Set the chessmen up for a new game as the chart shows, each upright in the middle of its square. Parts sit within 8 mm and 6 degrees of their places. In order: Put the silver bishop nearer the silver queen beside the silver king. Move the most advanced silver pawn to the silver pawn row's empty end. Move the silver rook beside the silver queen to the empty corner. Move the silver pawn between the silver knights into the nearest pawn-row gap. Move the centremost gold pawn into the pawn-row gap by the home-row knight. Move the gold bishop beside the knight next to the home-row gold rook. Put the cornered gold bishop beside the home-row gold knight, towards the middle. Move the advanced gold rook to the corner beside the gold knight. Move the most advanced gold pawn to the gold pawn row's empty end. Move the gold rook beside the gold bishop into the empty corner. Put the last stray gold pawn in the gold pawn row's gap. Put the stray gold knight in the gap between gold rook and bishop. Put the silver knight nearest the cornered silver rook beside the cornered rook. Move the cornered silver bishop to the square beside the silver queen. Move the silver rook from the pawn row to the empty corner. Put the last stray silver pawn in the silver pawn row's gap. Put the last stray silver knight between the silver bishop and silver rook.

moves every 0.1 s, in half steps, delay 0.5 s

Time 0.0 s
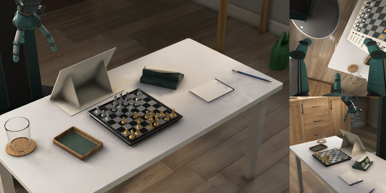C533 R400704642500600500556500417148t500416653i573542653m427542653e384620682

hold
B500500503
B500500509
B500500519
B500500529
B500500539
B500500547
B500500555
R503500501 B500500562
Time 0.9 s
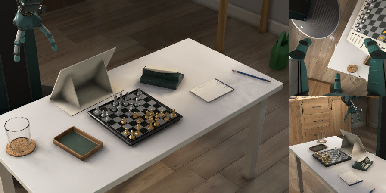C533 R402704643500600500558500419148t500416653i573542653m427542653e385620683

B500500568
B500500573
B500500578
B500500581
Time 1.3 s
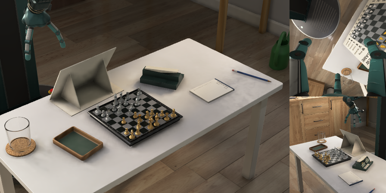C533 R409704648500600500567500426148t500416653i573542653m427542653e387620684

B500500583
B500500584
B500500584
B500500582
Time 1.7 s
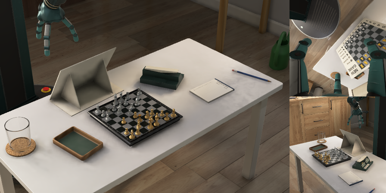C533 R421704657500600500581500441148t500416653i573542653m427542653e392619688

B500500579
B500500575
B500500571
B500500565
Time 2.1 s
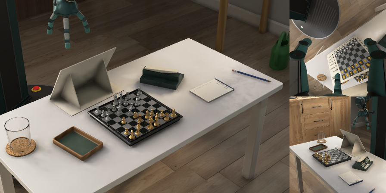C533 R433704674500600500594500465148t500416653i573542653m427542653e397619697

B500500558
B500500550
B500500542
B500500533
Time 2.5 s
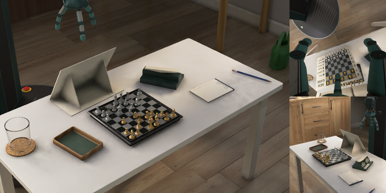C533 R439704688500600500599500484148t500416653i573542653m427542653e399619702

R499500497 B500500524
B500500514
B501500504
B508500494
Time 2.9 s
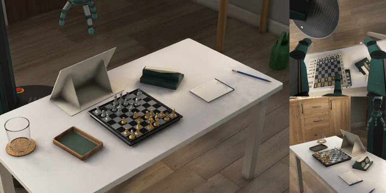C533 R442704700500600500600500501148t500416653i573542653m427542653e400619708

B520500484
B532499474
B543499465
B552498459
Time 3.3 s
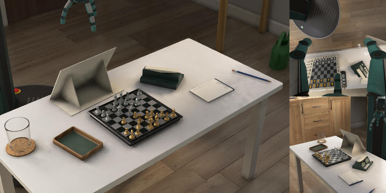C533 R442704704500600500600500507148t500416653i573542653m427542653e400619710

R504502497 B560498454
B564497450
B567497448
B566497449
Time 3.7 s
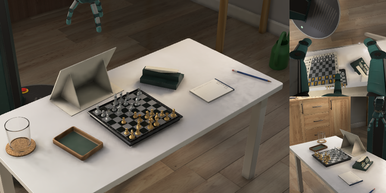C533 R451704701500600500600500501148t500416653i573542653m427542653e407620709

B563497452
B559497454
B551498461
B541498470
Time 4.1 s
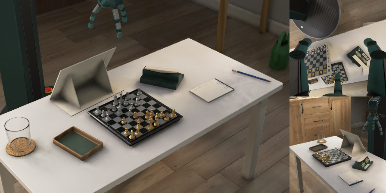C533 R475704689500600500599500488148t500416653i573542653m427542653e431620704

B529499478
B517499488
R495496503
hold
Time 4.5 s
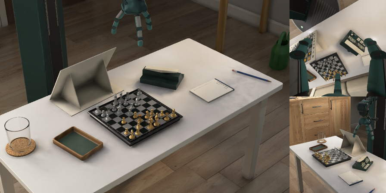C533 R497704674500600500596500474148t500416653i573542653m427542653e456619695

hold
R500500500
hold
hold
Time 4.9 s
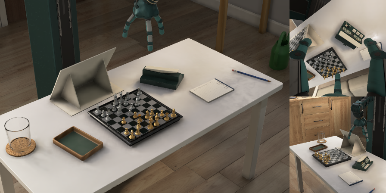C533 R506704667500600500595500468148t500416653i573542653m427542653e468619689

hold
hold
R499496492500494500500t500502500i499499500m501499500
R501494480500486500500t500507500i494497500m506497500
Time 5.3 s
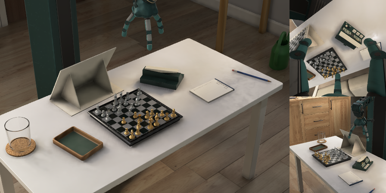C533 R505704667500600500595500468148t500416653i573542653m427542653e468620689

R504488460500472500500t500512500i490494500m510494500
R505482442500458500500t500511500i490494500m510494500
R505476424498448500500t500508500i491495500m509495500
R507470410498442500500t500505500i491495500m509495500
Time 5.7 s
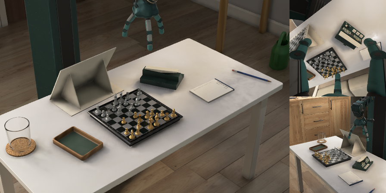C533 R505704667500600500595500469148t500416653i573542653m427542653e468620689

R508468406498438500500t500504500i491495500m509495500
R505472412498436502500t500506500i491495500m509495500
R505478428498436502500t500507500i491495500m509495500
R504482446498438500500t500508500i490494500m510494500
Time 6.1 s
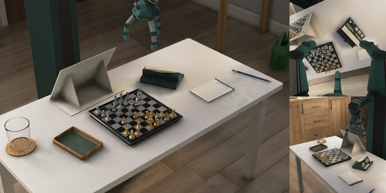C533 R506700655500600501600500497123t500430653i560535653m440535653e471619686

R502490470498444500500t500508500i490494500m510494500
R500496486498452500500t500508500i490494500m510494500
R501498496498466500500t500508500i490494500m510494500
R500498498498478500500t500508500i489494500m511494500
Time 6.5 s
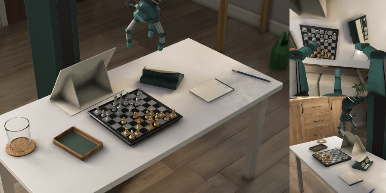C533 R507694637500600501591500542101t500437653i550529653m450529653e473618682

Rt500510500i489494500m511494500
Rt500512500i489494500m511494500
R502500500500500500500t500512500i489493500m511493500
Rt500513499i488493499m512493499
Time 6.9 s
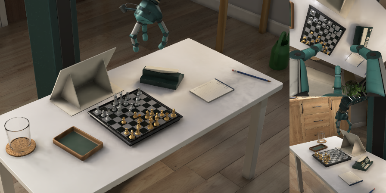C533 R508693632500600501572500569079t500446653i539522653m461522653e471619684

Rt500513499i489493499m511493499
Rt500513500i495497500m505497500
Rt500512500i496498500m504498500
Rt500511500
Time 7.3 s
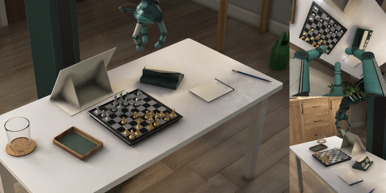C533 R508693632500600500568500574051t500459653i526515653m474515653e469619685

Rt500505498i491495496m509495496e498508502
Rt500501500i499499500m501499500e495516503
Rt500503499i497498498m503498498e495524505
R500498500t500510496i490494494m510494494e495526503
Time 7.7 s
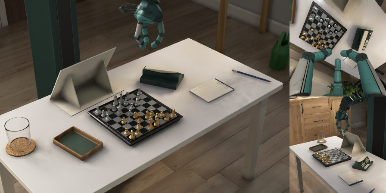C533 R508693632500600500568500574023t500475653i515509653m485509653e470619685

Rt500502501i502501501m498501501e495530503
Rt500502499i497498499m503498499e495534503
Rt500496502i506503503m494503503e495540503
Rt500498501e497542504
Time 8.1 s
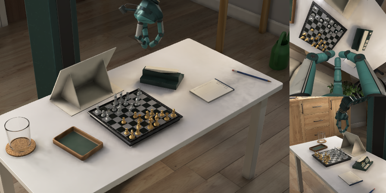C533 R508693632500600500568500574011t500483652i511506651m489506651e469622685

Re498542502
Rt500499501e500542500
Re500542500
Re502542498
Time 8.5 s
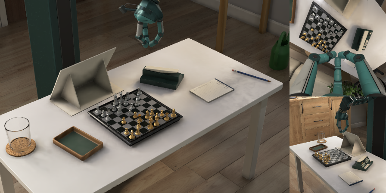C533 R508693632500600500568500574004t500488651i508505650m492505650e468627686

Re502542498
R500500500e505542497
Re505540497
Re505536495
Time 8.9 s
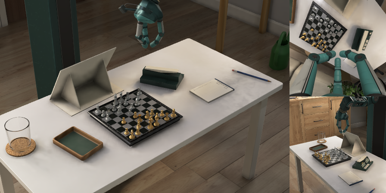C533 R508693632500600500568500574013t500485652i513507652m487507652e468638686

Re505532495
R500502500e505526497
Re505520497
hold
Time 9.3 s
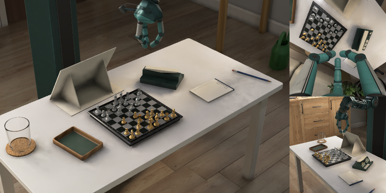C533 R508693632500600500568500574013t500485652i513507652m487507652e468645686

Re502510498
hold
hold
hold
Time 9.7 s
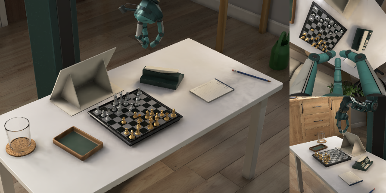C533 R508693632500600500568500574013t500485652i513507652m487507652e469652685

hold
hold
R500508500e500508500
R500520500e500520500
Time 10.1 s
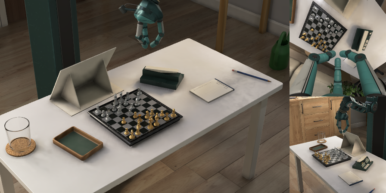C533 R508693632500600500568500574013t500485652i513507652m487507652e470654684

R500534500e500534500
R500546500e498542502
R500556500e495544503
R500550500e498542502
R500542500e500542500
R500540500e500542500
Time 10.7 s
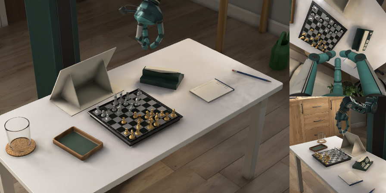C533 R508695632500600500568500574013t500485652i513507652m487507652e470656684

R500540500e500542500
R500540500e500542500
R500542500e500542500
R500542500e500542500
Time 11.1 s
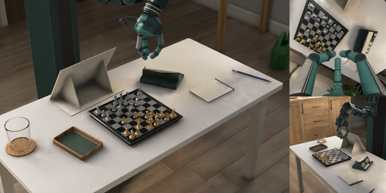C533 R508705632500600500568500574013t500485652i513507652m487507652e470664685

R500542500e500542500
R500542500e500542500
R500536500e500542500
R500526500e502540498
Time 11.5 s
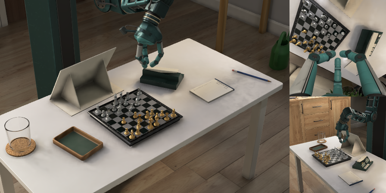C533 R508714632500600500568500574013t500485652i513507652m487507652e470673685

R500512500e502524498
R500504500
hold
hold
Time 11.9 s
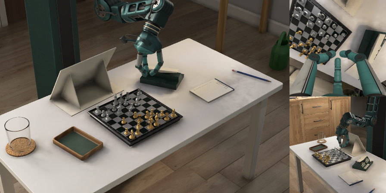C533 R508723632500600500568500574013t500485652i513507652m487507652e470682685

hold
R481524521
R462544541
R457550544
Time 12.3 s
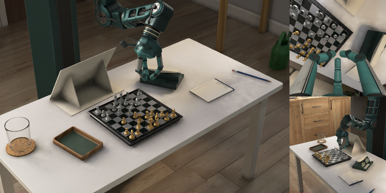C533 R508726632500600500568500574013t500485652i513507652m487507652e470688684

R469544532
R483532518
R495518505
R500508500
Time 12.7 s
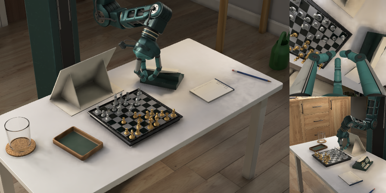C533 R505730635500600500568500574013t500485652i513507652m487507652e468688686

hold
hold
hold
R500518500
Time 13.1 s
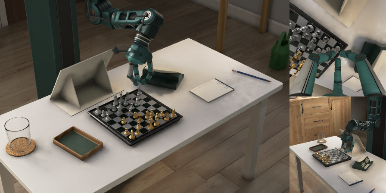C533 R500738641500600500568500574013t500485652i513507652m487507652e459689693

R500534500
R500532500
R500522500
hold
R500504500
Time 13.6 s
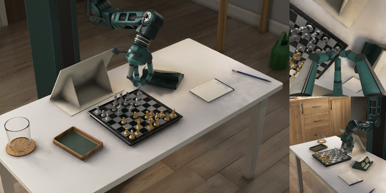C533 R500738641500600500568500574013t500485652i513507652m487507652e459689693

hold
hold
Rt500503500i498499500m502499500
Rt500505500i496498500m504498500
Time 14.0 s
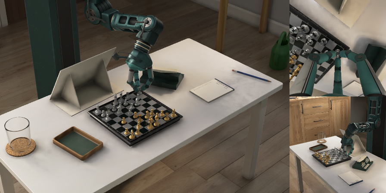C533 R500744641500600500568500574013t500485652i513507652m487507652e459689693

Rt500505500
Rt500505500i496498500m502499500
Rt500502499i498499499m503498499
Rt500504497i494496496m507496496
R500498500t500504497
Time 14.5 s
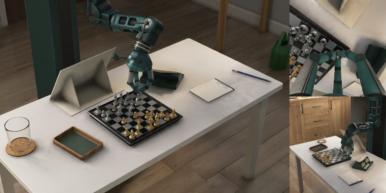C533 R500745641500600500568500574011t500486652i512507652m488507652e459689693

R500484500m507496496
R498468498
R487450490
R473438478500496500500
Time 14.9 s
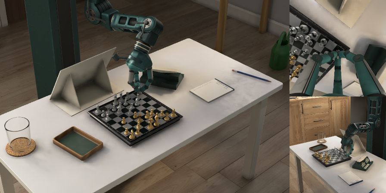C533 R500745641500600500568500574006t500489653i510506653m489506653e459689693

R453440463500492500500
R437454448500490500500t500505498i494497497m507496496
R428474441500488500500t500506497i493496496m508495495
R426492440500488502500i492495495m509495494
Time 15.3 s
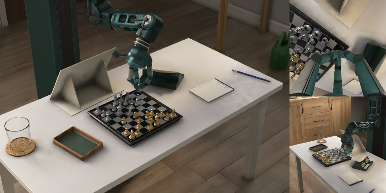C533 R499740641500600500567500574005t500490652i509505652m490506652e459689693

R429502445500488502500t500506497m509495495
R435508450498490502500
R453524463498492500500
R475540478
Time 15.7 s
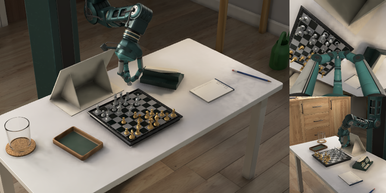C533 R487729630501600501562499578005t500490652i509505652m490506652e458689693

R491544491
R498536498
R500520502t500505498i494497497m508495496
R500508502t500504498i495498498m506496497
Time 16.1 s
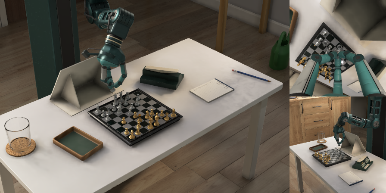C533 R474730620500600501557499582004t500490652i509505652m490506652e458689693

hold
hold
R500520500500496502500i494497497
R500540500500494500500
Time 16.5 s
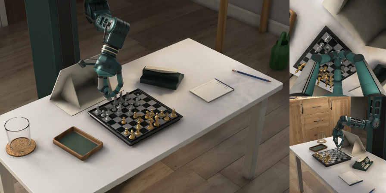C533 R472738619501600501556499583004t500490652i509505652m490506652e458689693

R500536502500496500500
R500520502
R500508500
hold
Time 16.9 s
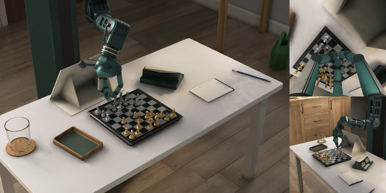C533 R472738619500600500556500583005t500490652i510505652m490506652e458689694

hold
R500500500
Rt500503499i496498498m505497498
Rt500501499i498499499m502499499
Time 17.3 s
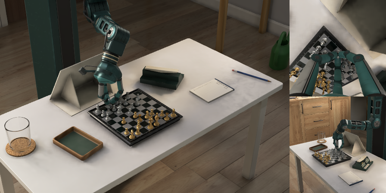C533 R472745619500600500553500585005t500490652i509505652m490506652e457689695

Rt500499500i501500500m499500500
Rt500499500i501501500m499501500
Rt500498500i502501500m498501500
Ri502501500
hold
Rt500498500
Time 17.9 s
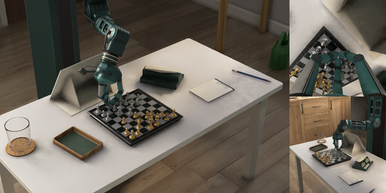C533 R472745619500600500553500584006t500489652i510506652m490506652e457689695

R500496500
R500480500
R507460497
R535442479i501500500
R569438460500502500500
R591468447500504500500
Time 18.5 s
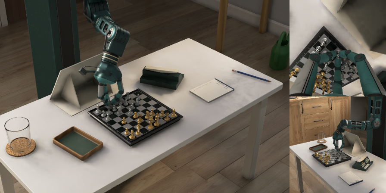C533 R472745619500600500553500584012t500486652i512507652m487507653e457689695

R591506449502504500500
R557528468
R522530489
R502520500
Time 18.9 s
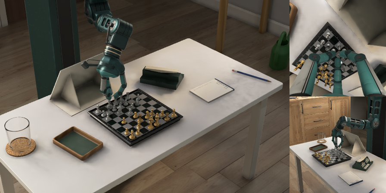C533 R479734615500600500554500584013t500485652i513507652m487507653e460689688

hold
hold
hold
R498520500
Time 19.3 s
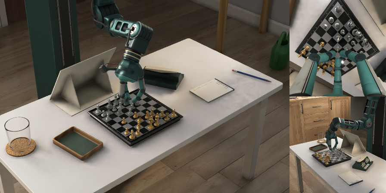C533 R492737608499600501556500583013t500485652i513507652m487507653e467687678

R498538500
R500540502
R500526500
R500512500
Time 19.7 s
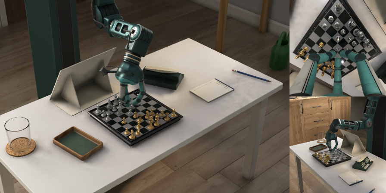C533 R492739608500600501555500583013t500485652i513507652m487507653e467687678

hold
R500500500
hold
Rt500502500i498499500m503499500
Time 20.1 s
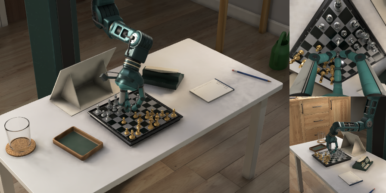C533 R492745608500600501555500583013t500485652i513507652m487507653e467687678

Rt500504500i496498500m504497500
Rt500504500m505497500
Rt500504500i496498500m503498500
Rt500501500i498499500m500500499
Rt500503499i496498498m505497497
Rt500506497i492495495m510494495
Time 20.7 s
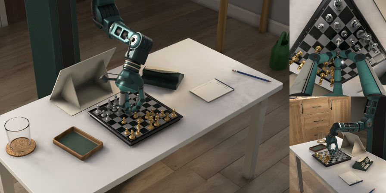C533 R492746608500600500555500583011t500486652i512507652m488507653e467687678

Rt500505497i493496496m508495496
R500498500
R500490500
R502478502500498500500
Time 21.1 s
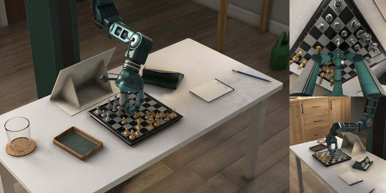C533 R492746608500600500555500583006t500489653i510506653m490506653e467687678

R507462519500490500500
R516454541500480500500
R526458569500464500500
R535468592500452500500t500506497i493496495m508495495
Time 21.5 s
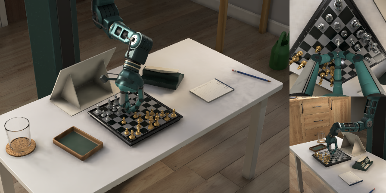C533 R492745608500600500555500583004t500490652i509505652m492505653e467687679

R537482601500448500500i492495495m509495495
R535498592502450500500t500507497
R526514567502464500500
R516522539502480498500
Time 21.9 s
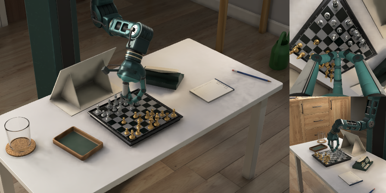C533 R494738613500600500547500588003t500490652i509505652m492505653e466688682

R506524515502492498500
R501520504
R500510500
hold
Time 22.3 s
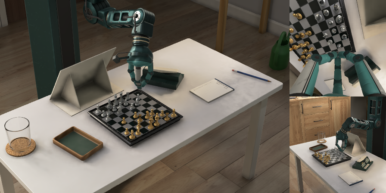C533 R502735634499600499510501599003t500490652i509505652m492505652e456689696

hold
R500522500
R502540500
R500538500
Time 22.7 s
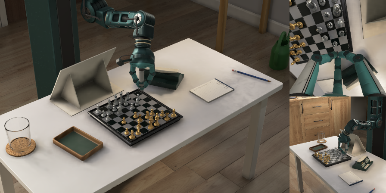C533 R503739636500600500507500600003t500490652i509505652m492505652e455689697

R500522498
hold
R500502500
hold
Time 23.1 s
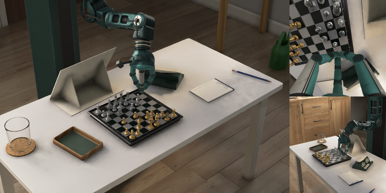C533 R503742636500600501507499600003t500490652i509505652m492505652e455689697

hold
Rt500505497i494496496m507496496
Rt500502499i498499499m502499499
Rt500499500i501500500m499500500
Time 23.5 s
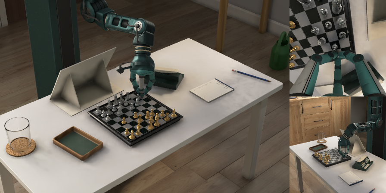C533 R503746636500600501507499600003t500490652i509505652m492505652e454689697

Rt500499500m499501500
Rt500498500i501501500m498501500
Rt500498500i502501500m498501500
Rt500497500i503502500m498501500
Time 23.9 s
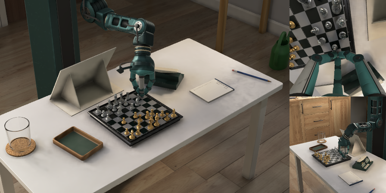C533 R503746636500600500507500600003t500490652i509505652m492505652e454689697

Ri502501500m497502500
Rt500498500
hold
R500496500
R500482500i501500500
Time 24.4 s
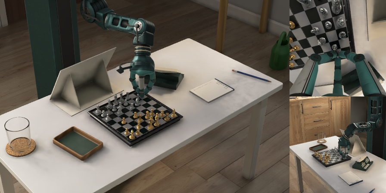C533 R503747636500600500507500600008t500488652i511506652m489506653e454689697

R498468500
R486452496500504500500
R471448492500512500500
R442468485500526500500
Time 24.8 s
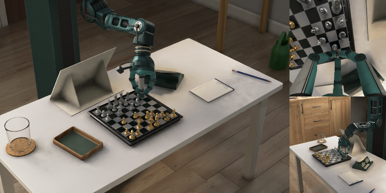C533 R503747636500600500507500600013t500485652i513507652m487508653e454689697

R420496482500534502500
R441512487500524502500
R477516494
hold
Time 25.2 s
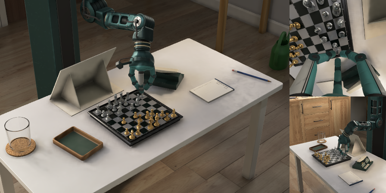C533 R501739635500600500509500600014t500485652i513508652m486508653e454689698

R502504500
R502500500500500500500
hold
R500504500
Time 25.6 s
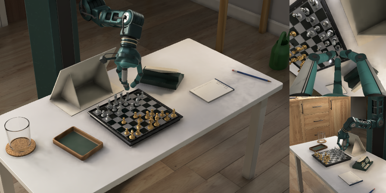C533 R489737633500600500526500596014t500485652i513508652m486508653e453689700

R500518500
R502532500
R502530500
R500520500
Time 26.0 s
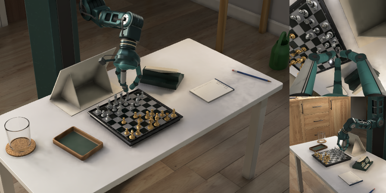C533 R489739633500600500527500596014t500485652i513508652m486508653e452689701

R500510500
hold
hold
hold
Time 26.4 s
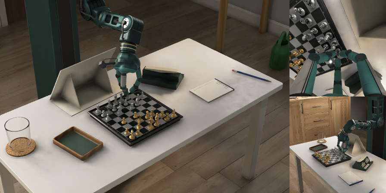C533 R489743633500600500527500596014t500485652i513508652m486508653e452689701

Rt500504500i496498500m505497500
hold
Rt500505500
Rt500501500i499500500m502499499
Rt500503498i496497497m506497496
Rt500506496i491495495m510494494
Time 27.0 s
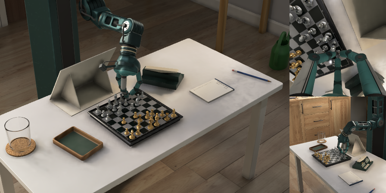C533 R489745633500600500527500596014t500485652i513508652m486508653e452689701

R500496500t500505497i493496496m507496496
R500486500
R513476510500508500500
R534466529500522500500
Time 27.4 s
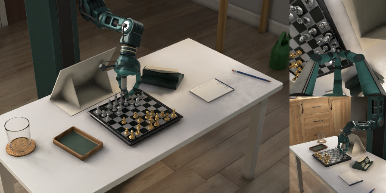C533 R489745633500600500527500596008t500488653i511506653m489506653e452689701

R546468541500530500500
R543478539500528500500i493495496m507496496
R529490525502518500500t500506498i492495496m508495496
R513502510502508500500t500507497i491494495m509495495
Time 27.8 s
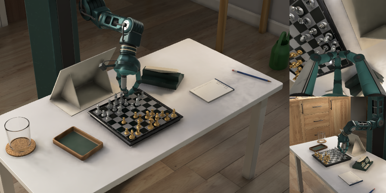C533 R489743633500600500527500596006t500488652i510506652m491505652e452689700

R504508503i492494495
Ri492494495
Ri492494495
hold
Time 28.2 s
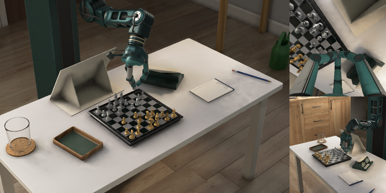C533 R497738640500600499543500590006t500488652i510506652m491505652e454689697

hold
R500520500
R502540502
R500538502
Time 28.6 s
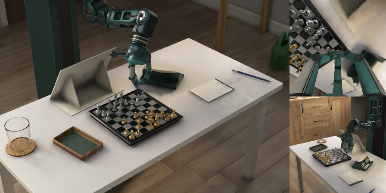C533 R498738641500600500546500589006t500489652i510506652m491505652e455689696

R500522500i492494495m508495495
Ri492494495m508495495
Ri492494495
Ri492494495
Ri492494495
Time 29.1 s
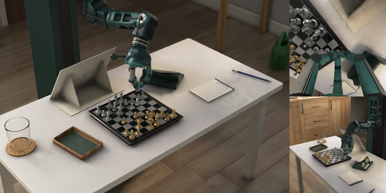C533 R499742641500600500546500589006t500489652i510506652m491505652e455689697

Rt500505498i494495497m506496497
Rt500502499i498498499m502499499
Rt500499500i501500500m499500500
Rt500499500i501501500m499501500
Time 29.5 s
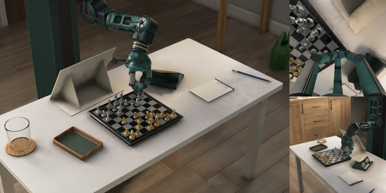C533 R499745641500600500546500589006t500489652i510506652m491505652e454689697

Rt500498500i502501500m499501500
hold
hold
Rt500499500m498501500
R500498500t500499500
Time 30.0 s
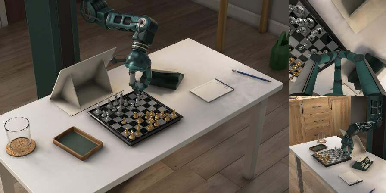C533 R499745641500600500546500589008t500488652i511506652m490506653e454689697

R500488500t500499500
R500476498
R499462492
R495458477
R490466448i501500500
R484482421
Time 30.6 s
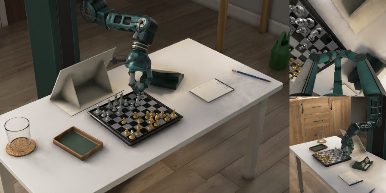C533 R498745641500600500546500589013t500485652i513507652m487507653e454689697

R482494406
R481500408
R486506433
R493512463
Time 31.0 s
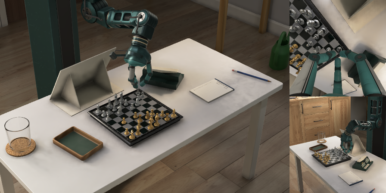C533 R498738639500600500546500589013t500485652i513507652m487508653e456689696

R498512486
R501510496
R500506500
hold
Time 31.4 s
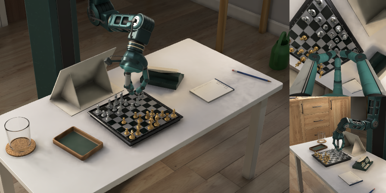C533 R495736621500600501546499589014t500485652i513508652m487508653e463689688

hold
R500500502500502500500
hold
R500500500
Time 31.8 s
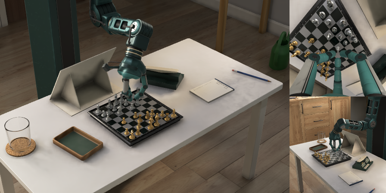C533 R494738616500600500546500589014t500485652i513508652m487508653e464688685

R500504500
R500520500
R500538502
R500536502
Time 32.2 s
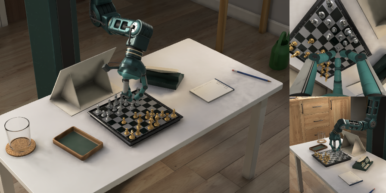C533 R494739616500600500547500588014t500485652i513508652m487508653e464688685

R500526500
R500512500
R500504500
hold
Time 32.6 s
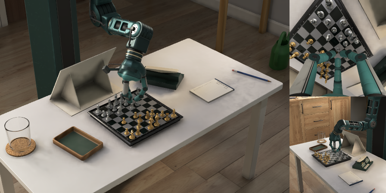C533 R494741616500600500547500588014t500485652i513508652m487508653e464688685

hold
Rt500505500i496498500m505497500
hold
Rt500505500i496498500m505497500
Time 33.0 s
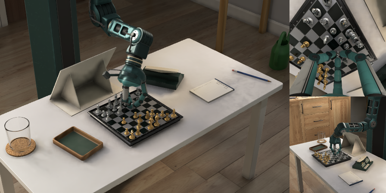C533 R494746616500600500547500588014t500485652i513508652m487508653e464688685

Ri496498500m501499499
Rt500501500i499499500m502499499
Rt500504498i495497497m507496497
Rt500507496i492495494m511494494
Rt500506497i494496496m508495496
R500496500
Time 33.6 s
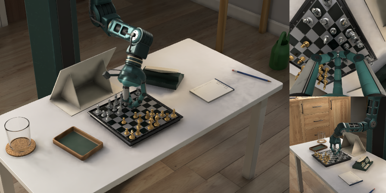C533 R494746616500600500547500588006t500489653i510506653m490506653e464688685

R500486500
R499474506500498500500
R498466516500494500500
R497468534500486500500
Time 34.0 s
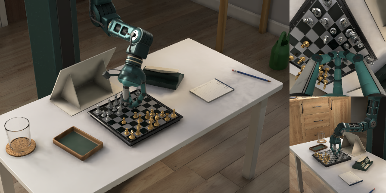C533 R494746616500600500547500588004t500490653i509505652m491505653e464688685

R496478556500476500500
R494492554500476500500
R498502530t500506497i493496496m509495495
R499506508i494496497m508495495
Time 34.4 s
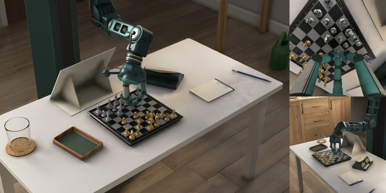C533 R494743617500600500547500588003t500490652i509505652m491505653e464688686

R500506500t500505497i495497497m507496496
hold
hold
hold
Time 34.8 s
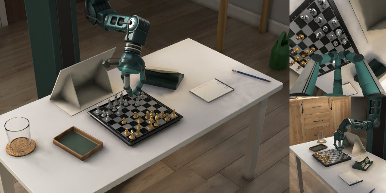C533 R493739627500600500533500594003t500490652i509505652m491505653e457689695

R500520498
R500540498
R500538500
R500522500
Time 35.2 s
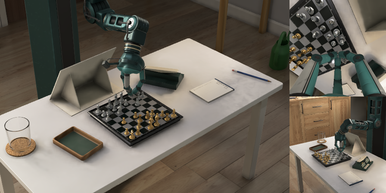C533 R493740627500600500533500594003t500490652i509505652m492505653e457689695

hold
hold
hold
hold
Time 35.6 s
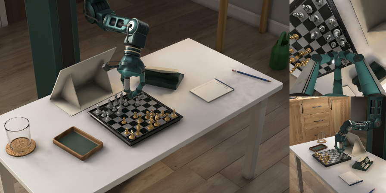C533 R493745627500600500533500594003t500490652i509505652m492505653e457689695

Rt500502499i497498499m504498498
Rt500501500i499500500m501500500
Rt500499500i501500500m499500500
Rt500498500i501501500m499501500
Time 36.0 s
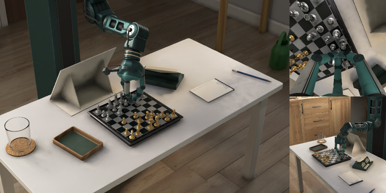C533 R493746627500600500533500594003t500490652i509505652m492505653e457689695

Rt500498499i502501499m498501499
Rt500498500i502501500m498501500
Ri502501500m498501500
Rt500498500m498501500
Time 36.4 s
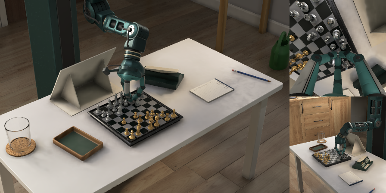C533 R493746627500600500533500594005t500489652i510506652m491505653e457689695

R500494500m498501500
R500480500t500499500
R501464492
R506454477
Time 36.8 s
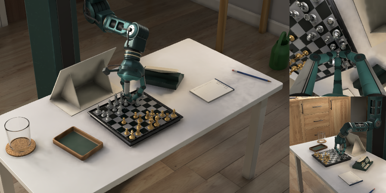C533 R493746627500600500533500594010t500487652i512507652m489507653e457689695

R509456453500502500500
R511470427500506500500
R513486415
R515496413500504502500
R512504431500504502500
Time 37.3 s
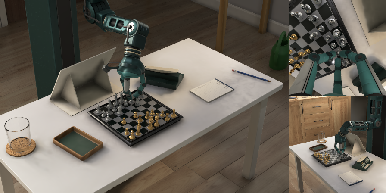C533 R493742626500600500533500594013t500485652i513507652m487507653e457689694

R507508455500504500500
R503512478
R501512492
R500508498
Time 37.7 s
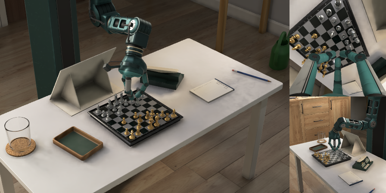C533 R495736613501600500535500594013t500485652i513507652m487508653e465688683

R500504500
hold
hold
hold
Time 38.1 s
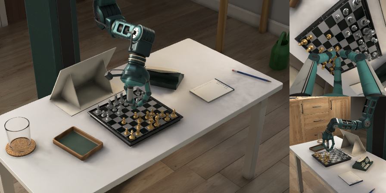C533 R497737602500600501538499593013t500485652i513507652m487508653e470686674

R500520502
R500538502
R500540502
R500526500
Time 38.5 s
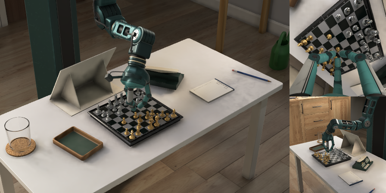C533 R497739602500600501538499593013t500485652i513507652m487508653e470686674

R500512500
hold
hold
Rt500502500i498499500m503498499
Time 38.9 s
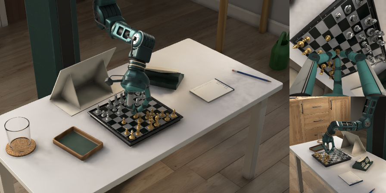C533 R497744602500600501538499593013t500485652i513507652m487508653e469686675

Rt500504500i496498500m505497499
Rt500504500m505497500
Rt500504500i496498500m504498500
Rt500501500i499500500m501500500
Rt500503498i495497497m504497497
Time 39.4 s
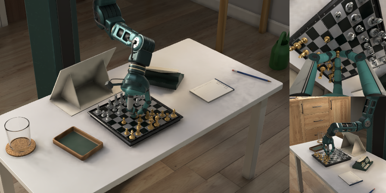C533 R497746602500600500538500593013t500485652i513507652m487508653e469686675

Rt500506496i491495494m509495494
Rt500507496i490495494m509495494
R500498500
R500486500
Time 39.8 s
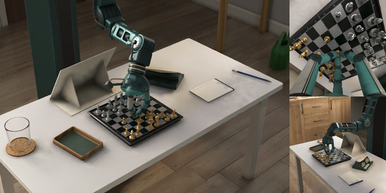C533 R497746602500600500538500593006t500489653i510506653m491505653e469686675

R499468494
R497452465
R494446430
R489464409
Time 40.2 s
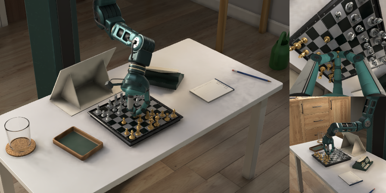C533 R497746602500600500538500593003t500490651i509505652m492505652e469686675

R489492411
R492514444
R497524479
R500518500
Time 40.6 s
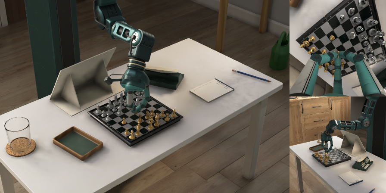C533 R496739597500600500538500593003t500490651i509505652m492505652e470685672

R502508502
hold
hold
R500520502
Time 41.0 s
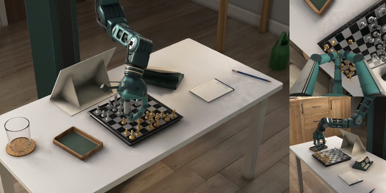C533 R495738582500600501538499593003t500490651i509505652m492505651e474680659

R500540502
R500538500
R502522498
hold
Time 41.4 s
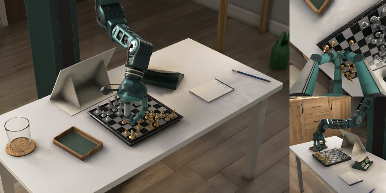C533 R495739583500600501538499593003t500490651i509505652m492505651e474680659

hold
hold
hold
Rt500504498i494496497m505497497
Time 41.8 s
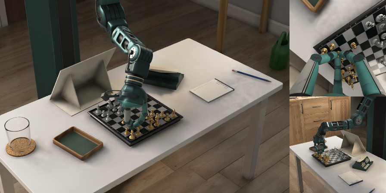C533 R495746583500600501538499593003t500490651i509505652m492505651e474679658

Rt500501499i498499499m502499499
Rt500499500i501500500m499500500
Rt500499500i501501500
Rt500498500i501501500m499501500
hold
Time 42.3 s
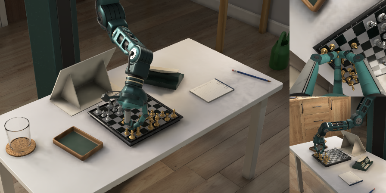C533 R495746583500600500538500593003t500490651i509505652m492505652e474679658

Rm499501500
Rt500499500i501501500m498501500
R500498500m498501500
R500480500t500499500
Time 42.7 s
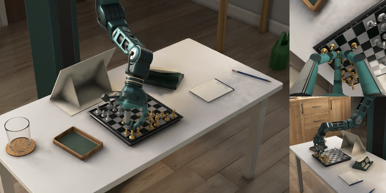C533 R495746583500600500538500593007t500488652i511506652m490506652e474679658

R498460498500502500500t500499501m499501501
R499442482500518500500t500499501
R499440464500538500500i501501500
R499464449500548500500
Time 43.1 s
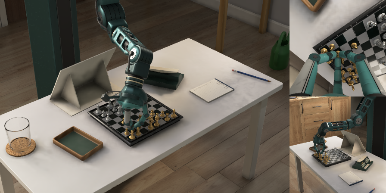C533 R495746583500600500538500593010t500487652i512507652m489506652e474679658

R497498451500548500500
R499518469500532500500
R500520490
R500514500
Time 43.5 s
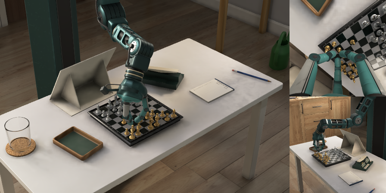C533 R495737580500600500546500589012t500485652i512507652m487507653e475679657

hold
hold
hold
R500518500
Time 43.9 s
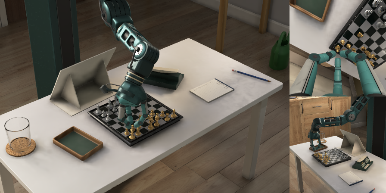C533 R494737572500600500568499573013t500485653i513508652m487507653e479670645

R500534500
R500532502
R500522500
R500510500
hold
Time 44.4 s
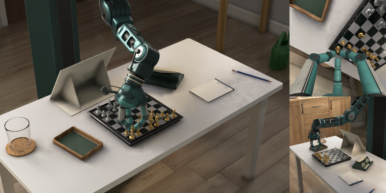C533 R494738572500600500568500573013t500485653i513508652m487507653e480669644

hold
Rt500505500i496498500m505497500
hold
Rt500505500i496498500m505497499
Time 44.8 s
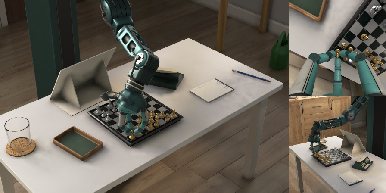C533 R494744572500600500568500573013t500485653i513508652m487507653e480668643

Rt500501500i499500500m502499499
Rt500504497i495497497m506497496
Rt500507495i490495494m509495494
R500494500t500509496i489494494m510494494
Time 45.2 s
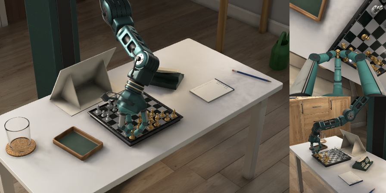C533 R494745572500600500568500573011t500486653i513507652m488507653e480668643

R500482500t500506497i491495495m507496496
R504466503500502500500t500504498i492496496m506497497
R509450509500506500500
R525446524500518500500
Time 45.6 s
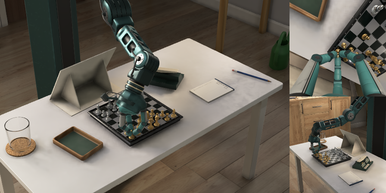C533 R494744572500600500568500573006t500489653i511507653m492505652e480668643

R548454544502534500500t500506497i491495495
R564470558502546500500i490494494m508496496
R571486565502552502500t500507497i489494494m509495496
R573498566502552500500
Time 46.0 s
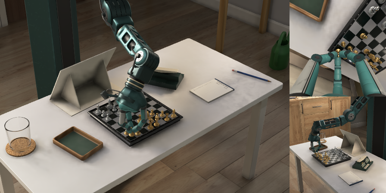C533 R495741572500600500569500573004t500490652i511507653m493504651e480669644

R569502563500550500500m508496495
R555512553500540500500m508496495
R535524534502526500500
R518530517502514500500t500506497i491495495m507497496
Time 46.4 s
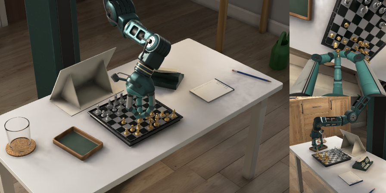C533 R503731581501600500583500556004t500490652i511506652m493504652e485670648

R507528505t500504498i493496496m505498497
R500520502i492495496m506498497
R500510500m506498497
Rm506498497
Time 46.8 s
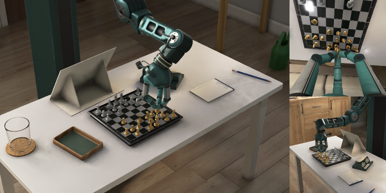C533 R517732593500600499597500525004t500490652i511506652m493504652e493667650

hold
hold
R500520500
R500540500
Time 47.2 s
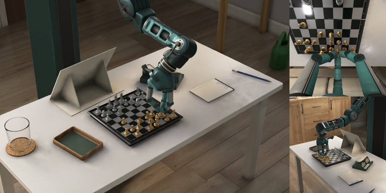C533 R520738596500600500598500519004t500490652i511507653m493504652e496665648

R500536500
R500522500t500505498i491494495m507497497
Ri492495496m506498497
Rm506498497
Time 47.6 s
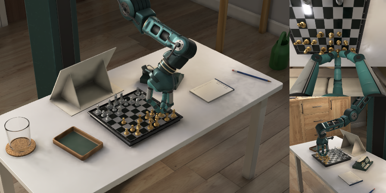C533 R520738596500600500598500519004t500490652i511507653m493504652e496665648

Ri491494495m507497496
Rt500506497i490494494m508497496
Rt500505498i492495496m507497497
Rt500502499i497498499m502499499
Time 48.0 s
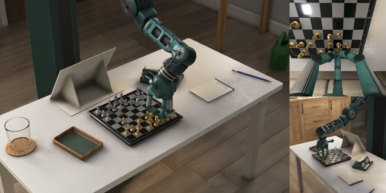C533 R520745595500600500598500519004t500490652i511506653m493504652e498661646

Rt500499500i501500500m499500500
Rt500498500i501501500m499501500
Rt500498500i502501500m498501500
Rt500497500i502501500m498501500
Ri502501500m498501500
Rt500498500i501500500m497502500
R500498500i499500500
R500488500
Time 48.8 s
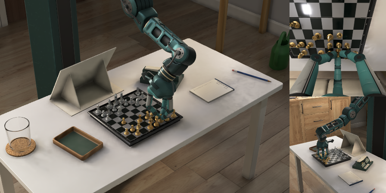C533 R520745596500600500598500519007t500488653i513507653m491505652e498661646

R502474500
R511464508500496500500
R524460518500494500500
R547474537502488500500
R566492548502484500500
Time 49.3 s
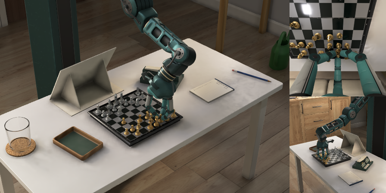C533 R520745596500600500598500519013t500485653i514508653m488507652e498661646

R550506534500488500500
R520508513
R502506500
hold
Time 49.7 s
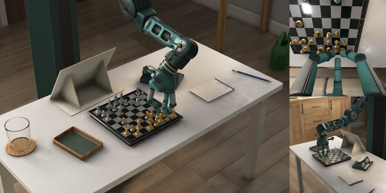C533 R522738597500600500598500521013t500485653i513508653m488507652e497665649

hold
hold
R498518500
R498534498
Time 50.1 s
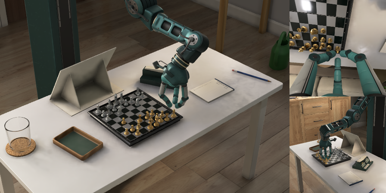C533 R531738604500600500596500529013t500485653i513508653m488507652e501664653

R500532498
R500522498
R500512500
hold
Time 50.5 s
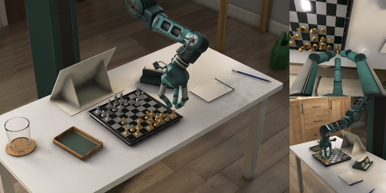C533 R531738604500600500596500529013t500485653i513508653m488507652e502664653

hold
hold
Rt500503500i497498500m502499501
Rt500505500i495497500m504498501
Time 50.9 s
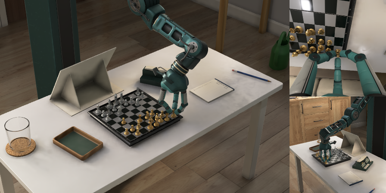C533 R531745604500600500596500529013t500485653i513508653m488507652e504660650

Rt500505500i495497500m504498500
Rt500505500m506497499
Rt500502499i496498498m504498498
Rt500505497i492495495m508496496
R500498500t500506496m508496495
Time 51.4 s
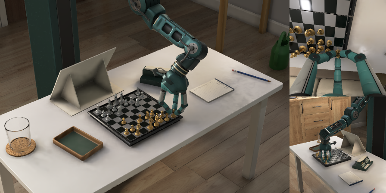C533 R531745604500600500596500529010t500487653i512507653m488507653e504660650

R500484500
R498468500
R487450492
R473438480
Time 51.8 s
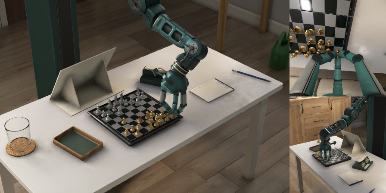C533 R531745604500600500596500529006t500489654i510506654m490506654e504660650

R453440463500502500500t500507497i492495495m508495495
R437454450500504500500t500507496i491494494m509494494
R428474443502504500500t500508496
R426490442500504500500t500506497i492495496m508495496
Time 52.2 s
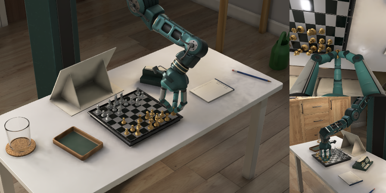C533 R531741603500600500596500529004t500489652i509505653m491505653e502663652

R429500445500504502500t500505498i494496497m506496497
R437508450500504502500
R457524465i493496496m507496496
R475540480
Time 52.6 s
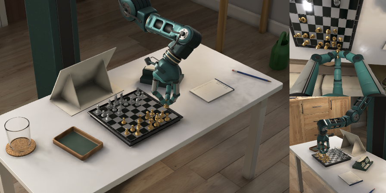C533 R522730596501600500596500527004t500489652i509505653m491505652e495667651

R491542493
R498534498t500507496i492495495m508495495
R500520500t500506497i493495496m507495496
Ri494496496m506496496
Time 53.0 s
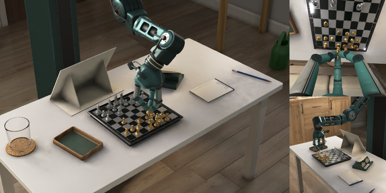C533 R507729585500600501597500524005t500489653i509505653m491505653e489665644

Ri494496497m506496497
Ri494495496m506495496
R500504500
R500522500500498500500
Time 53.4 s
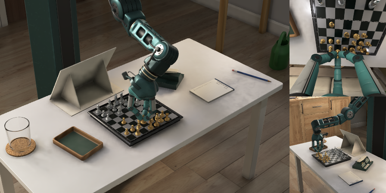C533 R504737582500600501597500524004t500489652i509505653m491505652e489663641

R502538500500496500500
R502534500500496500500
R500520500i493495496m507495496
R500508500i494495497m506495497
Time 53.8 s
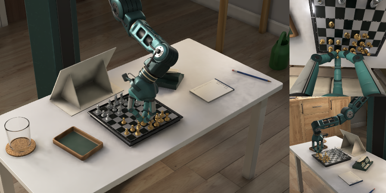C533 R504738582500600500597500524004t500489652i509505652m491505652e489663641

Ri494495497m506495497
Ri494495497m507495497
Ri494495496m507495496
Rt500504498i495496497m505496497
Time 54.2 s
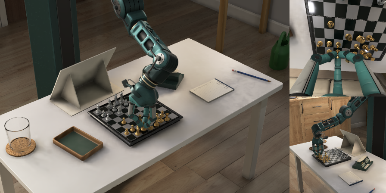C533 R504744582500600500596500526004t500489652i509505652m491505652e490660639

Rt500501499i498499499m502499499
Rt500499500i501500500m499500500
Rt500499500i501501500m499501500
Rt500498500i502501500m498501500
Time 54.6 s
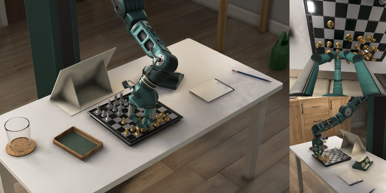C533 R504745582500600500596500526005t500489652i510505653m491505653e491659638

Rt500498500i502501500m498501500
Rt500497500i503501500m497502500
Rt500498500
hold
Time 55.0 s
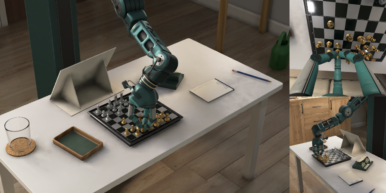C533 R504745582500600500596500526007t500488653i511506653m490506653e491659638

hold
R500498500
R500484500
R500466502
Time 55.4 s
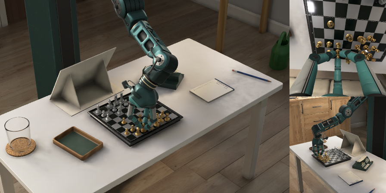C533 R504745582500600500596500526013t500485653i513507653m487507653e491659638

R496450514
R492446529500502500500
R485472560500504500500
R482502580500504500500
R485522560
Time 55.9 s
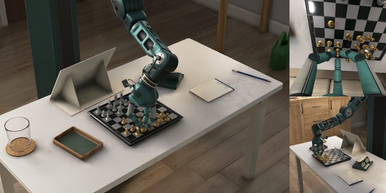C533 R504741582500600500596500526014t500485653i514508653m486508653e489662640

R494524523
R499516504
hold
hold
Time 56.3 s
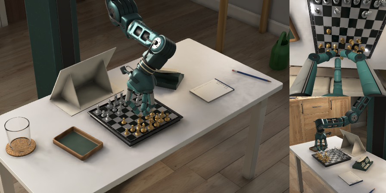C533 R502735591500600500597500525015t500485653i514508653m486508653e485671649

R500500500
R500504500
R500518498
R500530500
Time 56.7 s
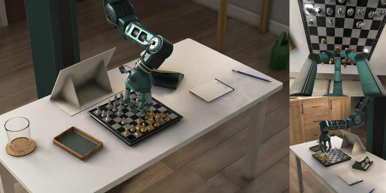C533 R501739596500600500597500524015t500485653i514508653m486508653e482676656

R500530500
R500522500
R500512500
hold
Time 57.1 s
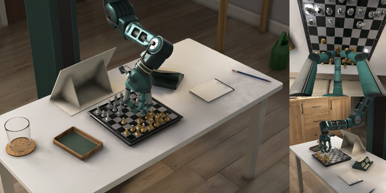C533 R501739596500600500597500524015t500485653i514508653m486508653e482676656

hold
hold
Rt500505500i495497500m505497500
hold
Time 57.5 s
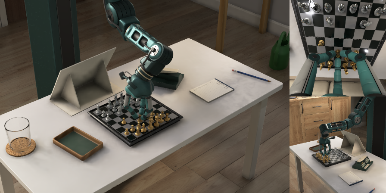C533 R501745596500600500597500524015t500485653i514508653m486508653e483675655

Rt500505500i494497499m506497499
Rt500501500i497498499m502499499
Rt500504498i493496496m506496496
Rt500508496i489494494m510494494
R500492500t500509495i489494493m511494493
R500476500t500506497i493496496m507496496
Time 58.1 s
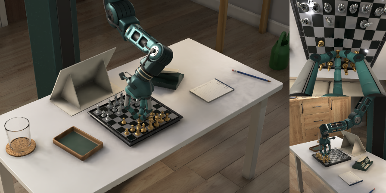C533 R501745596500600500597500524008t500488653i511506653m489506653e483675655

R493458479500494500500
R481446438500484500500
R470452402500476500500
R464478387500472500500
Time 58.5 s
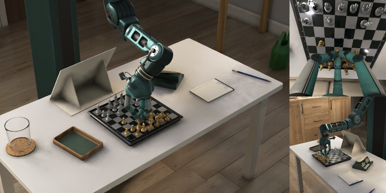C533 R501745596500600500597500524006t500488653i510506653m490506653e483675655

R471504411500476500500
R486522456t500507496i492495495m509495495
R498524490i491495495m510494495
Rt500508496i490494494
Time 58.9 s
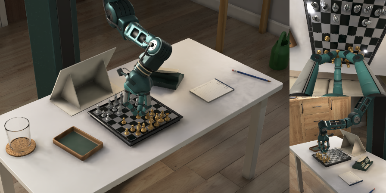C533 R498736588500600500595500531006t500488653i510506653m490506652e482671648

Rt500505497i493496496m507496496
hold
hold
R500522500
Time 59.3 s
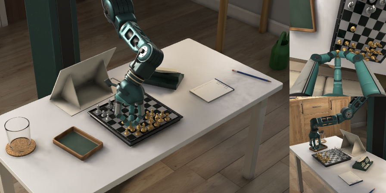C533 R493737573500600501590499544006t500488653i510506653m490506652e483664639

R502540502
R502538502
R500522500t500507498m508495496
Rt500506498m507495497
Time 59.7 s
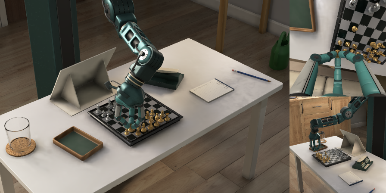C533 R494738573500600500590500543006t500488652i510506653m491505652e483664639

Rm507495496
Rm507495496
hold
Rt500504498i495497498m505496497
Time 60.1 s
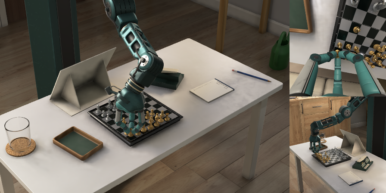C533 R494744573500600500590500543006t500488652i510505652m491505652e484661636

Rt500501499i498499499m502499499
Rt500499500i501500500m499500500
Rt500499500m499501500
Rt500498500i502501500m498501500
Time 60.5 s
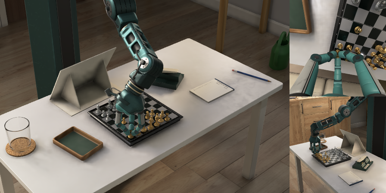C533 R493745573500600500590500543006t500488653i510506653m490506653e484660635

Rt500498500m498501500
Rt500498500i502501500m498501500
Rm498501500
hold
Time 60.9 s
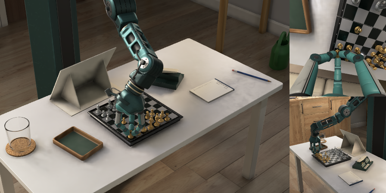C533 R494745573500600500590500543008t500487653i511506653m489506653e484660636

hold
R502496500
R500480498
R500462502500498500500
R493456517500492500500
R488462537500488500500
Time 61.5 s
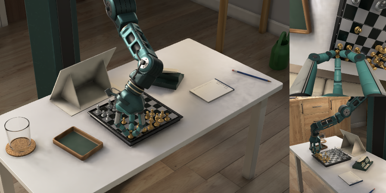C533 R494745573500600500590500543014t500484653i513507653m487508653e484660636

R485464546500484500500
R483466548502482500500
R476488567502476500500
R469514584500468500500
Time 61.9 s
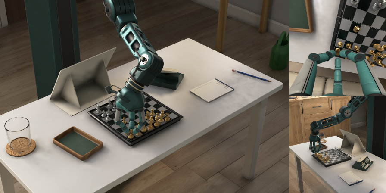C533 R494741573500600500590500544014t500484653i513508653m486508653e483663638

R476530565500476502500
R490532525
R500522502
R500510500502500500500
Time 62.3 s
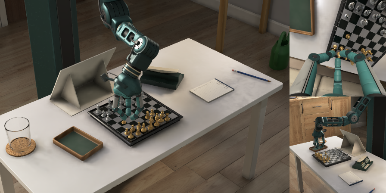C533 R491733582501600500585500553014t500484653i513508653m486508653e478675651

hold
hold
R500500500
hold
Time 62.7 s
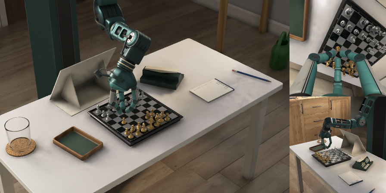C533 R486737594500600499576500566014t500484653i513508653m486508653e471683665

R500510500
R500528500
R500538502
R500532500
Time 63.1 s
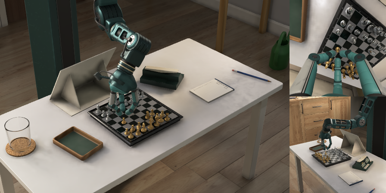C533 R486739594500600500575500566014t500484653i513508653m486508653e472683665

R500520500
R500508500
R500502500
hold
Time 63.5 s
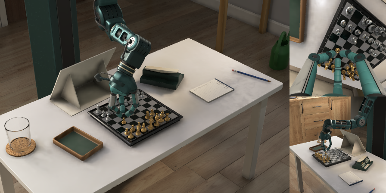C533 R486741594500600500575500566014t500484653i513508653m486508653e472683665

R500500500
Rt500506500i495497500m505497500
hold
Rt500506499i494497499m505497499
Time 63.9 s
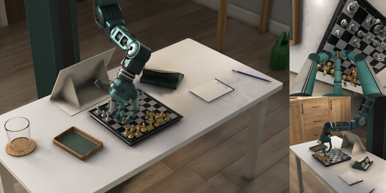C533 R486746594500600500576500566014t500484653i513508653m486508653e472682665

Rt500506499i494497499m502499499
Rt500503498i496498497m505497497
Rt500506497i492496495m510494495
hold
Rm509495495
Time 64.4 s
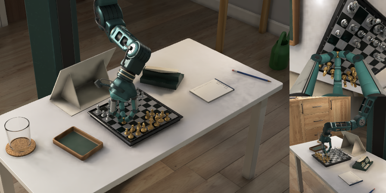C533 R486746594500600500576500566006t500489653i510505653m489506654e472683665

R500496500
R500486500
R508476503500496500500
R525466510500488500500
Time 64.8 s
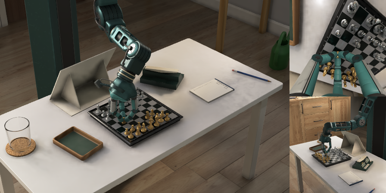C533 R486746594500600500576500566003t500490653i508505653m490506653e472683665

R549462522500474500500
R580466534500460500500
R597478541500452500500
R605490544500448500500
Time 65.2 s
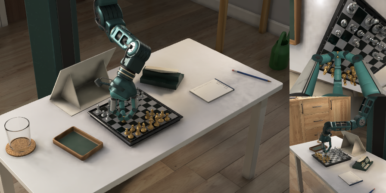C533 R487744594500600500575500566003t500490653i508505653m491505653e472683665

R603498544502448498500t500506497i492496496m509495495
R597502541502452498500t500507496i491495495m510494494
R580504532500460498500t500508496i490495494m511494494
R553510522500472498500
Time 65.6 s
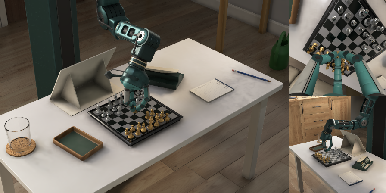C533 R502737600500600500555501583003t500490653i508505653m491505653e475684669

R528512512500486498500t500506497i491496495m509495495
R510512503t500505497i493496496m508495495
R502510500t500505498i493497497m508495496
Ri493497497
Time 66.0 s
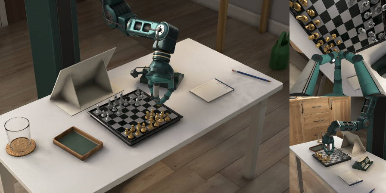C533 R522737609499600500524500597003t500491652i508505652m491505653e480683672

R498500500500500500500
hold
hold
R500522498
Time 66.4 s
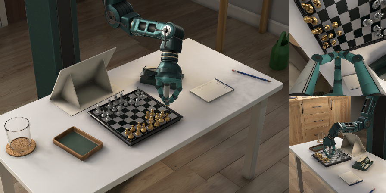C533 R526739610500600500517500598003t500490652i508505652m490505653e481683673

R500540498
R500538498
R500522500
R500508500
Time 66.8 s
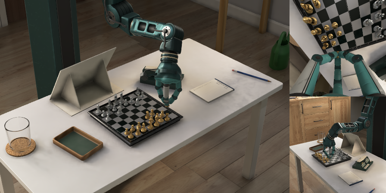C533 R525739610500600500517500598003t500490653i508505653m490506653e480683673

Rt500506497i492496496m509495495
Rt500505497i493497496
hold
Rt500504498i494498497m506496496
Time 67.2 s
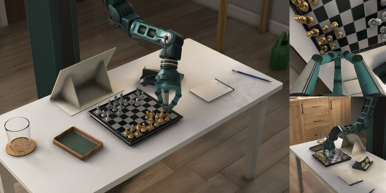C533 R525746610500600500517500598003t500490653i508505653m490506653e481683672

Rt500501500i498499499m502499499
Rt500499500i501500500m499500500
Rt500499500i501501500m499501500
Rt500498500i502501500m499501500
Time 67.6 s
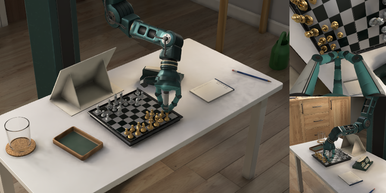C533 R525746610500600500517500598003t500490652i508505653m490506653e481683672

Rt500498500i502501500m498501500
Rt500496500i504503500m496502500
Rm498501500
hold
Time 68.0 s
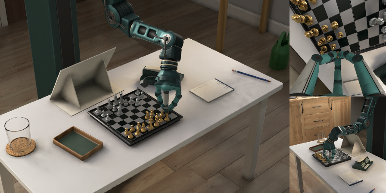C533 R525746610500600500517500598006t500489653i509505653m489506653e481683672

hold
R500498500
R500488500
R500472498m500500499
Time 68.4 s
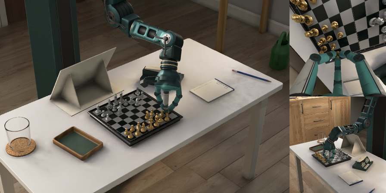C533 R525746610500600500517500598012t500486653i512507653m487508653e481683672

R500458490500494500500
R499454478500486500500
R499470453500474500500
R497490437500466500500
R497504453500476500500
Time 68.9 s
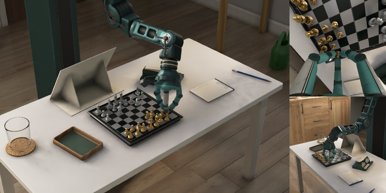C533 R525745610500600500517500598015t500485653i514508653m486508653e481683672

R499508482
R500506498
hold
hold
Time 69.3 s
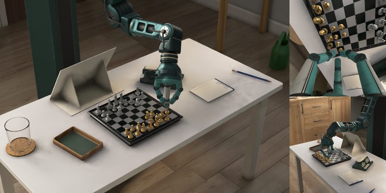C533 R525737603500600500504500600015t500485653i514508653m486508652e481681668

R500518500
R500534500
R500532500
R502520500
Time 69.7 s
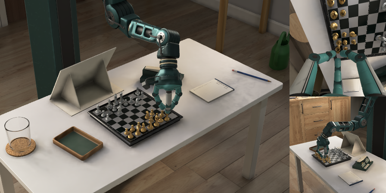C533 R525739599500600500497500600015t500485653i514508653m486508652e481681666

R502510500
hold
R500500500
hold
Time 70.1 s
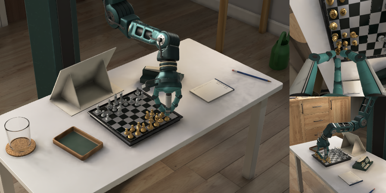C533 R525742599500600500497500600015t500485653i514508653m486508652e481681666

Rt500504499i497498499m502499500
Rt500506499i495497499m504498500
Rt500505500
Rt500502500i496498500m504498500
Ri498499499m502499499
Rt500504497i494496496m507496496
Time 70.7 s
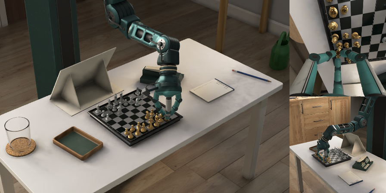C533 R525745599500600500497500600015t500485653i514508653m486508652e482681666

Rt500506496i491495494m509495494
Rt500504498i493496496m506496496
R500498500
R500490500
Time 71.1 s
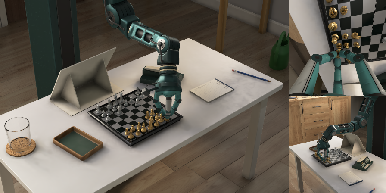C533 R525745599500600500497500600008t500489653i511506653m488507653e482681666

R502480502500498500500
R512470514500492500500
R522466528500486500500
R522472528500486500500
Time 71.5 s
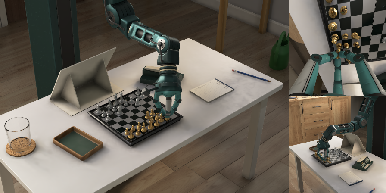C533 R525745599500600500497500600006t500490652i510506652m489506652e482681666

R517484521502488500500
R510498512
R503506505
R500506500500500500500
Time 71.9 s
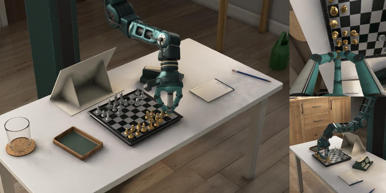C533 R527739601500600500491500600006t500490652i510506652m489506652e481681668

hold
R500500500
hold
R500504500
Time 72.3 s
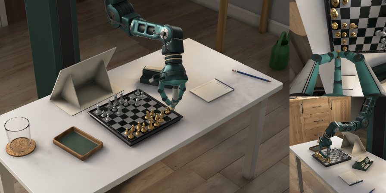C533 R530738604500600501486499599006t500490652i510506652m489506652e482682669

R500522500
R500538500
R502534500
R502520500
R500508500
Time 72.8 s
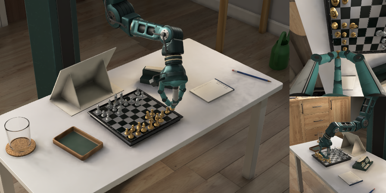C533 R530739604500600500486500599006t500490652i510506652m489506652e482682669

hold
R500500500
hold
Ri495497497m504498498
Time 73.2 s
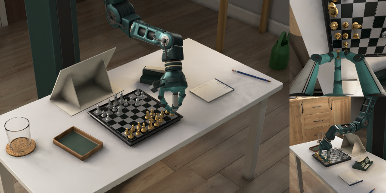C533 R530745604500600501486499599006t500490652i510506652m489506652e482682669

Rt500501499i498499499m501499499
Rt500499500i501500500m499500500
Rt500498500i501501500
Rt500498500i502501500m499501500
Rt500498500m498501500
R500496500
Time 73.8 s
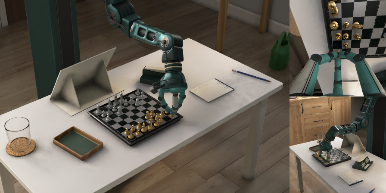C533 R530745604500600500486500599006t500490652i510506652m489506652e482682669

R500480500t500498500m499500500
R498460502
R483442504500506500500
R461438504500514500500t500499501
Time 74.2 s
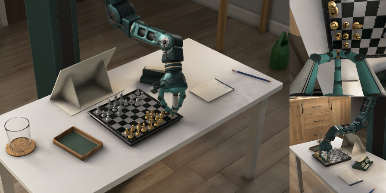C533 R530745604500600500486500599010t500488652i512507652m488507652e482682669

R422468507500524500500
R396506509500532500500
R424530509502524502500
R471532504502510502500
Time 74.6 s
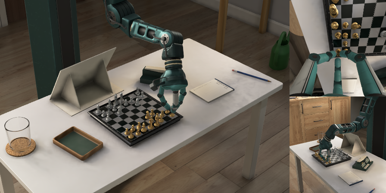C533 R530741604500600500486500599013t500486652i513507652m487508652e482682669

R498520500500502502500
hold
hold
R500500500
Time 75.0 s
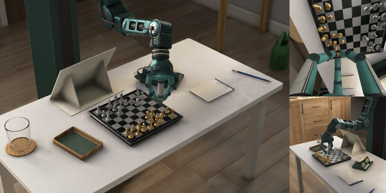C533 R516734606501600500502500600014t500485653i513507652m487508652e474685674

R500504500
R500520498
R502538500
R502538500
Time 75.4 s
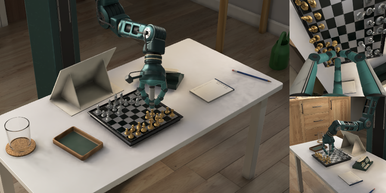C533 R512739606500600500507500600014t500485653i513507652m487508652e472686676

R500526500
R500512500
hold
hold
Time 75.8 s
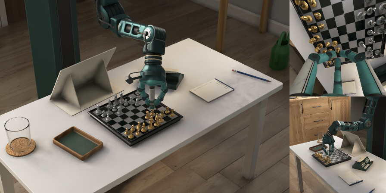C533 R512741606500600500506500600014t500485653i513507652m487508652e472686675

hold
Rt500506500i496498500m504498500
hold
Rt500506500i496497500m504498500
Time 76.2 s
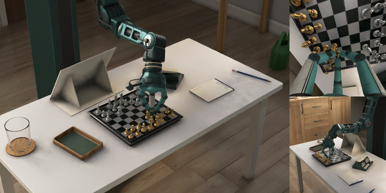C533 R512746606500600500507500600014t500485653i513507652m487508652e472686675

Rt500506500i495497500m504497500
Rt500503498i497498498m503498498
Rt500505496i493496495m508496495
R500490500
R500472500
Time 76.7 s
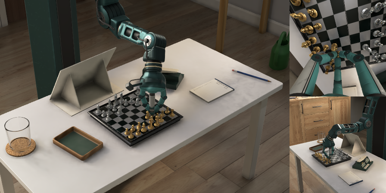C533 R512746606500600500507500600007t500489653i510506653m489506653e472686676

R495452493500504500500t500504498i494497497
R489436480500508500500
R479446452500518500500
R463480422502532500500
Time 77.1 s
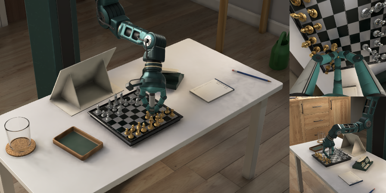C533 R512746606500600500507500600003t500491652i509505652m490506652e472686676

R463512424502532500500
R480532459
R495532491t500505498i493496496m508495496
Rt500506497i492495495m509495495
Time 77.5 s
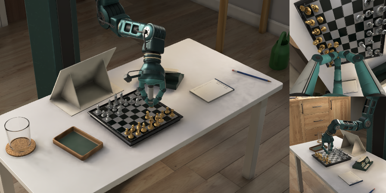C533 R510735603500600500511500599003t500492652i509505652m490506652e473685674

Rt500504498i494497497m507496496
hold
hold
R500522502
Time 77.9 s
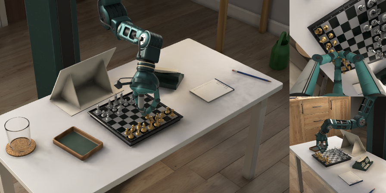C533 R505738591500600501527499596003t500491652i509505652m490506652e475682664

R500540502
R500538502
R500522500
hold
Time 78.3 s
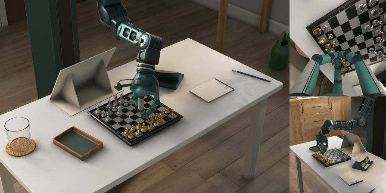C533 R505739592500600501527499596003t500492652i509505652m490506652e475682665

R500502500
hold
hold
Rt500503499i495498498m505497498
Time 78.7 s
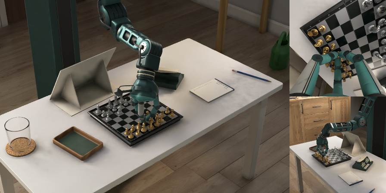C533 R505746592500600501527499596003t500491652i509505652m490506652e475682665

Rt500501499i498499499m502499499
Rt500499500i501500500m499500500
Rt500499500i501501500m499501500
Rt500498500i502501500m499501500
Rt500497500i502501500m498501500
Ri502501500m498501500
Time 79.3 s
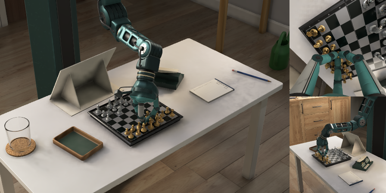C533 R505747592500600500527500596004t500491652i509505652m490506652e475682665

Rt500497500i502501500
hold
Rt500498500
R500498500
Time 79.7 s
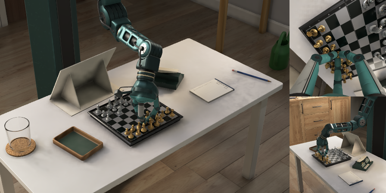C533 R505747592500600501527500596008t500489652i511506652m488507653e475682665

R500484500
R500466502
R503450509500496498500
R505448521501488496500
R509468538503474490500
R510496552506466489500
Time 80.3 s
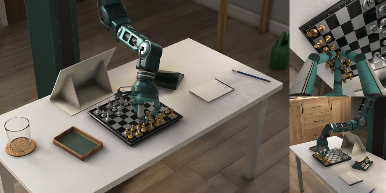C533 R505746592500600500527500596013t500485652i513507652m487508653e475682665

R509512538503474492500
R504516515
hold
hold
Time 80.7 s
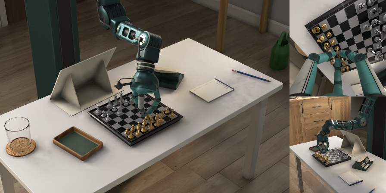C533 R505737594502600500523499597013t500485652i513507652m487508653e474683667

hold
R500514498t500498500i502501500m499501500
R503528496
R501532496
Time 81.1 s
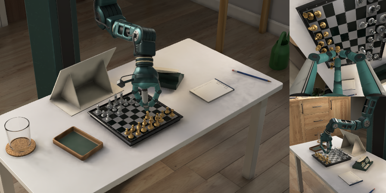C533 R507738601506600503506497600013t500485652i513507652m486508653e470685673

R500528498500500498500
R500518500
R500510500
hold
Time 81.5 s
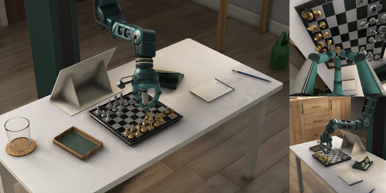C533 R507739601507600503506496600014t500485652i513508652m486508653e470685673

hold
hold
Rt500505500i496498500m505497500
hold
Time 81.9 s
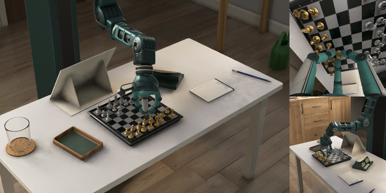C533 R507745601507600504506496600017t500483652i515508652m485508653e470685673

Ri496498500
Rt500501499i497498498m504498497
R500492500t500503497i493496495m508495494
R500478500t500501501i498499500m503498499
R508460499
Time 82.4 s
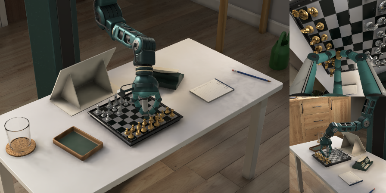C533 R507746600507600504506496600015t500484652i514508653m486508653e470685673

R524446500t500499500i498499499m502499499
R555452494t500502497i493496495m507496495
R593478490t500499500i498499499m501499499
R589504489t500500501i498499500
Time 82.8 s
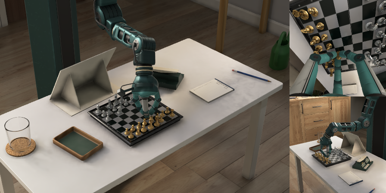C533 R507745600507600504506496600008t500489651i511506652m489506652e470685673

R547522495t500499502m501499501
R512524500i497498499
hold
Ri496498499m503498499
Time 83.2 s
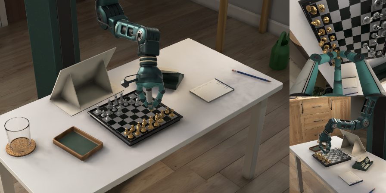C533 R513736600508600503506496600007t500489651i511507652m489506652e473684670

hold
hold
Ri496498498m504498498
hold
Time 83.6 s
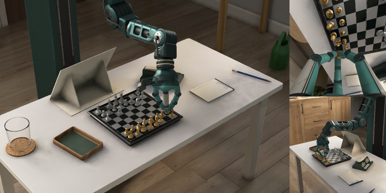C533 R525739599507600504506496600009t500488653i511507653m488507654e480681666

R498512500i496497498
R498532498m504497498
R500540498m505497497
R500528500i495497498
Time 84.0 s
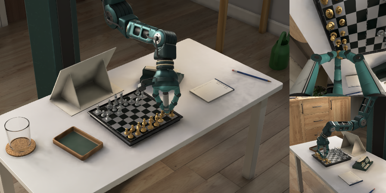C533 R525739599507600504506496600008t500488653i511506653m489507654e480681666

R500514500i495497497
hold
Ri495497497m505497497
hold
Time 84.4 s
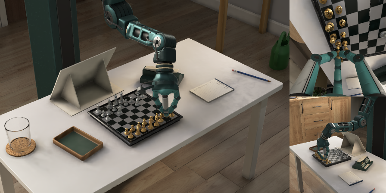C533 R524744598507600504506496600008t500488653i511506653m489506653e480681665

hold
hold
Rt500495499i500500497m501500497
Rm500500497
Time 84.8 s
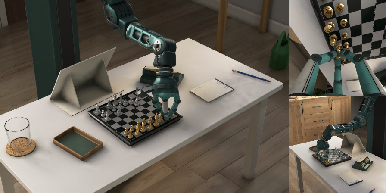C533 R524746598507600504506496600008t500488653i511506653m489506653e481681665

R500502500i501500498m500500498
Rt500499500i501500499m499500499
R500492500m499501501
R500480500i501501500
R500466502i501501501m498501501
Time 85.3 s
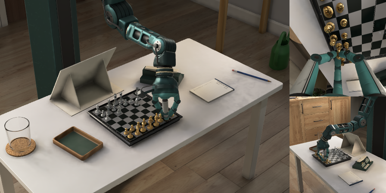C533 R524746598507600504506496600009t500487653i511506652m489506652e480681665

R498454502500502502500i502501502m499501501
R486456512500512502500
R470472528500524502500
R453488544499536504500
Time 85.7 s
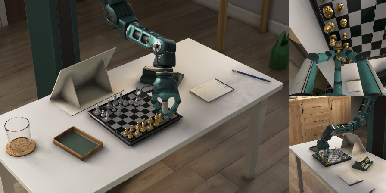C533 R524746598507600504506496600013t500483652i512507650m488507650e480681665

R442494552499546506500
R435498555499550506500
R433502557501552506500
R435502555501550506500
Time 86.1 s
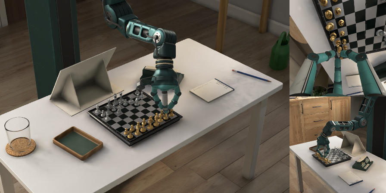C533 R522737600507600503512497599016t500483652i514508652m486508652e478682668

R439502554501548506500
R451506543501538504500
R470512528501526504500
R486514512502514502500
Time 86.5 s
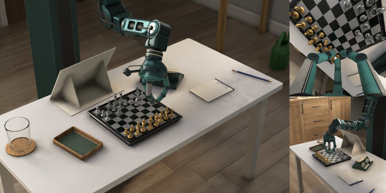C533 R512735610505600500540498592016t500483652i515508652m486508652e473685676

R495514503
R498510500
hold
hold
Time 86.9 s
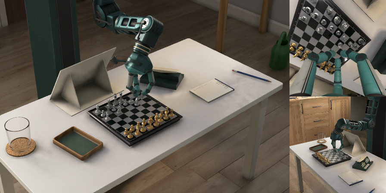C533 R499736620501600499568500574016t500483652i515508652m486508652e467688683

hold
R500520502
R500536502
R500536502
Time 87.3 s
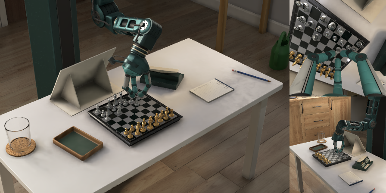C533 R497739622500600500572500569016t500483652i515508652m486508652e467688684

R500524500
R500512500
hold
hold
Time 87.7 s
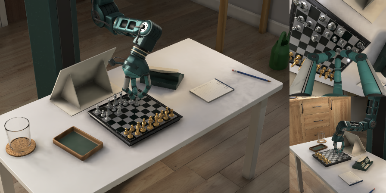C533 R497743622500600500572500569016t500483652i515508652m486508652e466688684

R500500500t500502500i498499500m501499500
Rt500504500i496498500m503498500
Rt500504500i496498500
Rt500500499i499499500m501500500
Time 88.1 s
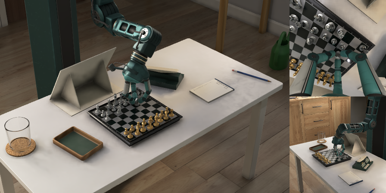C533 R497746622500600500572500569016t500483652i515508652m486508652e466688684

Rt500503498i495497497m505497497
Rt500504498i494496496m506496496
R500498500t500502499i497498498m503498498
R500486500t500502500m503498499
R500472502t500503499i496498498m504497498
R496458514500496500500i495497498m505497498
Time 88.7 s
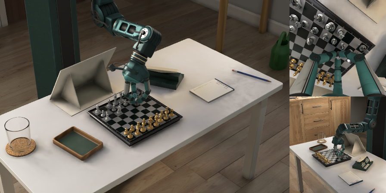C533 R497746622500600500572500569010t500487652i512507653m488507652e466688684

R489454531500490500500
R479468562500480500500i495497497m506497497
R471490583502474500500t500504498i494497497m507496497
R479510560502482500500t500505498i493496496m508496496
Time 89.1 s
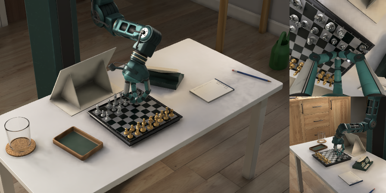C533 R497745622500600500572500569008t500487651i510506651m489507651e466688684

R492518523
R500516502t500504498i494497497m506496496
Rt500502499i496498498m505497498
hold
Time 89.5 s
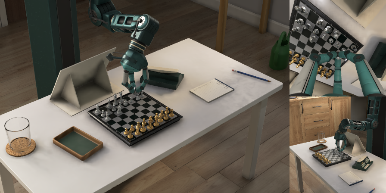C533 R495737629500600500567500575007t500488651i510506652m489506652e461689690

hold
R500520500m505497497
R502540500
R502538500
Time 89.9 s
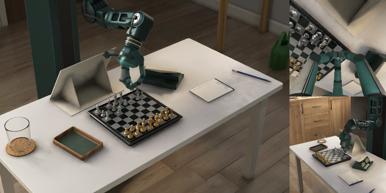C533 R492739637500600500560500580007t500488651i510506651m489506651e455689696

R500522500
R500508500
hold
hold
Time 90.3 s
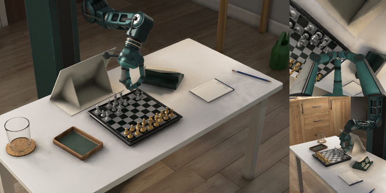C533 R492741637500600500561500580007t500488651i510506652m489506652e455689696

Rt500502499i498499499m503499499
Rt500501500i499500500m501500500
Rt500499500i501500500m499500500
Rt500498500i502501500m499501500
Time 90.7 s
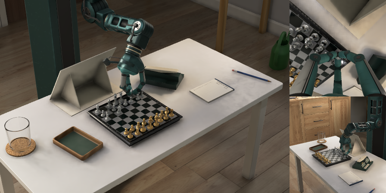C533 R492746637500600500561499580007t500488651i510506651m489506651e455689696

Rt500497500i502501500m498501500
Ri502501500
Ri502501500
Rt500498500i502501500m499501500
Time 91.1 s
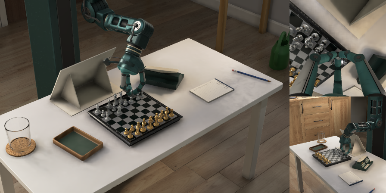C533 R492746637500600500561499580008t500488651i510506652m489507652e455689696

R500492500i502501500
R500476500t500498501i502501501
R498458498
R497444495500498500500m499501500
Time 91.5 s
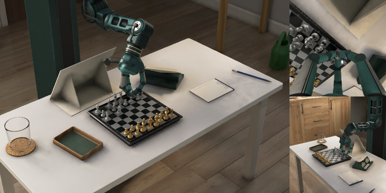C533 R492746637500600500561499580014t500485652i513507652m486508652e455689696

R479446481500496500500
R452464458500494502500
R429484437500490502500
R413494422500486500500
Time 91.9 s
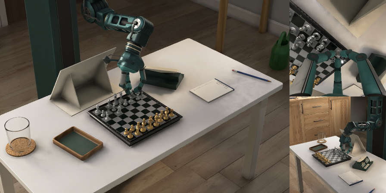C533 R492741637500600500560500580018t500482652i515509652m486508652e455689696

R405500417500486500500
R407502419498486502500
R425508434498488502500
R452518458
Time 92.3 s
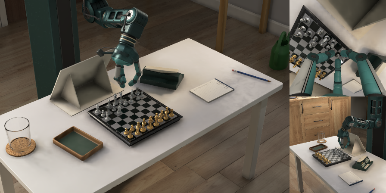C533 R485733631500600500558500582019t500482653i515509653m485509652e456689696

R477522478
R493520493498498502500
R498514498
R500508502
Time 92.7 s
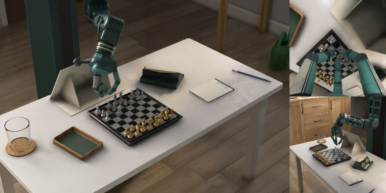C533 R466733614500600501549499587019t500482653i515509653m485509652e458689692

R500502500
hold
hold
R502518500
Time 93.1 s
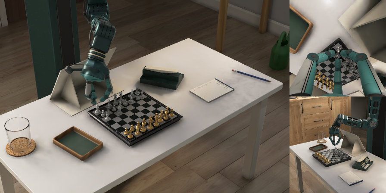C533 R462738610500600500547500588019t500482653i515509653m485509652e458689690

R502534500
R500534502
R500522502
R500512500
hold
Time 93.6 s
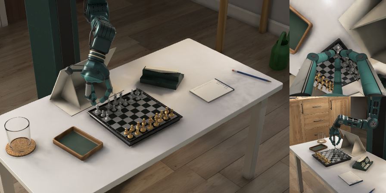C533 R462738610500600500547500588019t500482653i515509653m485509652e458689690

hold
hold
Rt500505500i495497500m504498501
hold
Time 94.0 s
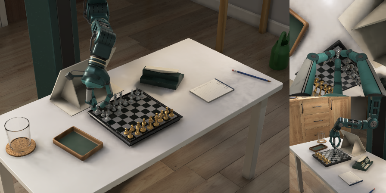C533 R462744610500600500547500588019t500482653i515509653m485509652e458689690

Rt500505500i495497500m504498500
Rt500505500i495497500m506497500
Rt500505500i495497500
Ri499499499m501499499
Rt500503497i494497496m505497496
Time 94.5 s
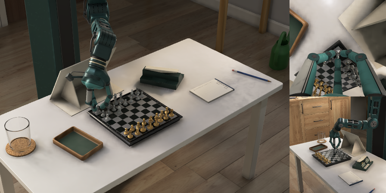C533 R462745610500600500547500588014t500485653i513508653m486508653e458689690

Rt500506496i490494494m510494494
Rt500506496
hold
R500490500
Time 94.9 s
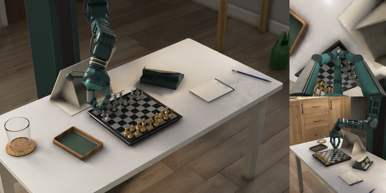C533 R462745610500600500547500588006t500489653i510506654m489506654e458689690

R500476500
R509458507m510494494
R525442522500498500500i491495494
R550438542502494500500t500506497
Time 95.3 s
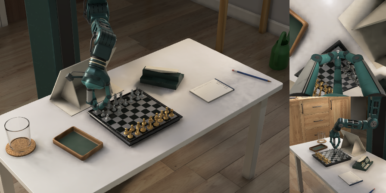C533 R462745610500600500547500588004t500490652i508505653m489506653e458689690

R576446562502490500500m510494494
R590466574500490500500i491494495
R592488576500490498500
R574512562502492498500
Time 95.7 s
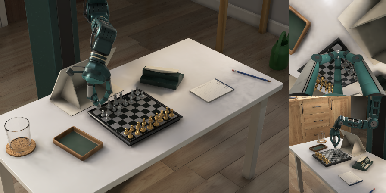C533 R463738611500600500547500588004t500490652i508505653m489506653e458689691

R549534540502494498500
R525544520
R509542507
R502528502
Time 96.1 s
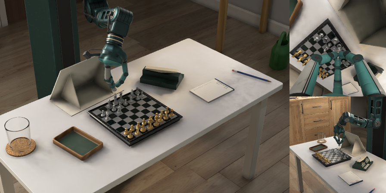C533 R479729624499600499541501591004t500490652i508505652m490506653e457689696

R500512500
hold
hold
R500522500
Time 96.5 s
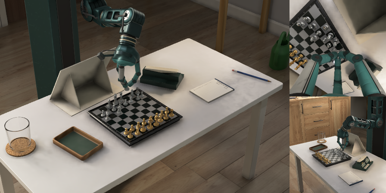C533 R488735632500600500538500593004t500490652i508505652m490506653e454689699

R502540500
R500538500
R500520498
R500510500i491493494m510493494
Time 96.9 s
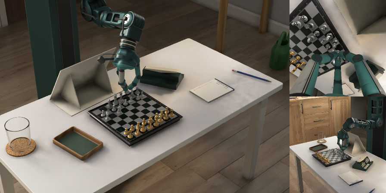C533 R488738632500600500538500593004t500490652i508505652m490506653e454689699

hold
hold
hold
Rt500503498i495497497m505496497
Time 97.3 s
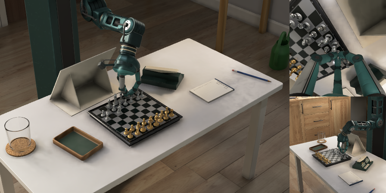C533 R488744632500600500538500593004t500490652i508505652m490506653e453689699

Rt500499500i499500500m501500500
Ri501500500m499500500
Rt500499500i501501500m499501500
R500500500t500498500i502501500m498501500
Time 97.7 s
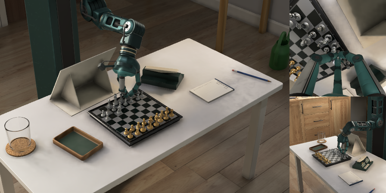C533 R488745632500600500538500593004t500490652i508505652m490506653e453689699

Rt500497500i502501500
Rt500498500
Ri502501500m500500499
R500488500t500499500
R500470500
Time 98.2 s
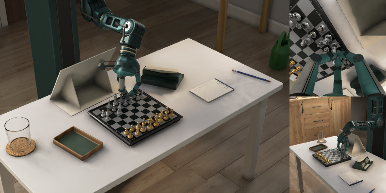C533 R488745632500600500538500593007t500489652i510506653m488507653e453689699

R498448498
R497432495
R483436475500496500500
R462458444502488500500
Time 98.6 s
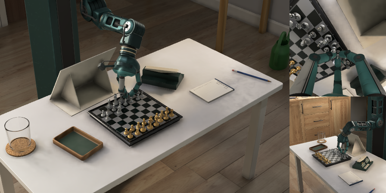C533 R488745632500600500538500593011t500486652i512507653m487508653e453689699

R443480419502484502500
R433496405500482502500
R442514416498484500500
R460532443498490500500
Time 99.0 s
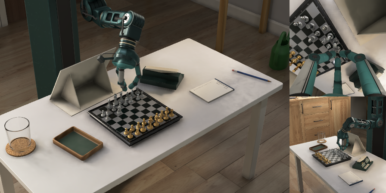C533 R488735631500600500538500593012t500485652i512507653m487507652e454689699

R480542473498494502500
R493540491
R500528500
R502514502
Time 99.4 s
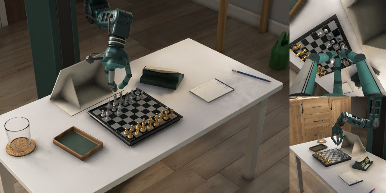C533 R478729616500600501528499596012t500485652i512507653m487507652e459689692

R500504502500500500500
hold
hold
R500518500
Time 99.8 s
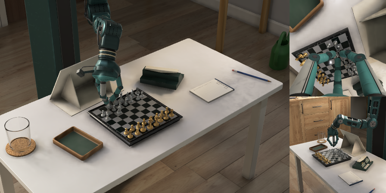C533 R472737608500600500522500597012t500485652i513507653m487507652e459689688

R500534502
R500532502
R500520502
R500510500
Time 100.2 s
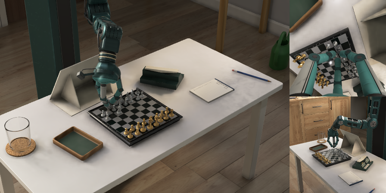C533 R472739608500600500522500597012t500485652i513507653m487507652e459689689

hold
hold
hold
Rt500504500i495497500m504498500
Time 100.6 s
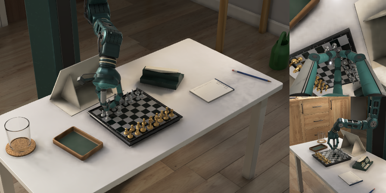C533 R472744609500600500522500597012t500485652i513507653m487507652e459689689

hold
Rt500504500i495497500m504498500
Rt500501500i497498498m502499499
Rt500504498i493496495m506496496
Rt500505497i492495495m507496496
R500496500
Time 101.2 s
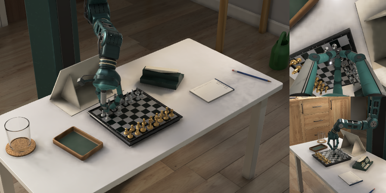C533 R472745608500600500522500597011t500486652i512507653m488507652e459689689

R500486500i493496496
R496476501500502500500
R488466502500506500500
R467468505500514500500
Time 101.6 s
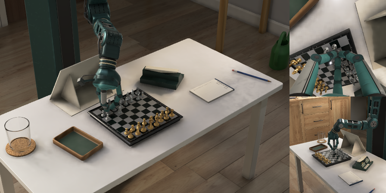C533 R472745608500600500522500597007t500488653i510506653m489506653e459689689

R445478506500524500500
R448492506500524500500
R473502502500514500500
R494506501
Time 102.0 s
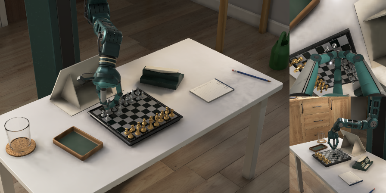C533 R472742609500600500523500597006t500489652i509505653m489506652e459689689

hold
hold
hold
R500522500
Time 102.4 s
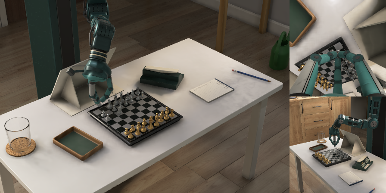C533 R463737610500600500536500593006t500489652i509505653m489506652e458689691

R500540500
R502538500
R502522500
hold
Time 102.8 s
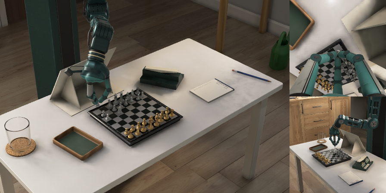C533 R462738610500600500538500593006t500489652i509505653m489506652e458689691

hold
hold
Rt500503498i495497497m505497497
Rt500501499i498499499m502499499
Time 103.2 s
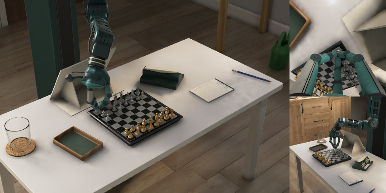C533 R462745610500600500538500593006t500489652i509505653m489506652e458689691

Rt500499500i501500500m499500500
Rt500499500m499501500
Rt500498500i502501500m498501500
Rt500498500m498501500
hold
Ri502501500
R500498500
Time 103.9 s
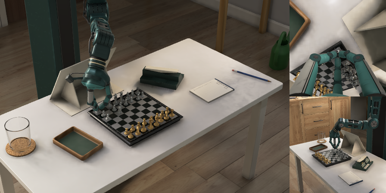C533 R462745610500600500538500593009t500487652i511506653m488507653e458689691

R500484500t500499501
R500464500
R505448495500510500500
R510440489500522500500
R517452480502540500500
R524472473502552500500
R527488470500558500500
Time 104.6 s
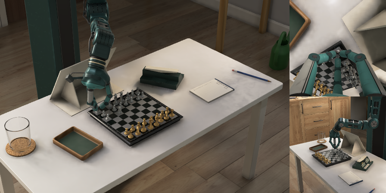C533 R462744610500600500538500593014t500485652i513508653m486508653e458689691

R526498472500560500500
R526502474500558500500
R524506475500552500500
R517516482502538500500
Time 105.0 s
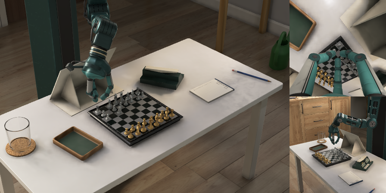C533 R465732607500600500556500583014t500485653i513508653m486508653e460688683

R510528489502522500500
R505530495
R500526500
R500514500
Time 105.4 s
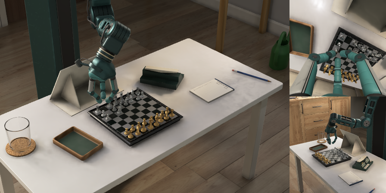C533 R469732602500600500583500556014t500485653i513508653m486508653e464686674

hold
hold
R500500500
R500504500
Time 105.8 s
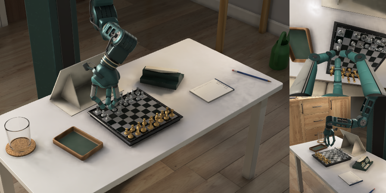C533 R472737599500600500592500539014t500485653i513508653m486508653e467684668

R500522500
R500538500
R500536502
R502524500
R502512500
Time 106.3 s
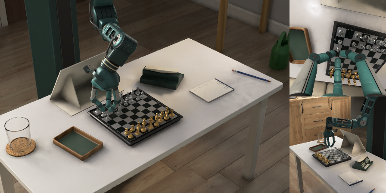C533 R472739599500600500592500539014t500485653i513508653m486508653e467684668

R500504500
hold
hold
Rt500504500i497498500m503498500
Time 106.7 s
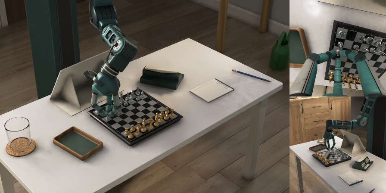C533 R472745599500600501592500539014t500485653i513508653m486508653e467684668

Rt500506500i495497500m505497500
Rt500506500i495497500
Rt500506500i495497500m505497500
Rt500502499i497498499m502499499
Rt500505497i493496495m506497496
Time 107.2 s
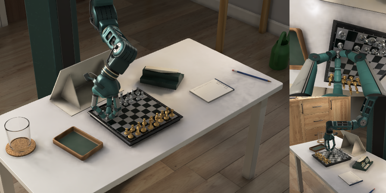C533 R472746599500600500592500539014t500485653i513508653m486508653e467684668

R500498500t500506496i491495494m508496495
R500490500m507496496
R500480502500502500500t500505497
R500472510500506500500
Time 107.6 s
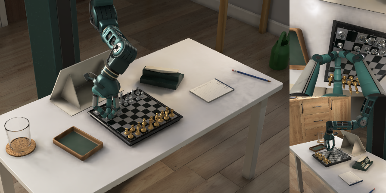C533 R472746599500600500592500539005t500490654i510506654m490506653e467684668

R499466522500512500500
R498472542500526500500
R498484556500534500500
R498498542500524500500t500506497i491495495m508496496
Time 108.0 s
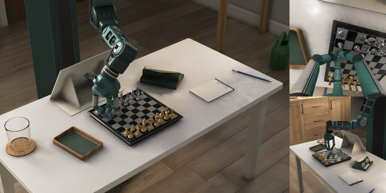C533 R472745599500600500592500539003t500491652i509505653m491505652e467684668

R500506516t500507497i490494494m509495495
R500506502502502500500t500506497i491495495m508496496
Rt500505498i492496496m506497497
hold
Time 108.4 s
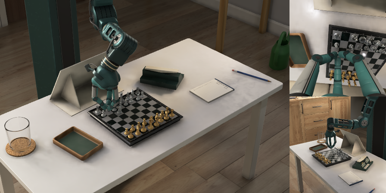C533 R472739604500600500595500530003t500491652i509505653m491505652e466685671

R500500500
R500504500
R500522500
R500538500
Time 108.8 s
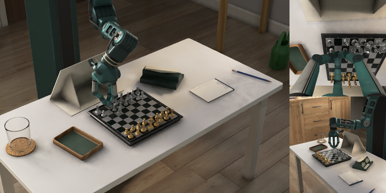C533 R472739609500600500598500519003t500491652i509505653m491505652e465686674

R500536500
R500522500
hold
hold
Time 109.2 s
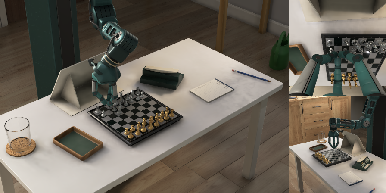C533 R472740609500600500598500519003t500491653i509505653m491505652e465686674

hold
Rt500503499i496498498m503498499
Rt500501500i499500500m501500500
Rt500499500i501500500m499500500
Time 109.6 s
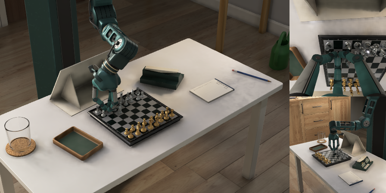C533 R472746609500600500598500519003t500491653i509505653m491505652e465686674

Rt500498500i501501500m499501500
Rt500498499i502501499m498501499
Rt500497499i502501499m497501499
Rt500496500i503502500
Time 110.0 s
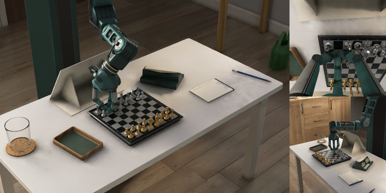C533 R472746609500600500598500519004t500491653i509505653m491505653e465686674

Ri502501500m498501500
hold
hold
R502492500
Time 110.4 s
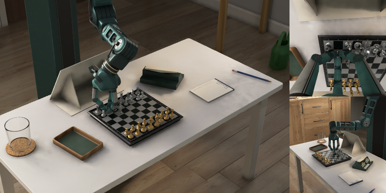C533 R472746609500600500598500519007t500489653i511506653m489506653e465686674

R500476500
R506458499500498500500
R514446498500494500500
R535456497500486500500
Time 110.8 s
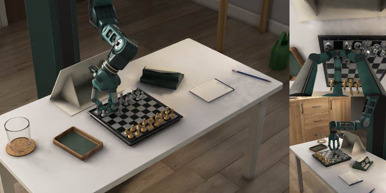C533 R472746609500600500598500519013t500485653i513508653m487508652e465686674

R557484494500476500500
R557506494500478500500
R531514497500488500500
R508514499
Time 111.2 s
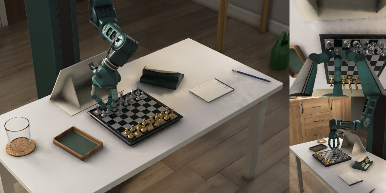C533 R472742609500600500598500520014t500485653i513508653m487508652e465686674

hold
R498502500500500498500
hold
hold
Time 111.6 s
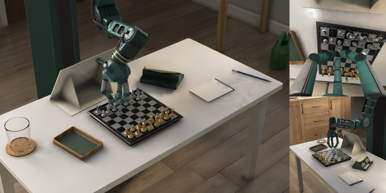C533 R482737608500600500595500533014t500485653i513508653m487508652e469686672

R500514500t500499500i501501500m499501500
R500526500
R500530500t500499500
R500526500
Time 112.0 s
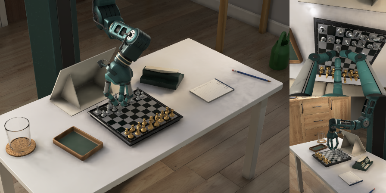C533 R483739608500600500594500534014t500485653i513508653m487508652e469685672

R500520500
R500510500
R500504500
hold
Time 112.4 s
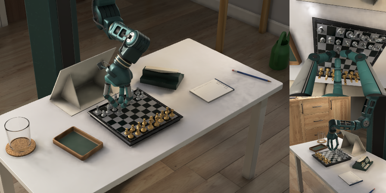C533 R483741608500600500594500534015t500484653i514508653m486508652e469686673

hold
hold
Rt500505500i496497500m504498500
hold
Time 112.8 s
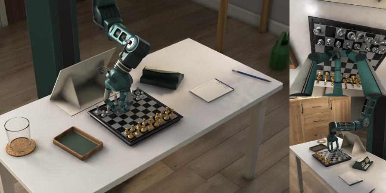C533 R483746608500600500594500534016t500484653i514508653m486508652e469686673

Rm504498500
Rt500503498i496498497m503498498
Rt500504497i494496496m505497497
Rt500503498i495497497m504498498
R500494500t500504498i494497497m504498497
R500486500m505497497
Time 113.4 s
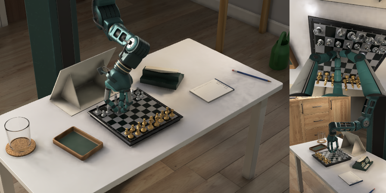C533 R483746608500600500594500534011t500487653i512507653m488507652e469686673

R498476502500494500500i494496497
R491466505500484500500
R480462509500470500500
R470466514500454500500
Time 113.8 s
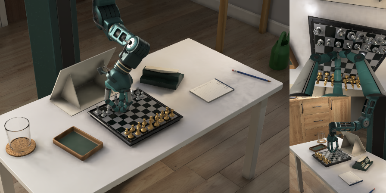C533 R483746608500600500594500534007t500489652i511506652m490506652e469686673

R463478517500444500500
R461490516500440500500t500504498i493496496m506497497
R461498516500440502500t500505497i492495495m507496496
R465502515500444502500
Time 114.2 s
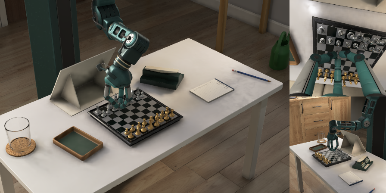C533 R482741608500600500592500539007t500489652i511506652m490506651e468686674

R472506512500456500500t500505498
R480510509498470500500
R491514505498484500500
R497514504
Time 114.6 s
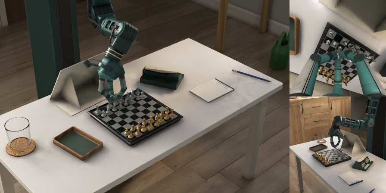C533 R475736611501600500571499570007t500489652i511506652m490506651e462688684

R500510502
R500504500
hold
hold
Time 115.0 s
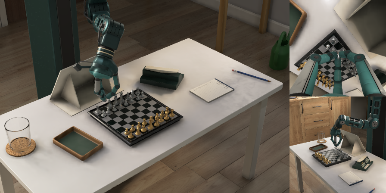C533 R468737614500600500543500590006t500489651i511506652m490506651e458689693

R500520498500498500500
R500540498500494500500
R500538500
R500522500
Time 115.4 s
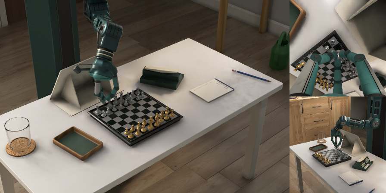C533 R468739614500600500542500591006t500489651i511506652m490506651e458689693

hold
hold
R500500500
hold
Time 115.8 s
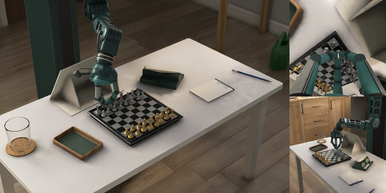C533 R468744614500600500540500592006t500489651i511506652m490506651e458689694

Rt500503498i494496497m505497497
Rt500501499i498499499m502499499
Rt500499500i501500500m499500500
Rt500499500i501501500m499501500
Rt500498500i501501500m498501500
Rt500498500i501501500m498501500
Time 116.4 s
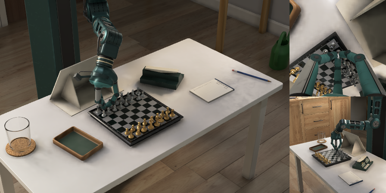C533 R468746614500600500540500592006t500489651i511506652m490506651e458689694

hold
Rt500498500
R500498500t500497501i501501500m499501501
R500482500
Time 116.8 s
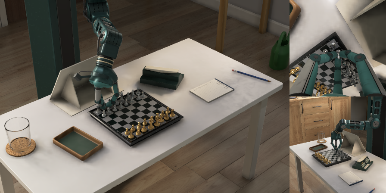C533 R468746614500600500540500592009t500488652i512507652m489506651e458689694

R500464500m498501501
R500446500
R503438494
R517452466
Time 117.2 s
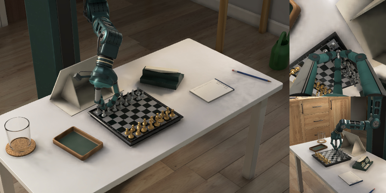C533 R468746614500600500540500592013t500486652i513508652m487507651e458689694

R531472442
R523488453502500500500
hold
hold
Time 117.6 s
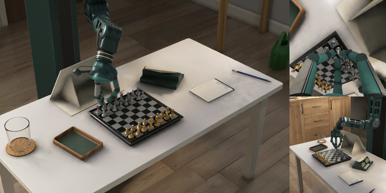C533 R468739614500600500540500592016t500484652i514508652m486508652e458689694

R500500502
R502496498500502500500t500497500i503502500m497501500
R505480491500510500500t500491500i508504500m493504500
R509456483500520500500t500486500i512507500m488507500
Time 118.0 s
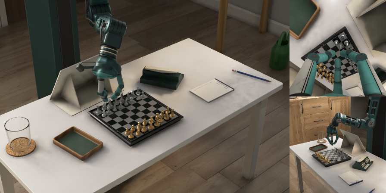C533 R473732606500600500540500592016t500484652i514508652m485508652e461688684

R514430472500536500500t500484500i514508500m485508500
R520416461500548500500t500483500i516509500m484509500
R523424455500554500500t500483500i516509500m484509500
R521442457502552500500t500483500i516509500m484509500
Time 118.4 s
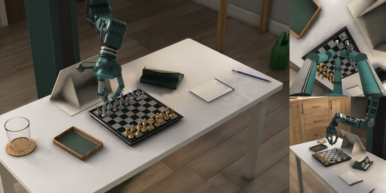C533 R473732605500600500540500592018t500483652i515509652m485509652e461688683

R515468468502540500500t500483500i516509500m484509500
R511488479500526500500t500484500i515509500m485509500
hold
hold
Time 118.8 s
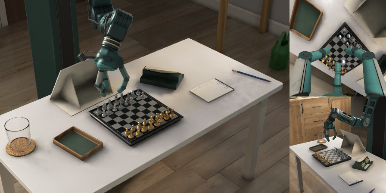C533 R476717599500600499565500576059t500461653i533519652m467519652e468684667

hold
hold
hold
hold
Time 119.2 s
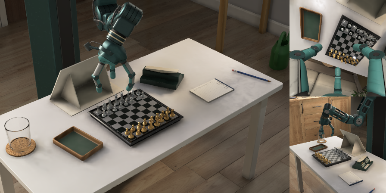C533 R479711593500600500582500557102t500440653i551530652m448530653e472680659

hold
hold
hold
hold
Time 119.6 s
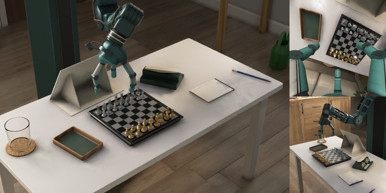C533 R479711593500600500582500557109t500437653i554531652m445532652e471680659

hold
hold
hold
hold
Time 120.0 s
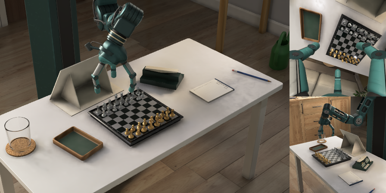C533 R479711593500600500582500557109t500437653i555531652m445532652e471680659

done
